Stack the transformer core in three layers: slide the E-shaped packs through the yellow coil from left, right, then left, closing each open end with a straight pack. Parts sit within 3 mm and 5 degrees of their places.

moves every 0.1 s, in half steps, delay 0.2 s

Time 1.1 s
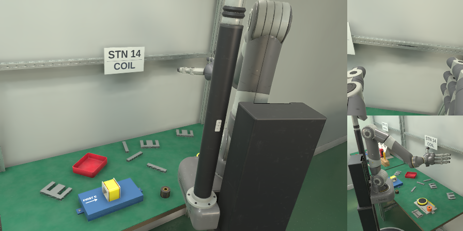C525 R536580571441512580580495560152t500408676i530590678m500590678r470590678e564511438

hold
Ri500503499r500503499
Ri500513494r500513494
Ri500520490r500520490
Ri500528483r500528483
Ri500521485r500521485
Ri500511491r500511491
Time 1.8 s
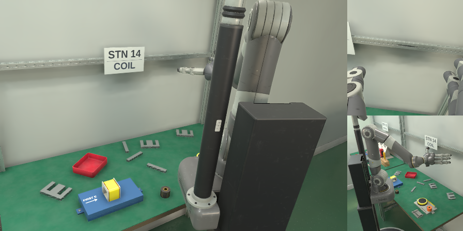C525 R536580571441512580580495560152t500408676i530602673m500590678r470602673e564511438

Ri500505496r500505496
hold
Rt500501500i500507494m500499500r500507494
R500498500t500509500m500491500
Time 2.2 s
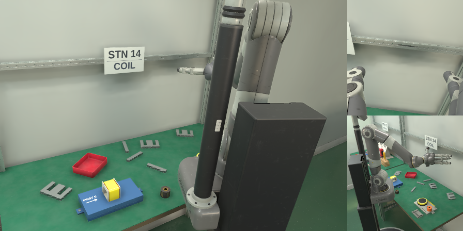C525 R536580571441512580580495560152t500407676i530619662m500590678r470619662e564511438

R500496500t500512500m500488500
R500494500t500511499m500489499
Rt500509499m500490499
Rt500507500m500489500
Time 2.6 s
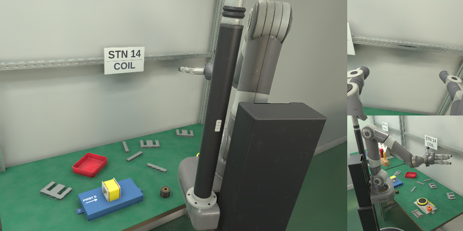C525 R536579571441512580580495560139t500417677i530625657m500579679r470625657e564511438

Rt500507500m500488500
Rt500507500m500488500
Rt500507500m500488500
Rt500508500m500488500
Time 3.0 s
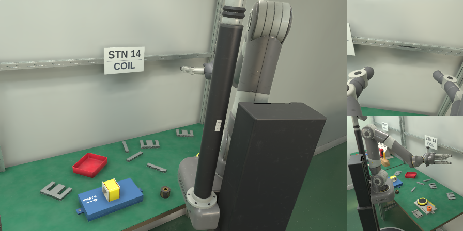C525 R536579571441512580580495560117t500426676i530625657m500566678r470625657e564511437

Rt500508499m500495500
Rt500509500m500495500
R496504499500498498500t500509500
R488506498499494496500t500510500m500498500
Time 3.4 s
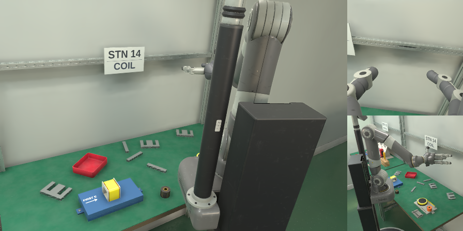C525 R536579571441512580580495560097t500435676i530625657m500555678r470625657e564511437

R478510500501490492500t500501500i500499500m500493500r500499500
R471514499500488490500t500509500i500496503m500480498r500496503
R463518498500484488500t500502500i500500499m500501500r500501499
R457522495499480484500t500503500
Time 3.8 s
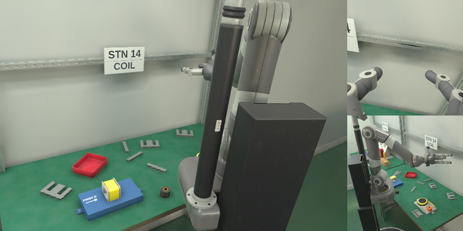C525 R532581570437515577576492564084t500442676i530623658m500549678r470623658e564511439

R452528492499476480500i500503498
R447532489500472478500
R443538485502470477500
R442542483502468475500
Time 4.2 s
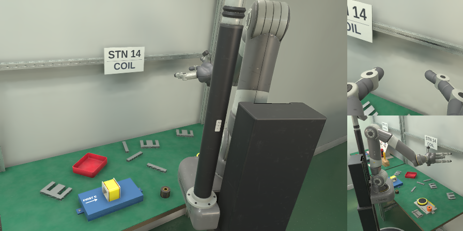C525 R522587568428524566563483575083t500445676i530626656m500551678r470625656e565511443

R442546479501464471500
R443550477503462471500
R445556475505460469500
R449560472507458466500
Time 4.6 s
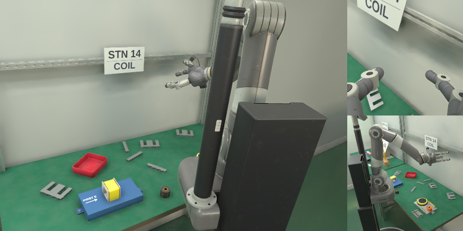C525 R509597564420538546537471588084t500445676i530625657m500552678r470625656e565512451

R453560471507456466500e485508545
R459562470508454466500e479510546
R462568470510452466500
R471568474510454466500
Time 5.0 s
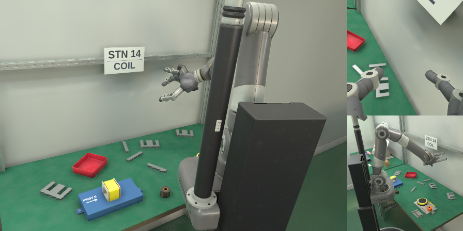C525 R498610557420556523499461592084t500445676i530625657m500552678r470625656e564513461

R478564477510452466500
R483562481513452467500
R486562486515452467500e468518540
R490558491515452467500e464518537
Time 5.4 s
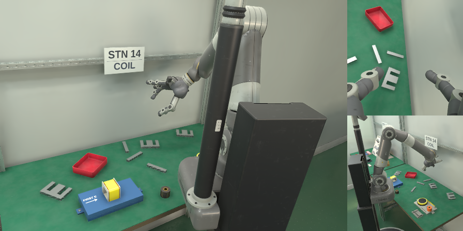C525 R492625551433574501456459580084t500445676i530625657m500552678r470625656e559516471

R491554495515454469500
R494552501515456471500
R497548507515456471500
R496542511516458473500
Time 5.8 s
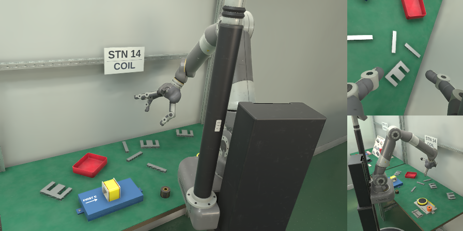C525 R490639549454588489422466553084t500445676i530625657m500552678r470625656e552520480

R494538515516462475500
R495534517514464477500
R493530517513466480500
R493526517513468482500
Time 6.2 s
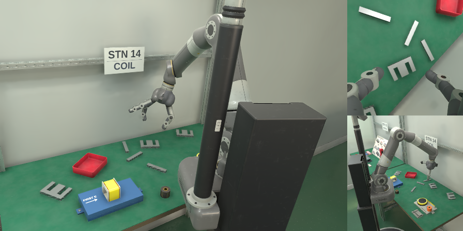C525 R490647551474596489406477525084t500445676i530625657m500552678r470625656e544525486

R493520517513470484500
R493516517512474486500
R490514516510478488500
R492512513509482490500
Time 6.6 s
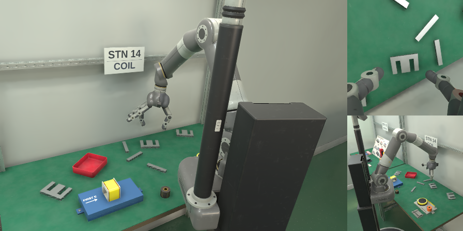C525 R489654556491599494400491496084t500445676i530625657m500552678r470625656e537529490

R494508511507486491500
R495506509505490493500
R497504505
R500502502502498500500
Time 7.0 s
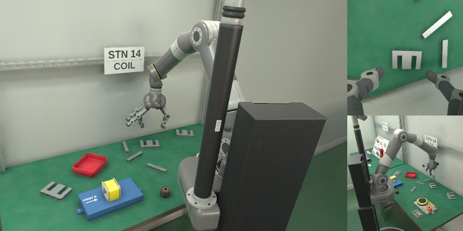C525 R488656559499600499401498484084t500445676i530625657m500552678r470625656e533531491

hold
hold
R498502500
R496516501
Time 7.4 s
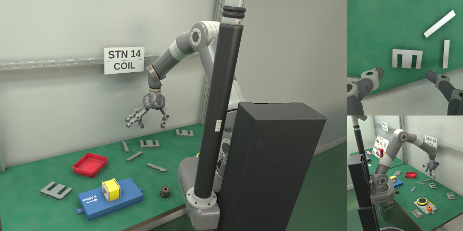C525 R487657559500600500402500481084t500445676i530625657m500552678r470625656e532532491

R494536501
R492558501500502500500
R490572500
R490562500
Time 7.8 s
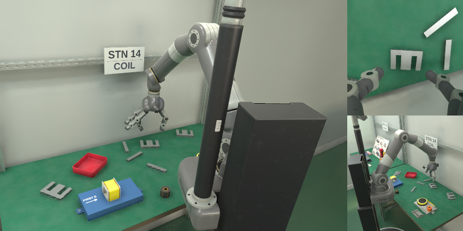C525 R486662560500600500402500481084t500445676i530625657m500552678r470625656e531533493

R492542499500500500500
R498518500
R500506500
hold
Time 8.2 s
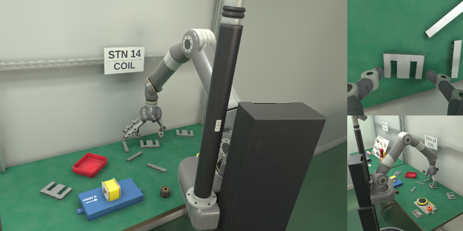C525 R484674560500600500402500482084t500445676i530625657m500552678r470625656e526540498

hold
R500510500
R500522500
R500526500
R500522500
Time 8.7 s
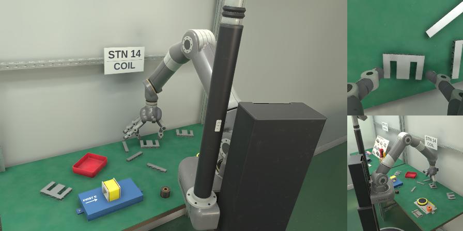C525 R484675560500600500402500482084t500445676i530625657m500552678r470625656e526540499

R500518500
R500516500
R500510500
hold
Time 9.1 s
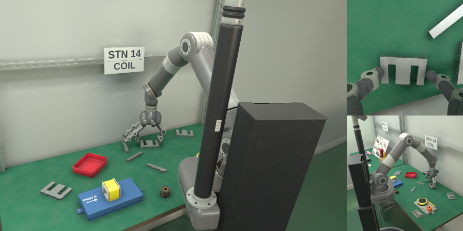C525 R484680560500600500402500482084t500445676i530625657m500552678r470625656e525543501

hold
R500500498m500499500
R500496498t500506499i500499501m500490499r500498502
Rt500518498i500496504m500473496r500494505
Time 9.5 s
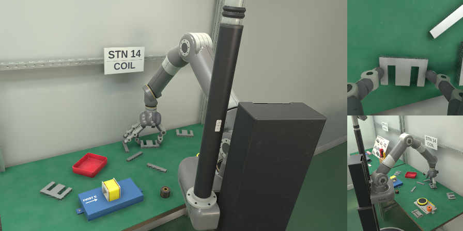C525 R484681560501600500402501482084t500445676i530625657m500552678r470625656e524543501

R502498500t500529495i500492507m500459490r500493506
Rt500529494i500491507m500460488r500493506
Ri500492507r500492506
Ri500492506r500492506
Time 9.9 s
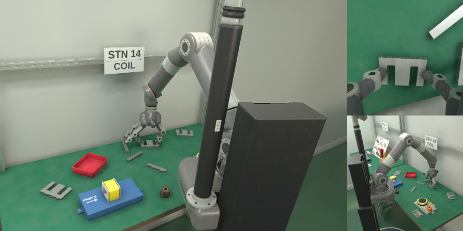C525 R484680560500600500402500482070t500451676i530620661m500544677r470620661e525543501

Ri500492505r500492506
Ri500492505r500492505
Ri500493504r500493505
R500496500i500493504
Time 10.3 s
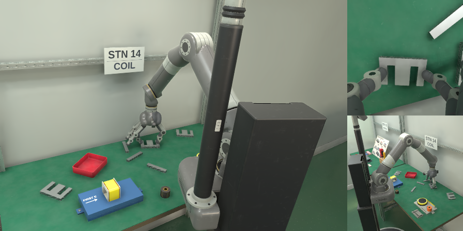C525 R484680560500600500402500482070t500451676i530609669m500544678r470611668e525543501

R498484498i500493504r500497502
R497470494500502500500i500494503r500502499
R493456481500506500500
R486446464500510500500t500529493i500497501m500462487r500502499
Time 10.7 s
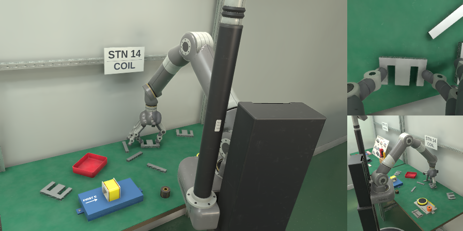C525 R484679559500600500402500482070t500451676i530601674m500544678r470604673e525542500

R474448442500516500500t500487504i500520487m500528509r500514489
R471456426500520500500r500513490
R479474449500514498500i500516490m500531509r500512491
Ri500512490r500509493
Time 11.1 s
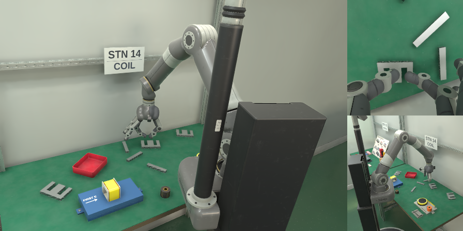C525 R480668549500600500400500492024t500472673i530608669m500520674r470612668e526535492

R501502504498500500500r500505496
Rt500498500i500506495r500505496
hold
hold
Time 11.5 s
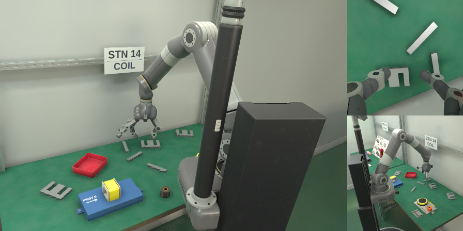C525 R478666545500600500400500496058t500458676i530623658m500540678r470621660e526532487

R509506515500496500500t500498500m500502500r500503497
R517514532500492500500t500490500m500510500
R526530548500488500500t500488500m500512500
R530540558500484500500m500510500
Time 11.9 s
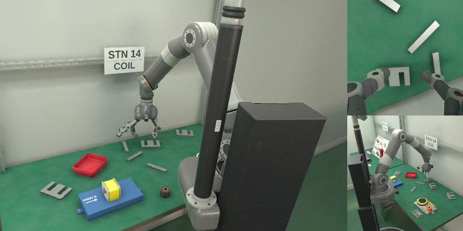C525 R479666546500600500400500495059t500457676i530625657m500540678r470623659e526533488

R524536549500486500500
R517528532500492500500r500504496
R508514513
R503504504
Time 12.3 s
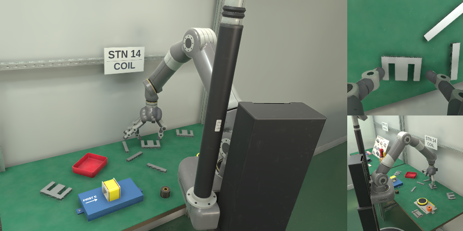C525 R485674558500600499401500484082t500446676i530625657m500552678r470622659e527539497

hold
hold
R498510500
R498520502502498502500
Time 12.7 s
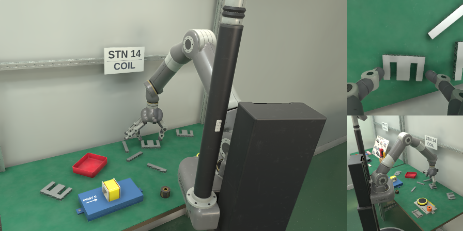C525 R486675559500600500401500483083t500446676i530625657m500552678r470622659e527540499

R498524502
R500520500500500500500
R500512500
R500504500
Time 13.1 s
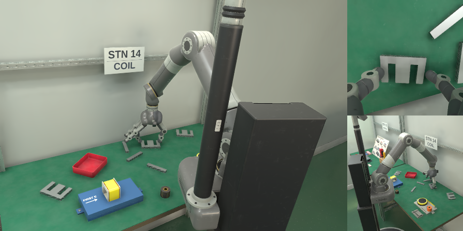C525 R485679559500600500402500483083t500446676i530625657m500552678r470622659e526541500

hold
Rt500504500m500496500r500502498
Rt500512500m500488500
Rt500507500i500498502m500490500r500502499
Rt500517498i500495504m500476496r500499501
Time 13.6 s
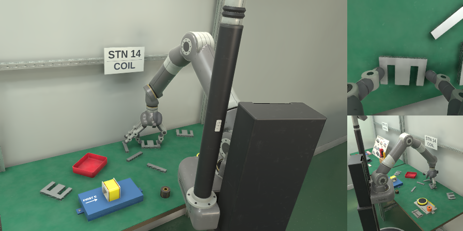C525 R485680559500600500401500483080t500447676i530625657m500550678r470622660e526542501

Rt500526495i500493506m500463490r500495504
Rt500529493i500493506m500459487r500492506
Ri500492506r500492506
Ri500492506r500492506
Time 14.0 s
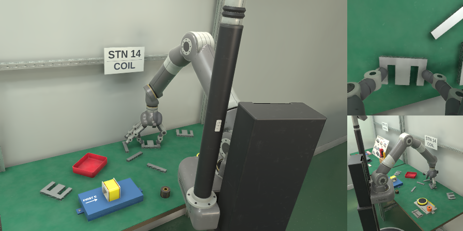C525 R485680559500600500401500483069t500451676i530620661m500544678r470621661e526542501

Ri500492506r500492505
Ri500492505r500492505
Rr500492505
R500498500i500497502r500492504
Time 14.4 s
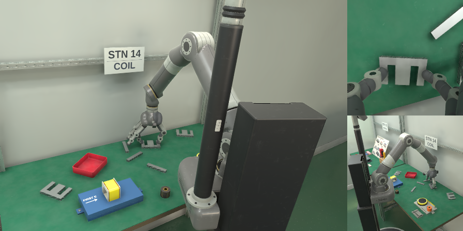C525 R485680559500600500401500483069t500452676i530612668m500544678r470610668e526542501

R499484496i500495503
R496468490500502500500
R490454475500508500500i500498501r500495502
R482448454500512500500i500499500
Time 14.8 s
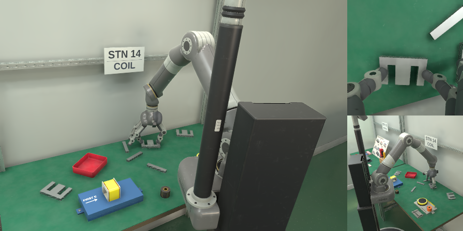C525 R485679559500600500401500483069t500452676i530604673m500544678r470599674e526542500

R472448432500518500500
R463452415500524500500i500498501r500498501
R460460405500526500500i500496502
R459466403500526498500
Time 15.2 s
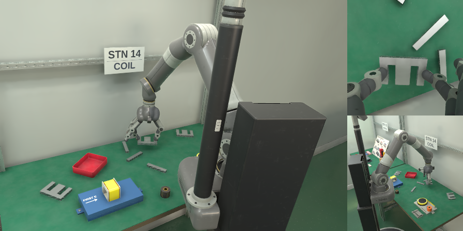C525 R481669550499600500400499492069t500452676i530601674m500544678r470596676e527534491

R461470401500526498500
R459474401498528500500
R459478399498528500500i500498501
R459480399500526500500
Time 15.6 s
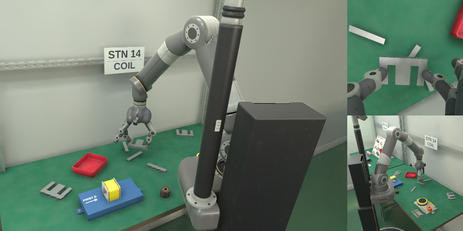C525 R471661526500600501401500515069t500452676i530598675m500544678r470594676e526527477

R459480399500526500500
R459482399498528500500e491490449
R459486401498528500500
R458488397500528500500
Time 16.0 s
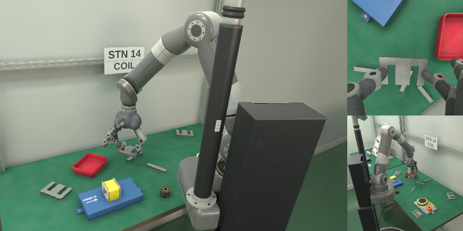C525 R462657503500600501407499536069t500452676i530597676m500544678r470594676e525523465

R458488397500528500500
R458490397498528500500
R459492399498528500500
R461494399498528500500
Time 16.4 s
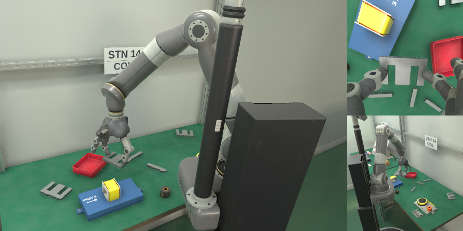C525 R453655481500600501417499555069t500452676i530596676m500544678r470594676e523521454

R460498397500528500500
R461502399500528500500
R464508407498526500500
R470512418498524500500
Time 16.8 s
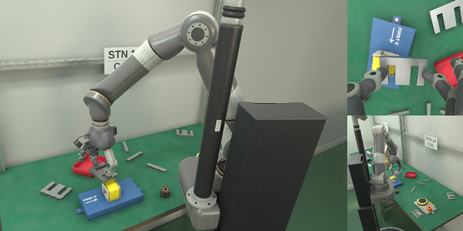C525 R444655458500600501431499572069t500452676i530596676m500544678r470594676e520522446

R482520442500518500500
R494530466500510502500
R505538491498504502500
R511542506
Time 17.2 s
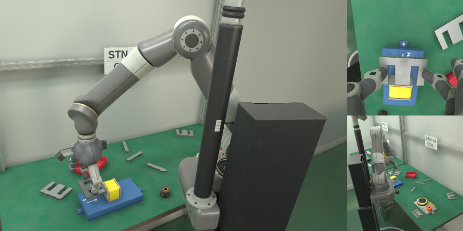C525 R439660442501600501443499582069t500452676i530596676m500544678r470594676e514526439

R512536510
R509526507
R505512503
hold
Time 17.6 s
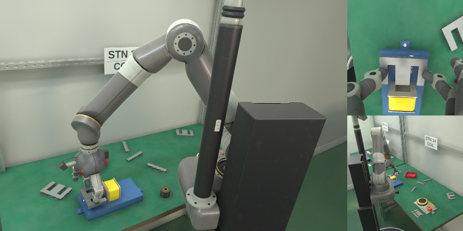C525 R440668443500600500444500583069t500452676i530596676m500544678r470594676e510528439

hold
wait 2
R502500502
R505504505
R507506507500502500500
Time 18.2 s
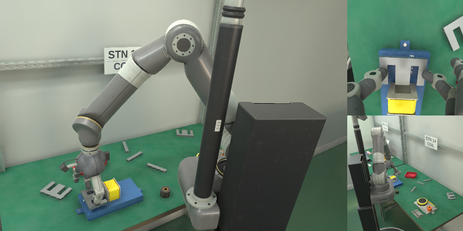C525 R441670443500600500444500583069t500452676i530596676m500544678r470594676e509529439

R509504507
R511502506
R512498508
R514496510
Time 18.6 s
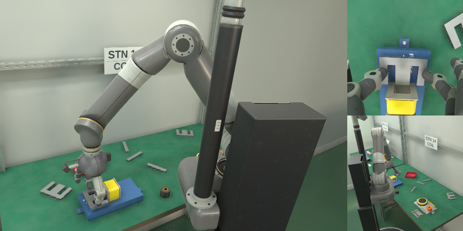C525 R442672444500600500445500583069t500452676i530596676m500544678r470594676e509529440

R518496511
R525496514
R527496516e514492498
R525496516e512492498
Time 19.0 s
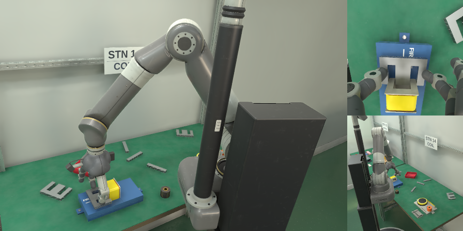C525 R444672446500600500445500583069t500452676i530596676m500544678r470594676e510528441

R523496514e511494504
R520498513e509494507
R518500511e507498505
R511502506e503500504
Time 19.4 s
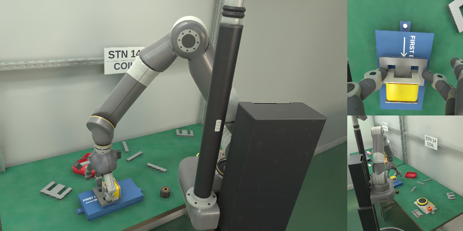C525 R450672449500600500445500583069t500452676i530596676m500544678r470594676e513526441

R505504503
R500502502t500520496i500507496m500470492r500508496
Rt500504499i500519488m500492498r500520489
R502500500t500493500i500520487m500508500r500519489
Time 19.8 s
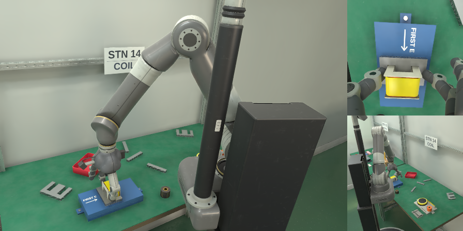C525 R453672451500600500445500583069t500452676i530596676m500544678r470594676e514526442

Rt500491500i500518487m500511500r500519487
Rt500490500i500512491m500513500r500514489
R500500500t500492500i500508494m500506500
Rt500497500i500505496m500501500
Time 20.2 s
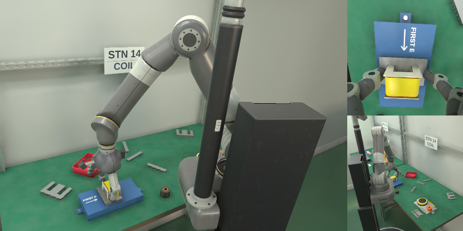C525 R453673452500600500445500583074t500450676i530614665m500547678r470613666e514526442

Rt500500499
Rt500501500
Rt500501500
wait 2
R500484500t500502500i500499501m500497500
R500470500t500507500i500495504m500489499r500496503
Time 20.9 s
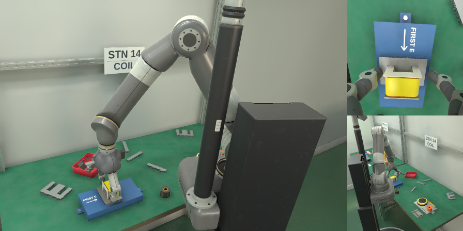C525 R453673452500600500445500583089t500443676i530625657m500555678r470624657e514526442

R503458504t500503500i500499501m500496500r500500501
R504452510500504500500t500501500i500501499m500501500r500501499
R507456531498514502500
R513466555497524507500t500499500m500503500
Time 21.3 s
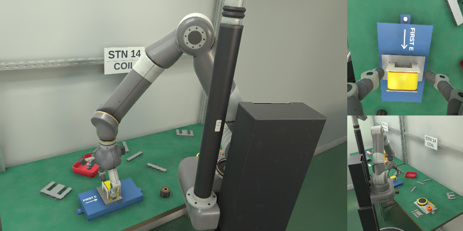C525 R453667452500600500445500583078t500446676i530622659m500548678r470622659e518523442

R519478578495536509500
R524484593496542511500
R525492599496544511500
R525496599496546513500
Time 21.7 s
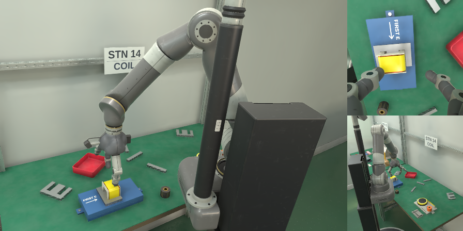C525 R456659463495600499461499592083t500446676i530624657m500552678r470624657e526520446

R525502599498546514500
R525506601500546514500
R527510599502546512500
R525514599504544512500
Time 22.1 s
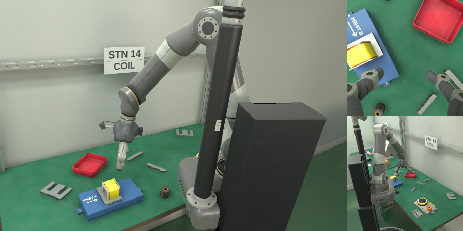C525 R460658482486599499490500600083t500446676i530625657m500552678r470624657e530518452

R524518595504544513500
R524522595504544513500
R523528589506542511500
R520534580506538509500
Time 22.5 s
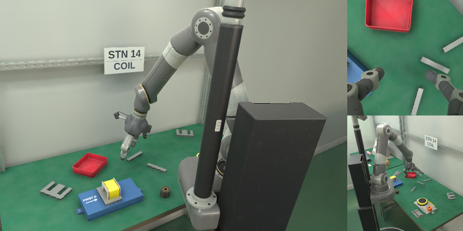C525 R465661504478597506525500597083t500446676i530625657m500552678r470624657e530519459

R515538562505530507500
R512538547505522505500
R507536527505512503500
R502530512502506502500
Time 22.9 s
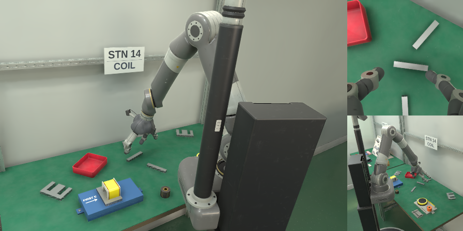C525 R470669525473595517555501584083t500446676i530625657m500552678r470624657e526523468

R500516502502502502500
hold
hold
hold
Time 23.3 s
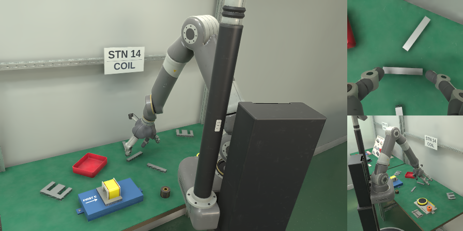C525 R471675529473594520560500580083t500446676i530625657m500552678r470624657e524527474

R498512500
R498522502
R500526502
R500522500
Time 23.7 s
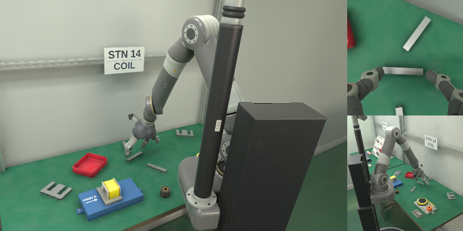C525 R471676529473594521560500580083t500446676i530625657m500552678r470624657e524527475

hold
R500502500
R502500500
Rt500509500m500492500
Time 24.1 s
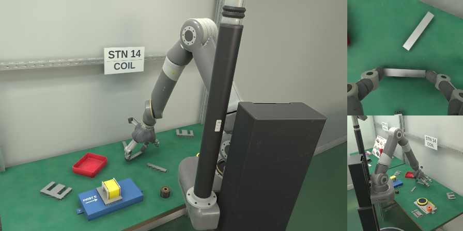C525 R470680529473594521560500580083t500446676i530625657m500552678r470624657e523529479

Rt500502500m500497500
Rt500509500i500496504m500487499r500497503
Rt500505500i500501500m500495500r500501500
Rm500495500
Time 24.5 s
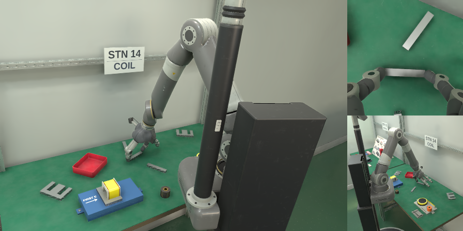C525 R471680529473594521560500580077t500449676i530625657m500549678r470624657e524529480

Rt500504500i500501499m500493500r500501500
Rt500512498i500497503m500481497r500495504
Rt500520496i500493506m500470493r500492507
Rt500521496i500490508m500468492r500490508
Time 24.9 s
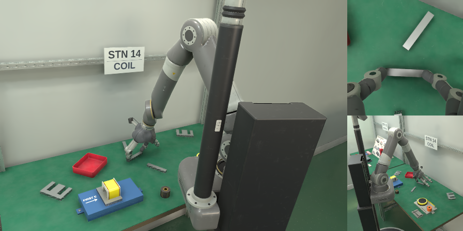C525 R471680529473594521560500580070t500452676i530624658m500545678r470625657e524529480

Rr500493505
Ri500492506r500494504
Ri500492505
Ri500493505r500501499
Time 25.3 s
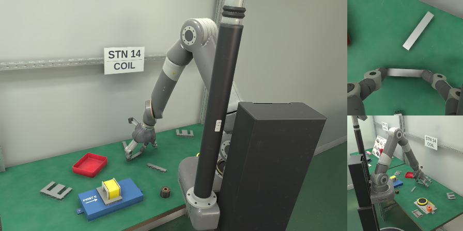C525 R471680529473594521560500580069t500452676i530615665m500544678r470611668e524529480

R500492498
R499478494500498500500i500495503r500504498
R499462482500490500500i500500499
R498452462500480500500
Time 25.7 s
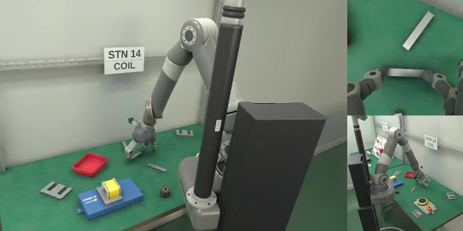C525 R471680529473594521560500580069t500452676i530608671m500544678r470604673e524529479

R498452440500468500500i500498501r500501499
R496456416500456500500i500493504r500499501
R496464403500450500500i500492504r500497501
R493472398498446500500
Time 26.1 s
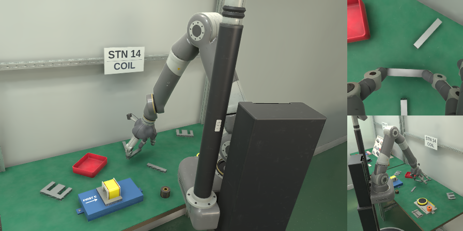C525 R470671521470594517547499588069t500452676i530606671m500544678r470607671e530523471

R492480394498444500500i500497501r500498501
R490486392498444500500i500496501r500495503e520488474
R490492392498444500500e509492478
R488498391498444498500e504496487
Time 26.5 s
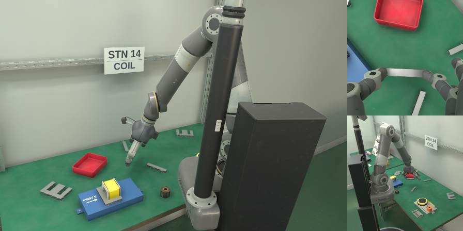C525 R469664498466594504509499600069t500452676i530598675m500544678r470604672e540518465

R489504400498448498500
R489510409498454500500
R489514423498462500500
R490520441498470500500
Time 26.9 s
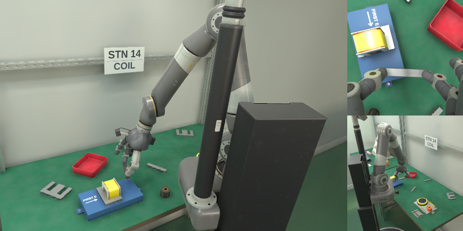C525 R467663477467594491472499596069t500452676i530594676m500544678r470600675e541517461

R491522459498480500500
R492524475498490500500
R494518487500496500500
hold
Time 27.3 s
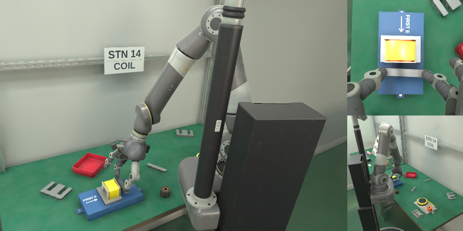C525 R465668461471594482447500585069t500452676i530594676m500544678r470600675e536519464

R500500500
hold
hold
R498504498
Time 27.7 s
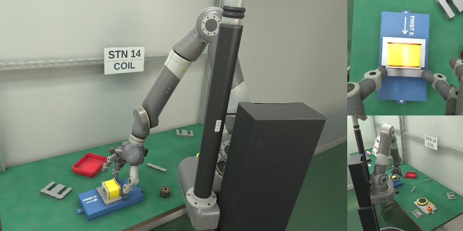C525 R464670459472594482445500583069t500452676i530594676m500544678r470600675e533520465

R497510496
R497510496
R498504498i500501500m500469492r500500499
R498500498500500502500t500516498i500508497m500476495r500506496
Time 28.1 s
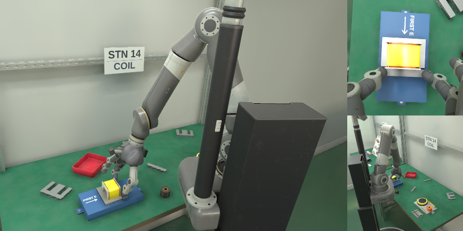C525 R464672459472594482445500584069t500452676i530594676m500544678r470600675e532521466

Rt500507499i500520489m500490498r500518488
Rt500501500i500522487m500501500r500523485
R500496500t500497500i500519487m500505500r500518487
Rt500488500i500513490m500514500r500510492
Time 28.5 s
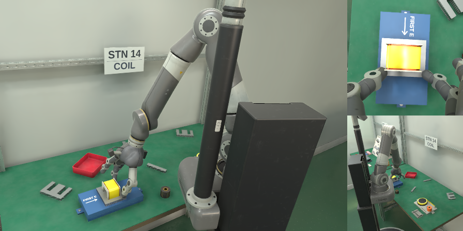C525 R463672458471594482445499584070t500452676i530603672m500545678r470606671e531521467

Rm500513500
Rt500492500m500507500
hold
hold
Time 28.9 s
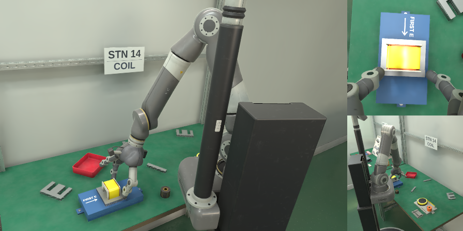C525 R463672458471594482445499584088t500444676i530623658m500555678r470624658e532521467

hold
hold
R503488508500502500500t500501500m500499500
R507478519500506500500t500506500i500499501m500491500r500498502
R513476538500514500500t500503500i500501499m500497500r500500499
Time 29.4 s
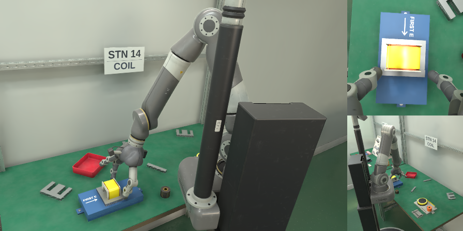C525 R463672458471594482445499584092t500441676i530624658m500557678r470624657e532521467

R518480556500520498500t500505500i500499500m500493500r500499501
R525482575500528498500t500501500i500501499m500501500r500501499
R529484590500534498500i500503497
R535486598500538498500i500503497r500501499
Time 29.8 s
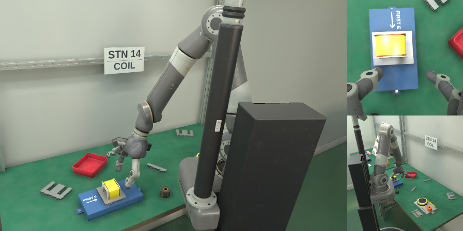C525 R466667468469594485456500590082t500445676i530622660m500551678r470624658e537518464

R535490600502538498500i500504497
R537492599502538498500
R539494599502538498500i500503497
R541496599502540498500i500501499
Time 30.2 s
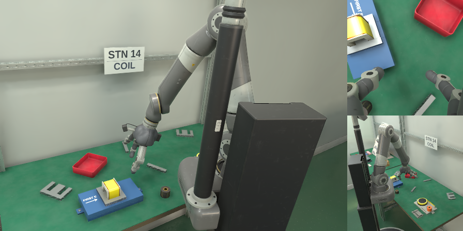C525 R472664487468594493479500598084t500445676i530622659m500552678r470625657e542517464

R541496599502540498500
R543498596502540498500
R545498598502540498500
R547500596500540498500
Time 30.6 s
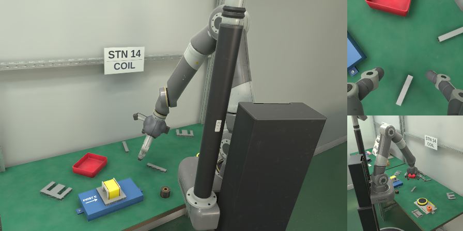C525 R482663512468595504513500599084t500445676i530625657m500552678r470625657e544517467

R547500596500542498500
R548502593502542498500
R550502593502542498500
R552502593500542498500
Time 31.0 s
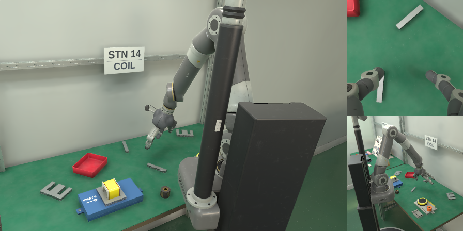C525 R492663534472595513544501590084t500445676i530625657m500553678r470625657e543519472

R552504593500542498500
R554506590500542498500
R555506588500544498500
R559508587502544498500
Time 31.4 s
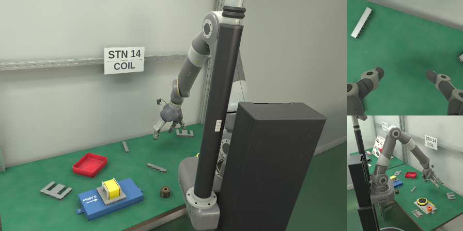C525 R504664555479596520570501571084t500445676i530625657m500553678r470625657e540522479

R559510587500544498500
R561512587500544498500
R563514585500542498500
R562516577500540498500e469544544
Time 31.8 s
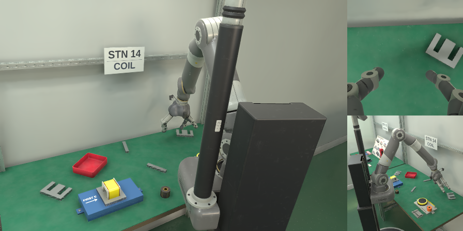C525 R515665572486596524588501548084t500445676i530625657m500553678r470625657e535528487

R559518571500538498500
R549522561500534500500
R540524546502526500500
R527526530502516498500
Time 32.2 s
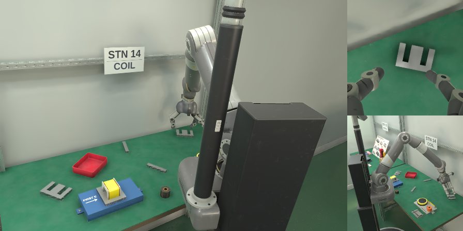C525 R529669590495597525598500518084t500445676i530625657m500553678r470625657e529538497

R513524516502510500500
R503516508
hold
R502500498
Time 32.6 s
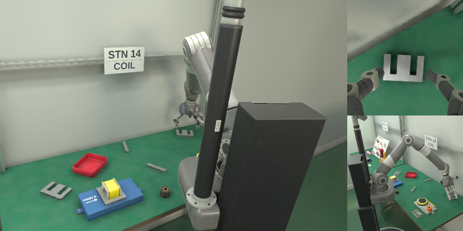C525 R535675597499597526600500503084t500445676i530625657m500553678r470625657e527545504

hold
hold
hold
R498510502
R498522502
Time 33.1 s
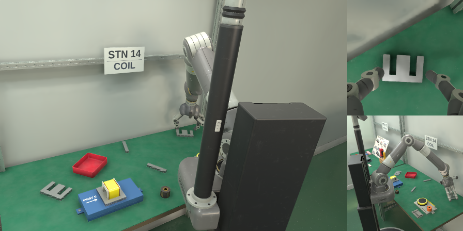C525 R536675597499596526600500503084t500445676i530625657m500553678r470625657e527545504

R500526502
R500522500
hold
R500504500
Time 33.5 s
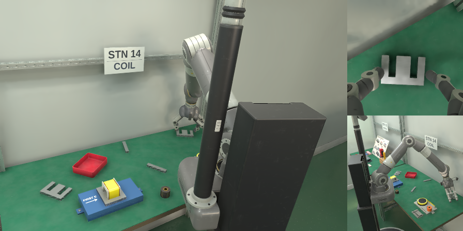C525 R535679598499597526600500503084t500445676i530625657m500553678r470625657e527547506

R500500500
Rt500504500m500496500
Rt500511500m500488500
Rt500512500
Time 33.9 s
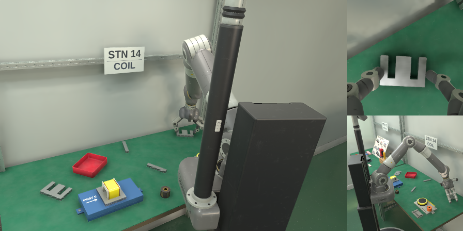C525 R535681598499596526600500503084t500445676i530625657m500552678r470625657e527548507

Rt500507499i500498502m500490499r500498502
Rt500517497i500493506m500476495r500493506
Rt500527494i500493506m500461488r500493506
Rt500529493i500492506m500458487r500492506
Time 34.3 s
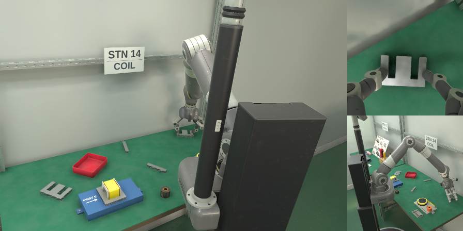C525 R535680598499596526600500503070t500452676i530624658m500545678r470624657e527547506

Ri500492506r500492506
Ri500492506r500492506
Ri500492505r500492505
Ri500492505r500492505
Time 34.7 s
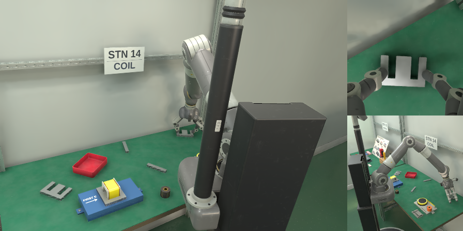C525 R535680598499596526600500503069t500452676i530614665m500545678r470614665e527548506

R500498500i500492505r500492505
R497486496500498500500i500492505r500492505
R492472491500494500500i500492504r500492504
R482460477500486500500
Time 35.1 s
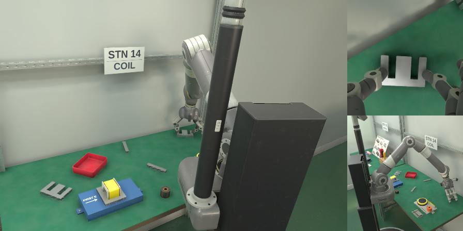C525 R535680598499596526600500503069t500452676i530606671m500545678r470606671e526548506

R469454461500476500500
R454458441500466500500i500496501r500496501
R445464428500458500500
R442470419500456500500
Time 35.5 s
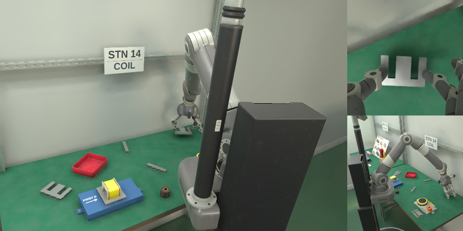C525 R530672591496596526599500517069t500452676i530597675m500545678r470597675e528541501

R443474416498454500500
R443478412498454500500
R445482412498454500500
R446484410498454500500
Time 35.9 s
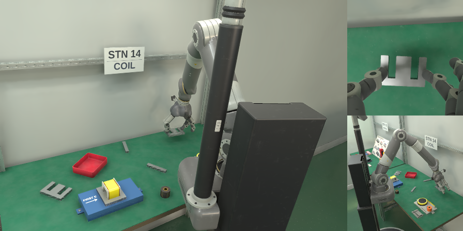C525 R517667573487596523587499550069t500452676i530594676m500545678r470594676e533530489

R448486409498454502500
R450488407498454502500
R452488407498456500500
R454490406498456500500
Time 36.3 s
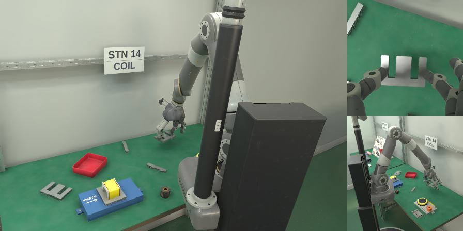C525 R505664552480596517564500577070t500452676i530594676m500545679r470594676e539523480

R454492406498456500500
R456492406498458500500
R457494404498458502500
R459496401498458502500
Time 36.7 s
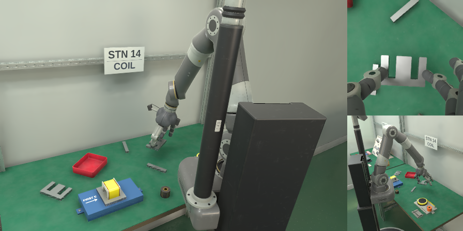C525 R495662532476597510535499594070t500452676i530594676m500545679r470594676e543519472

R461496403498458500500
R461496401498458500500
R463498401498460500500
R465500400498460500500
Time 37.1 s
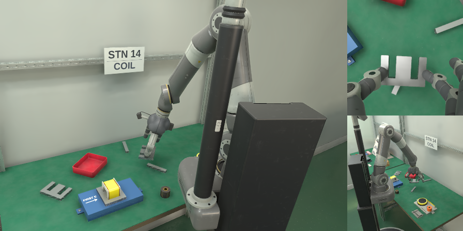C525 R487662512474596502507499600070t500452676i530594676m500545679r470594676e544517465

R467502400498460500500
R467504402498462500500
R470506406498464500500
R474508415498468500500
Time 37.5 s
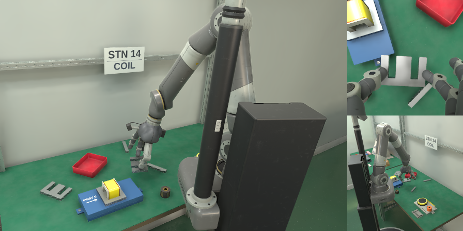C525 R478662487475597493472500596070t500452676i530594676m500545679r470594676e544516460

R476508427500474500500
R480510442500480500500
R486512454498484500500
R489514469498488502500
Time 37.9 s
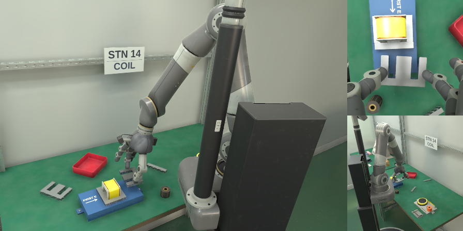C525 R472665469478597488451500587070t500452676i530594676m500545679r470594676e541516458

R491514481
R496508490498498500500
hold
hold
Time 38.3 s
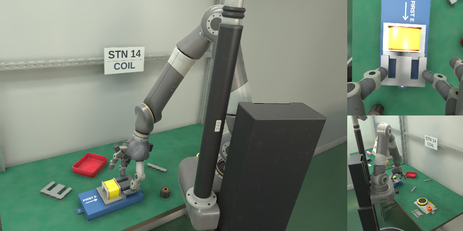C525 R470668463478596486445500583070t500452676i530594676m500545679r470594676e536517460

hold
hold
R496498499
R491498495
R489498494500500498500
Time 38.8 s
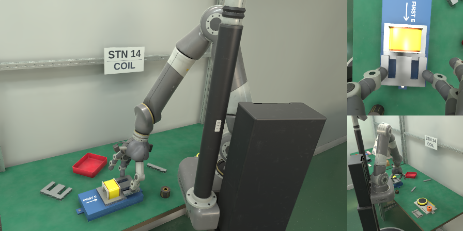C525 R470669463478596485445500583070t500452676i530594676m500545679r470594676e536518460

R488498492
R486498490
R484496489
R477496486
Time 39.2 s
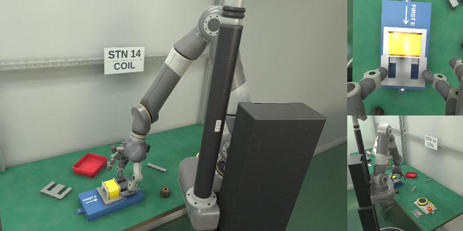C525 R468669461479597485445501583070t500452676i530594676m500545679r470594676e534518460

R475498484
R475498484
R477496486
R484496487
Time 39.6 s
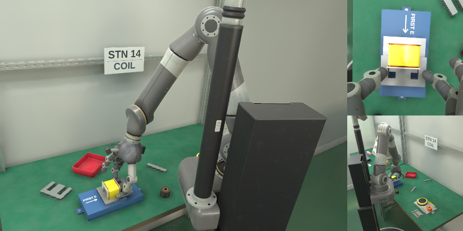C525 R463669458479597485445501583070t500452676i530594676m500545679r470594676e531519459

R486498490
R491502493
R496506499t500528494i500501500r500501500
R500504500t500521496i500508497m500469492r500508497
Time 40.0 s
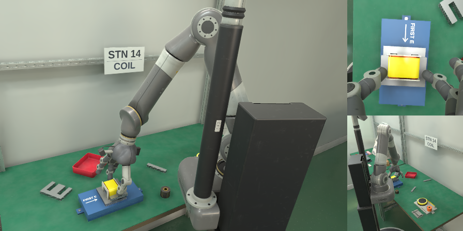C525 R459669455479597485445501583070t500452676i530594676m500545679r470594676e528520458

Rt500504499i500520489m500492499r500519490
Rt500493499i500522487m500508499r500522487
Rt500491499i500519487m500510499r500519487
Rt500491500i500513490m500512500r500514489
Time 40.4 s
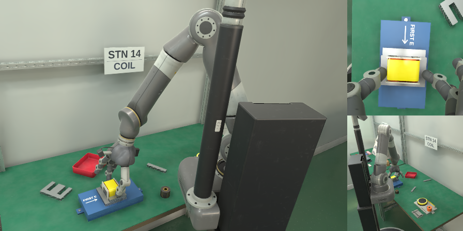C525 R458670455479597485445501583070t500451676i530603672m500545678r470603672e527521458

Rt500496500m500506500
Rm500501500
hold
R500496500
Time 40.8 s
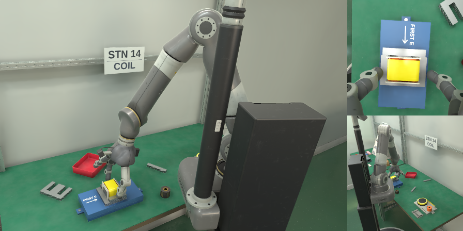C525 R458670455479597485445501583089t500443676i530623658m500555678r470623658e527521458

R500484500t500504500i500499501m500493500r500498501
R500470502502498500500t500502500i500501499m500498500r500500499
R508466511502484500500t500505500i500499500m500492500r500499501
R514468524502468498500t500501500i500500499m500501500r500502499
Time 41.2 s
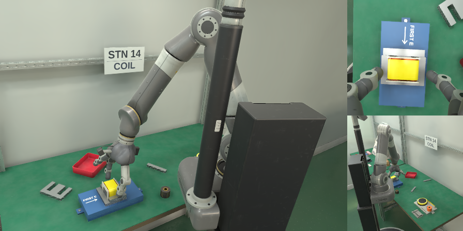C525 R458667455479597485445501583084t500444676i530624658m500552678r470623658e528520458

R517476538501456496500i500503497m500502500
R518482544503448495500t500499500i500503497
R520490545504444497500i500503497
R518494548504442497500i500503497
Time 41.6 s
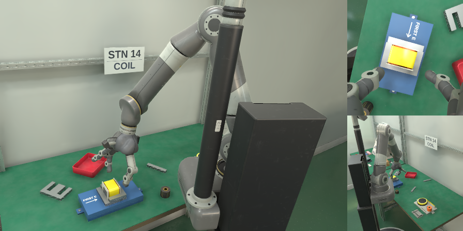C525 R461661461485597482425500566082t500446676i530621661m500551678r470625656e534518458

R517496550506442497500i500503497
R515498550506442497500i500503497e487508518
R511500551506442499500
R509502551506444499500i500507494
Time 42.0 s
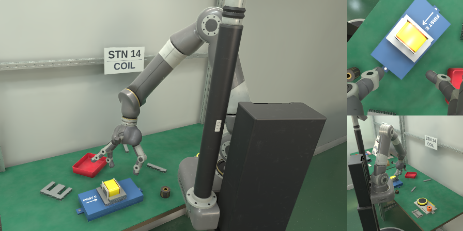C525 R465660472495598481404500527083t500446676i530618662m500552678r470625657e533519464

R509502553506444499500
R507502554506444499500i500508493
R503504556506444501500i500503497
R501506557506444501500
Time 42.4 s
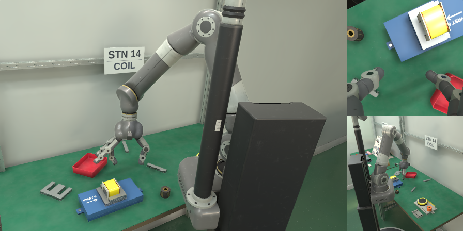C525 R467660482502599484401500488083t500446676i530622660m500552678r470625657e531521469

R502506559507442503500
R500506559505442503500
R498506559505444503500
R495508564505444503500
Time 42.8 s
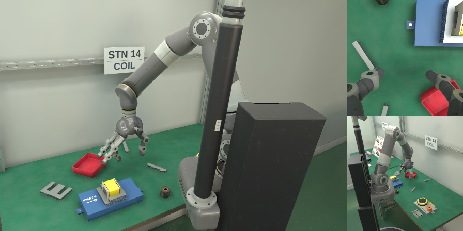C525 R468661496507599490418500442083t500446676i530625657m500552678r470625657e530524475

R493510564505444503500
R491510564503444506500
R489512567503444506500
R487512569503444506500
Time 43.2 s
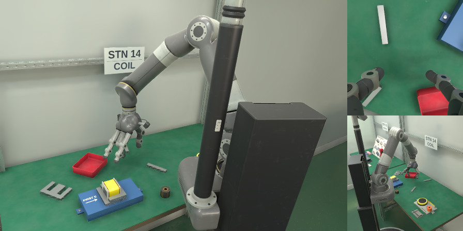C525 R467663509507600495446500416083t500446676i530625657m500552678r470625657e529528482

R484514572503442506500
R482516574501444506500
R480520574501446506500
R478524575501448506500
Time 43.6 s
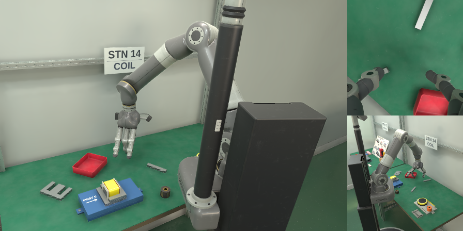C525 R463666524505600499487500401083t500446676i530625657m500552678r470625657e529533492

R478524564501458504500
R480522552501470504500
R484522535501482504500
R488520524500492502500
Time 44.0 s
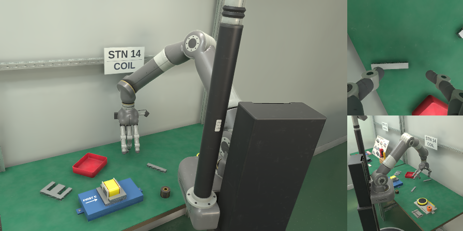C525 R458671541501600500528499404083t500446676i530625657m500552678r470625657e528543503

R492510513
hold
hold
R502500500
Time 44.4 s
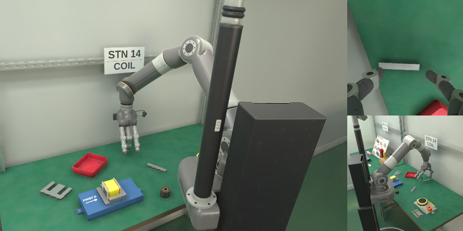C525 R456675546500600499534499406083t500446676i530625657m500552678r470625657e527549508

hold
hold
R499506504
R497514509
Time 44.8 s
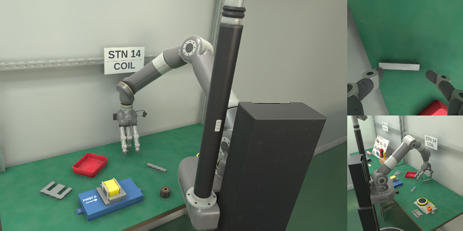C525 R456675546500600500533500406083t500446676i530625657m500552678r470625657e527548508

R497520507
R499518504
R498516502
R498514502
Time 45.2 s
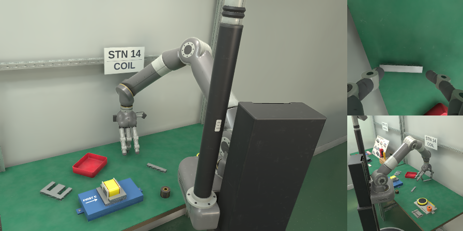C525 R455677547500600500533500406083t500446676i530625657m500552678r470625657e526550509

R500508500
hold
hold
Rt500504500m500496500
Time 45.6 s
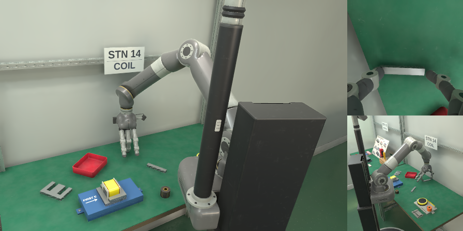C525 R455680547500600500533500406083t500446676i530625657m500552678r470625657e525552510

Rt500512500m500488500
R500500500t500505500i500498501m500493500r500499501
Rt500511499i500493506m500483498r500496504
Rt500517497i500493506m500476495r500492507
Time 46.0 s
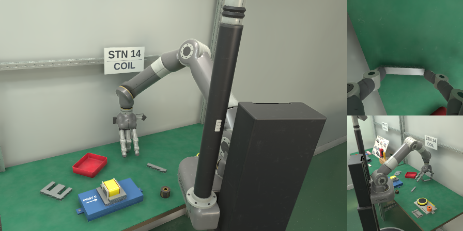C525 R455680547500600500533500406072t500451676i530625657m500546678r470625657e525552510

Rt500519496i500492506m500472493r500491507
Ri500492506r500492507
Ri500492506r500492506
Ri500492505r500492505
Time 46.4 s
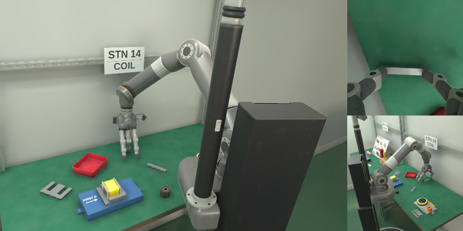C525 R455680547500600500533500406070t500452676i530617663m500545678r470618663e525552510

Ri500492505r500492505
Ri500492505r500494504
R500498498i500492505r500493504
R503488493i500492504
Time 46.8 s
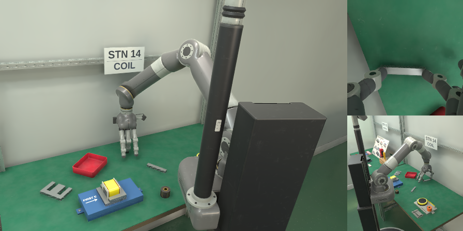C525 R455680547500600499533499406070t500452676i530607670m500545678r470607670e525552510

R506474487502502500500
R508460474502512500500i500495502r500497501
R505452459500522500500i500497502r500497501
R501450443500536500500r500497501
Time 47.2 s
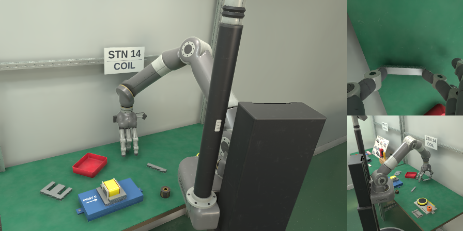C525 R456678546500600500533500405070t500452676i530598675m500545678r470601674e526550508

R499452431500546500500r500496502
R496458428500552500500
R496464428498556500500e494460442
R494470430498556500500
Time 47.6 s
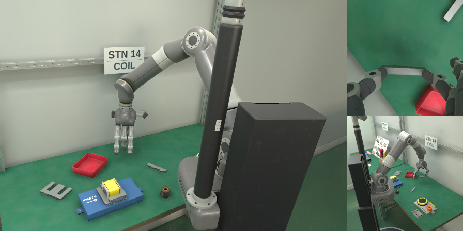C525 R456667532500600501502501400070t500452676i530595677m500545678r470596676e528539499

R492474428498554498500
R492478430498554498500
R491480433500556500500
R491482433500556500500
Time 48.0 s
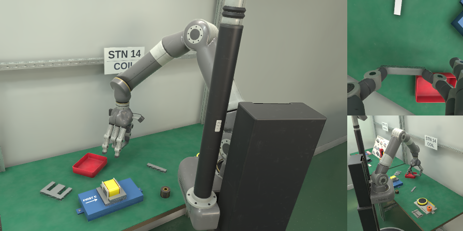C525 R455660516500600500461500408070t500452676i530595677m500545678r470595676e527531486

R491484433498556500500
R491486437498554500500
R491488435500554498500
R491488435500556498500
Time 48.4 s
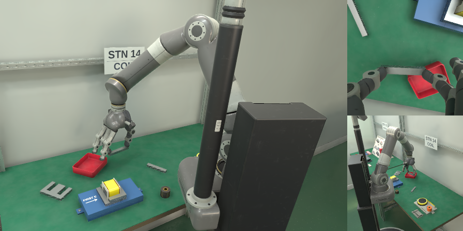C525 R453657501499600500425499433071t500451676i530595677m500545678r470595677e526527476

R489490435500556500500
R489490437500554500500
R491492435498554500500
R491494437498556500500
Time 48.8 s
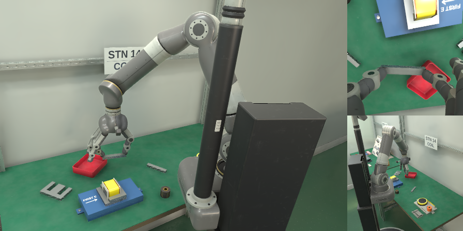C525 R450655487500600500405500470071t500451676i530595677m500545678r470595677e525524467

R491496437500556500500
R489498437500556500500
R489500437500556500500
R492502439500556500500
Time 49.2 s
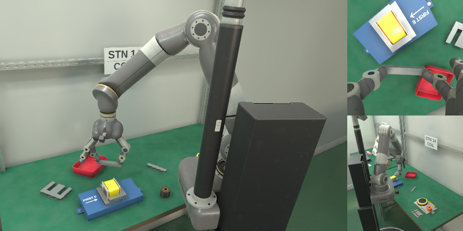C525 R449654475500600500400500507071t500451676i530595677m500545678r470595677e524522460

R492504439500554500500
R492506439500554502500
R494512442500556502500
R497520446500554500500
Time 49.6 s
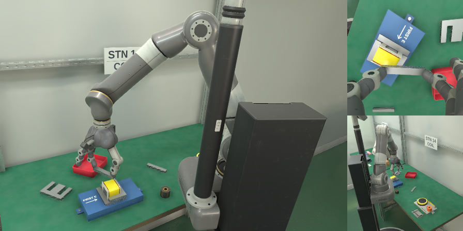C525 R446655459500600500415500553071t500451676i530595677m500545678r470595677e522522453

R498530452498548500500
R503538469498532500500
R509540490500516500500
R508534501
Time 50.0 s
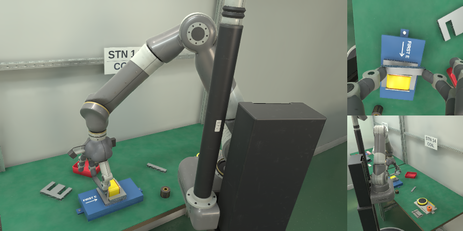C525 R446660448500600500441500581071t500451676i530595677m500545678r470595677e519523447

R507526503
R505514503
hold
hold
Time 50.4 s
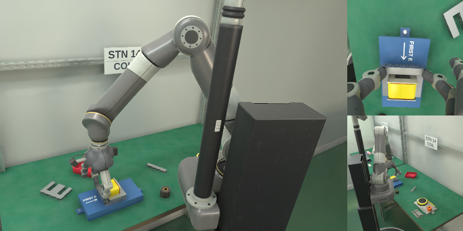C525 R447668448500600500444499583071t500451676i530595677m500545678r470595677e515526447

R502498500500502500500
hold
R500498500
hold
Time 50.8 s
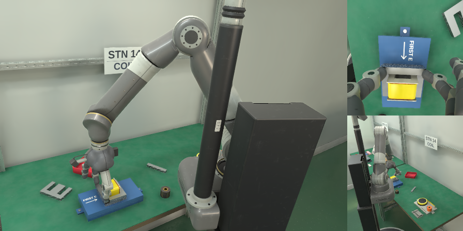C525 R447668448500600500445500584071t500451676i530595677m500545678r470595677e514526447

R502504502
R505508503
R505508503
R505504503
hold
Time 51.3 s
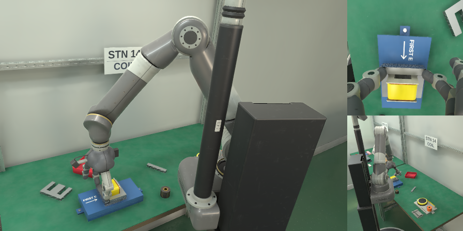C525 R448669448500600500445499583071t500451676i530595677m500545678r470595677e514526447

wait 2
R500498500i500501499m500473494
R500496500t500513498i500508496m500481497r500508496
Rt500500499i500517491m500498500r500520488
Rt500492500i500527482m500510500r500521487
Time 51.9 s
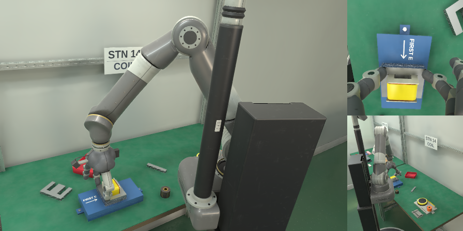C525 R448669449500600500445500584071t500451676i530595676m500545678r470595676e514526447

Rt500489500m500512500r500516489
Rm500512500r500513490
Rt500496500i500505496m500505500r500509493
Ri500505496r500506495
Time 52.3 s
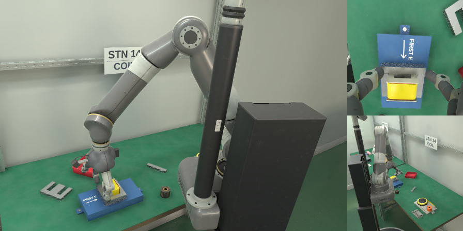C525 R448669449500600500445499584087t500443676i530620662m500554678r470617663e514526447

hold
hold
R496486501500496500500t500501500m500499500
R487472504498494502500t500506500i500500499m500491500r500498502
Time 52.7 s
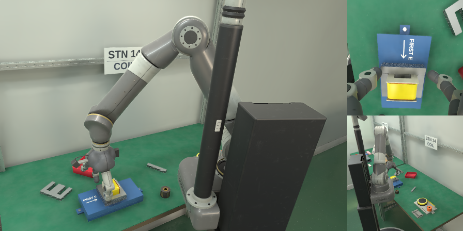C525 R448669449500600500445499584092t500441676i530623658m500557678r470624657e514526447

R463470510495486507500t500503500i500502498m500497500r500501500
R442476516491478510500t500505500i500502498m500493500r500499501
R418484522488470512500t500501500m500501500r500500499
R405492524486464514500i500505496e463532547
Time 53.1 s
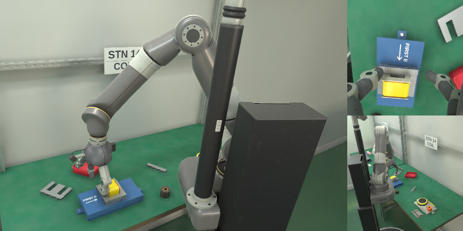C525 R444665449497600499440499580084t500444676i530621661m500552678r470624657e515525449

R399504527484462515500r500504496
R397512525482462515500i500503497r500505496
R401522527482464513500
R409528525482466511500
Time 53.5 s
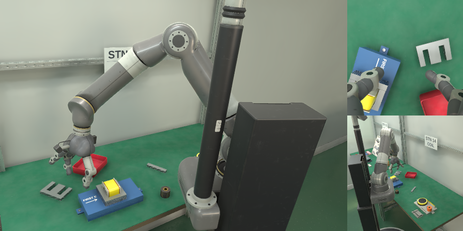C525 R424663454490599487421500562084t500445676i530624658m500552678r470620661e508532459

R424536521485472509500r500501499
R444540516489480506500
R468540505493490505500
R484534503497496505500
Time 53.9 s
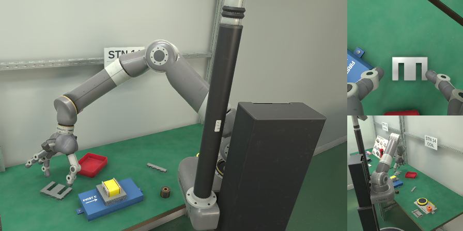C525 R404668459489595472408501540084t500445676i530625657m500552678r470625657e495549473

R496518501
hold
R502500500500500500500
hold
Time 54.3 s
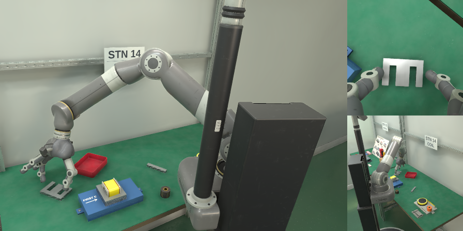C525 R400675460488594468406500535084t500445676i530625657m500552678r470625657e491557477

R500500500
R500500500
R500510500
R500522502
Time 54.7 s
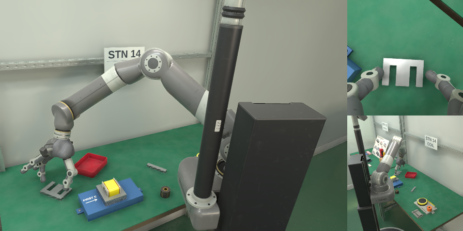C525 R400675460488594468406500535084t500445676i530625657m500552678r470625657e491557477

R500526500500502500500
R500522500
hold
hold
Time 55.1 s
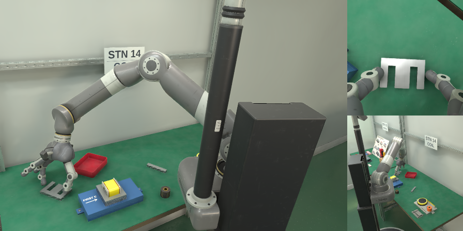C525 R400680460488594468406500535084t500445676i530625657m500552678r470625657e490559478

R502500500t500504500m500496500
Rt500512500m500488500
hold
Rt500506499i500499501m500492499r500499501
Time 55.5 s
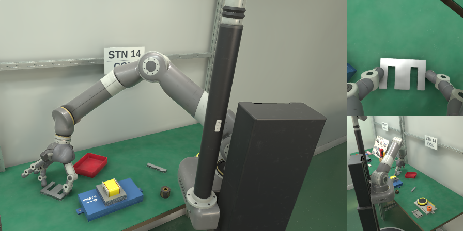C525 R400681460488594468406500535083t500446676i530625657m500552678r470625657e489560478

Rt500516497i500494505m500477495r500496504
Rt500526494i500493506m500462489r500493506
Rt500529493i500492506m500458486r500491507
Ri500492506r500491507
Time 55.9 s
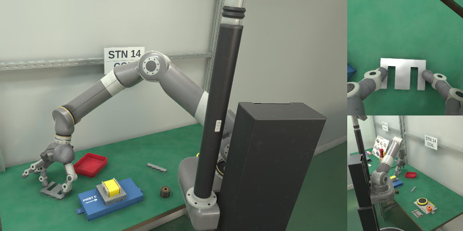C525 R400681460488594468407500535070t500452676i530622659m500545678r470623659e490559478

Ri500492506r500494505
Ri500492505r500497502
Ri500492505
R500498500i500492505r500498501
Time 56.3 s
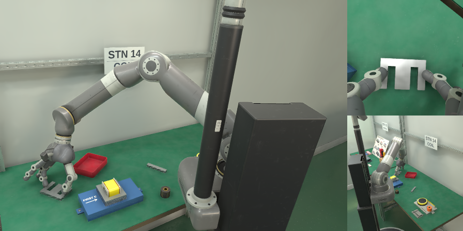C525 R400681460488594468407500536069t500452676i530613666m500545678r470610669e490559478

R502486500i500492505r500497502
R508468497500502500500i500492505r500496502
R521448490500510500500i500493504
R541438481500518500500
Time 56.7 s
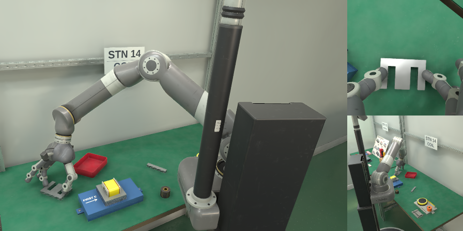C525 R400680460488594468407500536069t500452676i530604672m500545678r470607671e490559478

R564440473502528500500r500496502
R581448464502536498500r500495502
R592458458501540496500
R597470459503540495500i500499500r500495502
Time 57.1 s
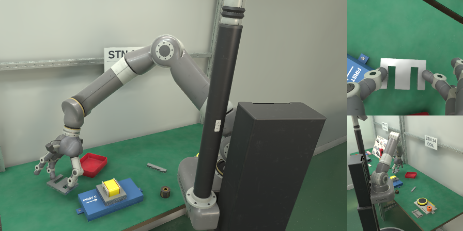C525 R408669456483594471412499548069t500452676i530597676m500545678r470603672e499544474

R591484462504538497500r500495502
R582494468502534498500
R567504477499526496500i500498500
R552512483499520496500
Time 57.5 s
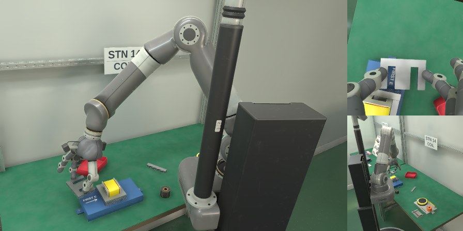C525 R431662447476595480434499575069t500452676i530596676m500545678r470596676e515527462

R533518490502512498500
R519518495500506500500
R510512500
R504502501500500498500
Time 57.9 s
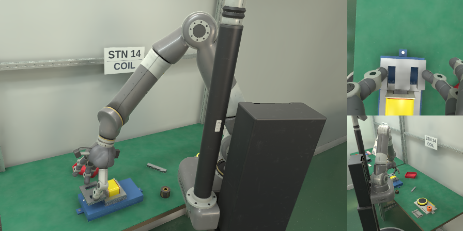C525 R440665444475595484444499583069t500452676i530594676m500545678r470595676e521523456

R500496500
hold
hold
R505498503
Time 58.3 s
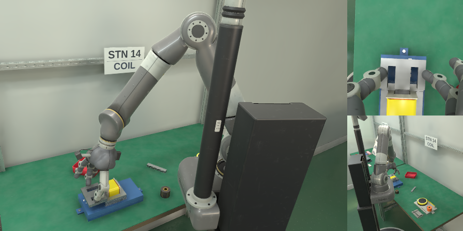C525 R441667444475596484445500584070t500451676i530594676m500545678r470595676e520524456

R507500503
R509500505
R509498507
R511496506
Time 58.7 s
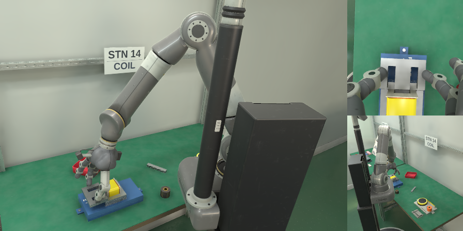C525 R442667444475596484445500584070t500451676i530594676m500545678r470595676e520524457

R513498506
R513496508498498502500
R516496511
R518496513499500504500
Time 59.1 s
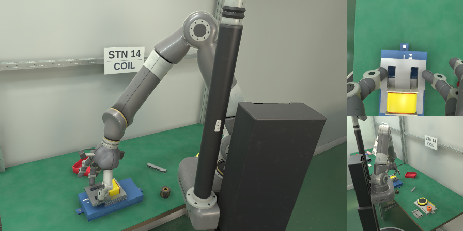C525 R444667445475596484445500584070t500451676i530594676m500545678r470595676e522523457

R520496511497500505500
R523496514
R525496516
R523496514
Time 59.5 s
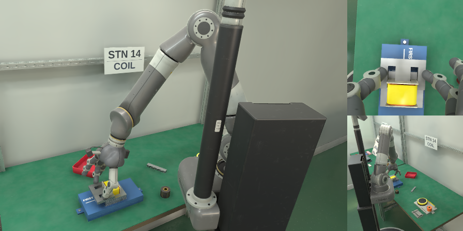C525 R448667448473594482445500583070t500451676i530594676m500545678r470595676e525522461

R520498511
R516498511
R512500508i500501500m500458487
Rt500521496i500509496m500469492r500508496
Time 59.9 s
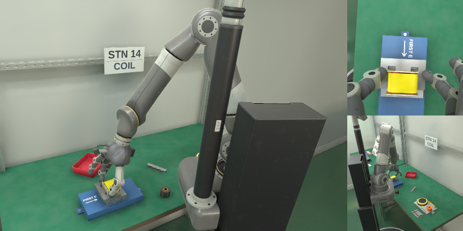C525 R452667451472594482444500583070t500451676i530594676m500545678r470595676e529521463

Rt500505499i500520489m500492498r500517491
Rt500493500i500523486m500508500r500523487
Rt500491500i500519487m500511500r500517489
Rt500491500i500512491m500512500r500514489
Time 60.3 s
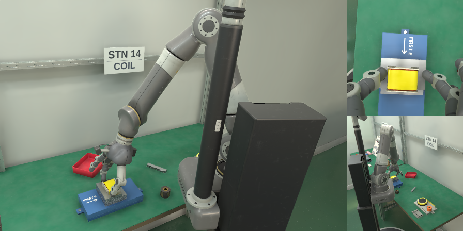C525 R454667452473594481444500583070t500451676i530603672m500545678r470602672e530521464

Rt500496499i500507494m500506499
Rm500501500
Ri500502498
hold
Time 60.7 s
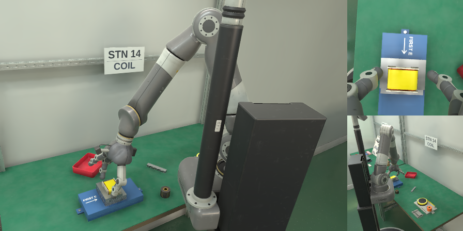C525 R454667452473594482444500583089t500443676i530623658m500556678r470623658e530521464

hold
R505486505t500502500m500497500
R510472512500498500500t500507500i500497503m500490499r500497503
R523468529502492498500t500503500i500500501m500496500r500501500
R536474547503486495500t500501500i500501500m500501500
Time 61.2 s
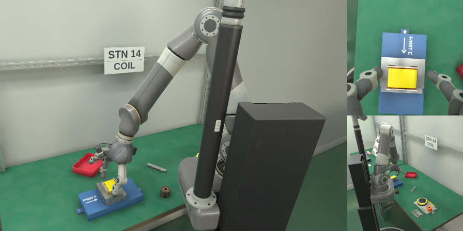C525 R454665453473594481444500583087t500444676i530624657m500554678r470624657e531520463

R548480567503482495500t500498500
R556486578505480493500
R563494583505478493500t500499500
R563500585507478493500
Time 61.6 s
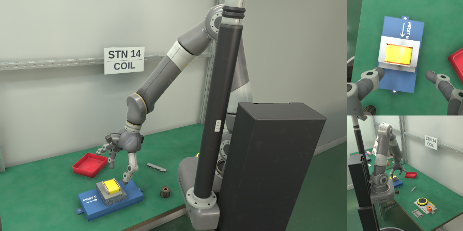C525 R461660462476595481437500578082t500446676i530624657m500551678r470624658e539517462

R563506585507478493500
R563510585507476493500
R563516585507478493500
R561522583507478493500
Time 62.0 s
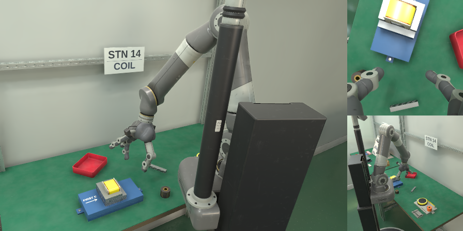C525 R475659481483597482425499566083t500445676i530625657m500552678r470624658e544517466

R558528577509480494500
R552534570509482494500
R542538558507484495500
R532540543506488497500
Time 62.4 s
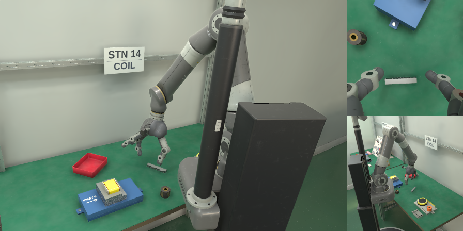C525 R490665501491598485414500551083t500445676i530625657m500552678r470624658e545519473

R518538525
R508532509502498500500
R502518502
hold
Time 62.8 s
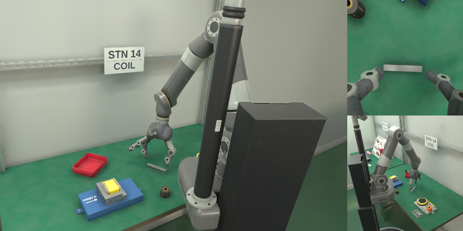C525 R496674509493599487410500544083t500445676i530625657m500552678r470624658e544523482

hold
hold
R500510500
R500522500
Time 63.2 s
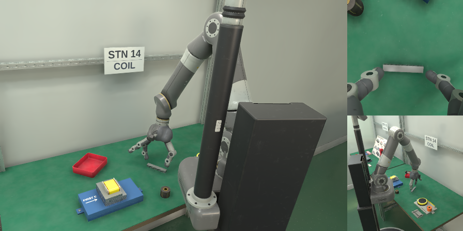C525 R496675509494599487410500544083t500445676i530625657m500552678r470624658e543524484

R500526500
R500520502
R500510500
R500502500
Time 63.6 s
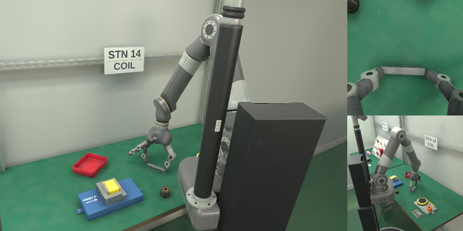C525 R496680509494599487410500544083t500445676i530625657m500552678r470624658e541526487

R500500500
Rt500504500m500496500
Rt500512500m500488500
Rt500505500i500499501m500493500r500500499
Ri500500499m500498500r500501499
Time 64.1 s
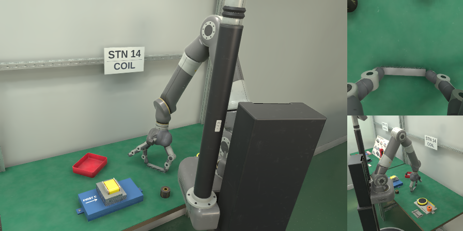C525 R496680509494599488410500544083t500446676i530625657m500552678r470624658e541527488

Rt500501500i500500499m500498500
Rt500509499i500497503m500486498r500501499
Rt500517498i500495504m500474495r500497502
Rt500521496i500493506m500468492r500493506
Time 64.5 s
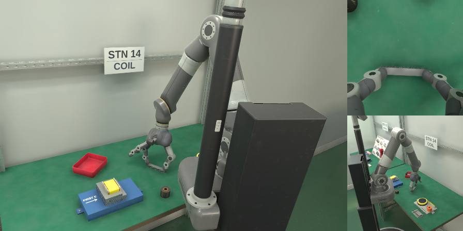C525 R496680509494599488410500544070t500451676i530624657m500545678r470622660e541527488

Ri500492506r500493506
Ri500492506r500494504
Ri500492506r500495503
Ri500492505r500498502
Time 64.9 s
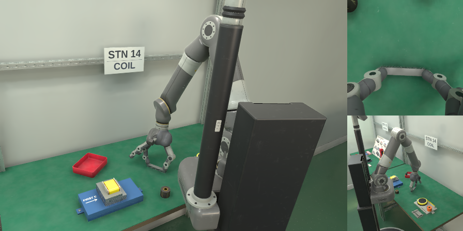C525 R496680509494599488410500544070t500452676i530616664m500544678r470613667e541527488

Ri500492505
R500498500i500492505
R500486498i500492505r500499500
R497470496500502500500i500492504r500497502
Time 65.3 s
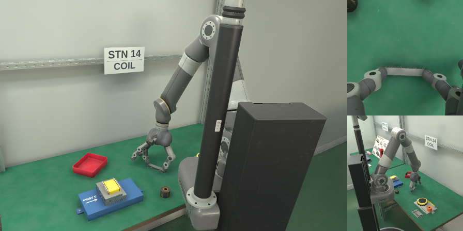C525 R496680509494599488410500544070t500452676i530606670m500544678r470607671e541527488

R491456485500504500500r500495503
R483448470500508500500i500496502r500495503
R470444452500516500500i500497501r500498501
R461446436500520500500i500497501r500499501
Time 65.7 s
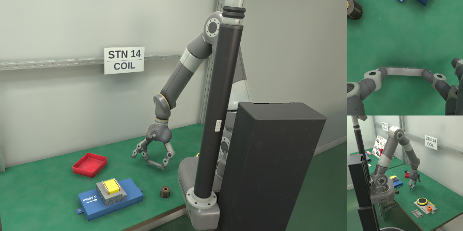C525 R495675508493599488411499545070t500452676i530598675m500544678r470605672e543524483

R455456424500522498500
R450466419498524500500
R448474418498526500500r500503498
R447480416500526500500r500505497
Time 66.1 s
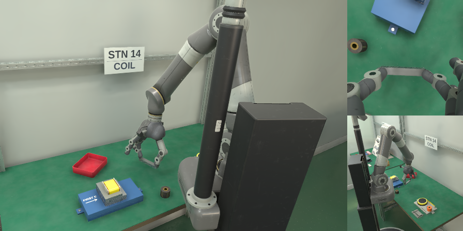C525 R487663495492599489418500558069t500452676i530594676m500544678r470603673e544518468

R445486416500524500500
R448494420498524500500
R454500429498522502500
R457506438498518502500
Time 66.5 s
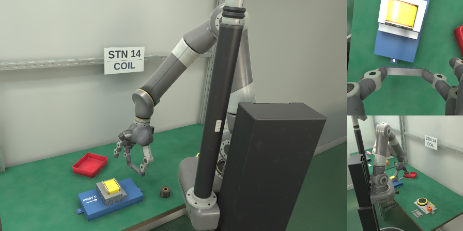C525 R474659474490599492433500574069t500452676i530594676m500544678r470608670e543516459

R465514449498514500500
R473518462500510500500
R482520477500506502500
R490520488
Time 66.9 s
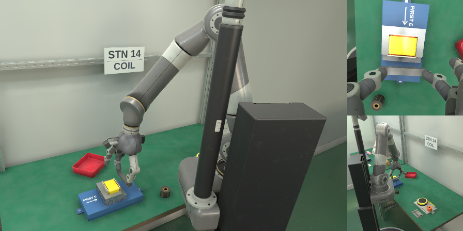C525 R466661461489599492443500582069t500452676i530594676m500544678r470608670e537517457

R497512494498502500500
R498502498
R500498500
hold
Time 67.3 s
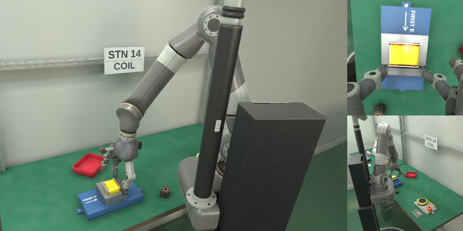C525 R463665458488599492445500584069t500452676i530594676m500544678r470608670e532518458

R500500500
R498504498
R498508498
R498508498
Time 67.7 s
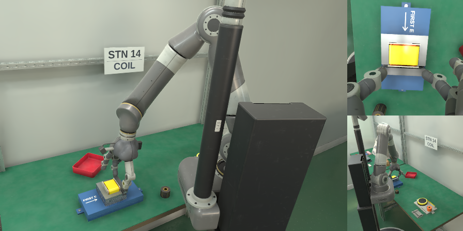C525 R463665458488599492445500584069t500452676i530594676m500544678r470608670e532519458

R496506499i500501500m500469492
R498502498t500516498i500508496m500476495r500504497
Rt500507499i500517491m500491498r500506496
R500498500t500501500i500526484m500501500r500514489
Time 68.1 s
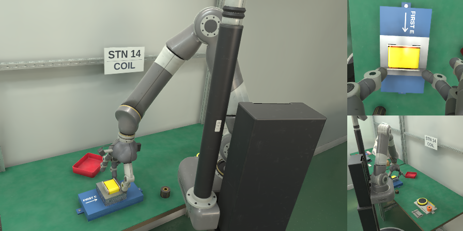C525 R462667458488599492445500583070t500452676i530595676m500544678r470608670e530519459

R500496500t500497500i500519487m500505500
Rt500488500i500513489m500514500
Ri500505496m500513500r500508493
Rt500492500i500503497m500507500r500505496
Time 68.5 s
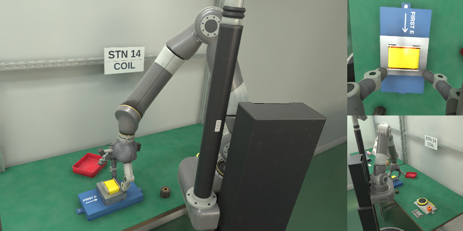C525 R462666458488599492445500583073t500451676i530619662m500547678r470619662e530519458

Ri500505496r500504496
Ri500503497
hold
hold
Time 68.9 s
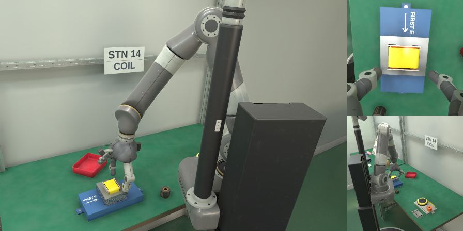C525 R462666458488599492445500584092t500441676i530622659m500557678r470624658e530519458

R500486500
R500472500
R502458500
R502450500
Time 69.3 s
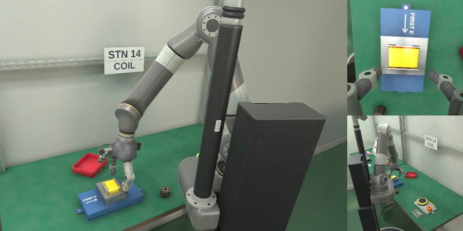C525 R462664458488599492445500584092t500441676i530624657m500557678r470625657e531519458

R506444499
R510442498
R516442497
R520444497
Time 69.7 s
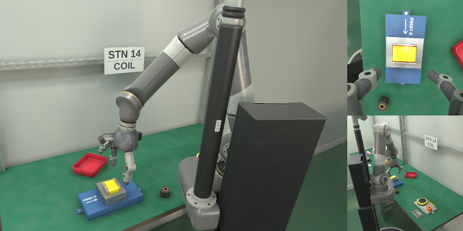C525 R463653458488599492445500584092t500441676i530624657m500557678r470625657e540515453

R518456497
R512472498
R506488499
hold
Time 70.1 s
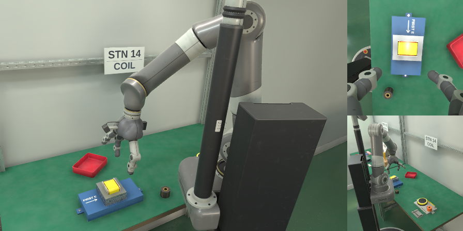C525 R467642457488599493445499584093t500441676i530624657m500557678r470625657e551513447

hold
hold
hold
hold
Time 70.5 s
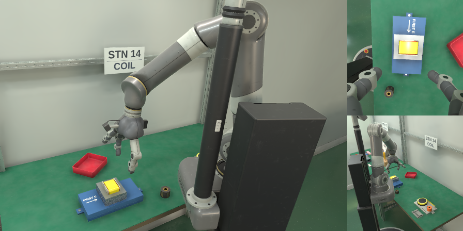C525 R468641457488599492445500584093t500441676i530624657m500557678r470625657e552512446

hold
hold
hold
hold
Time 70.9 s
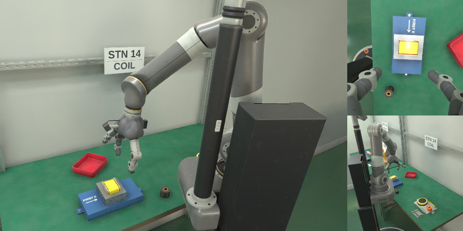C525 R468641457488599492445500584093t500441676i530624657m500557678r470625657e552512446

done
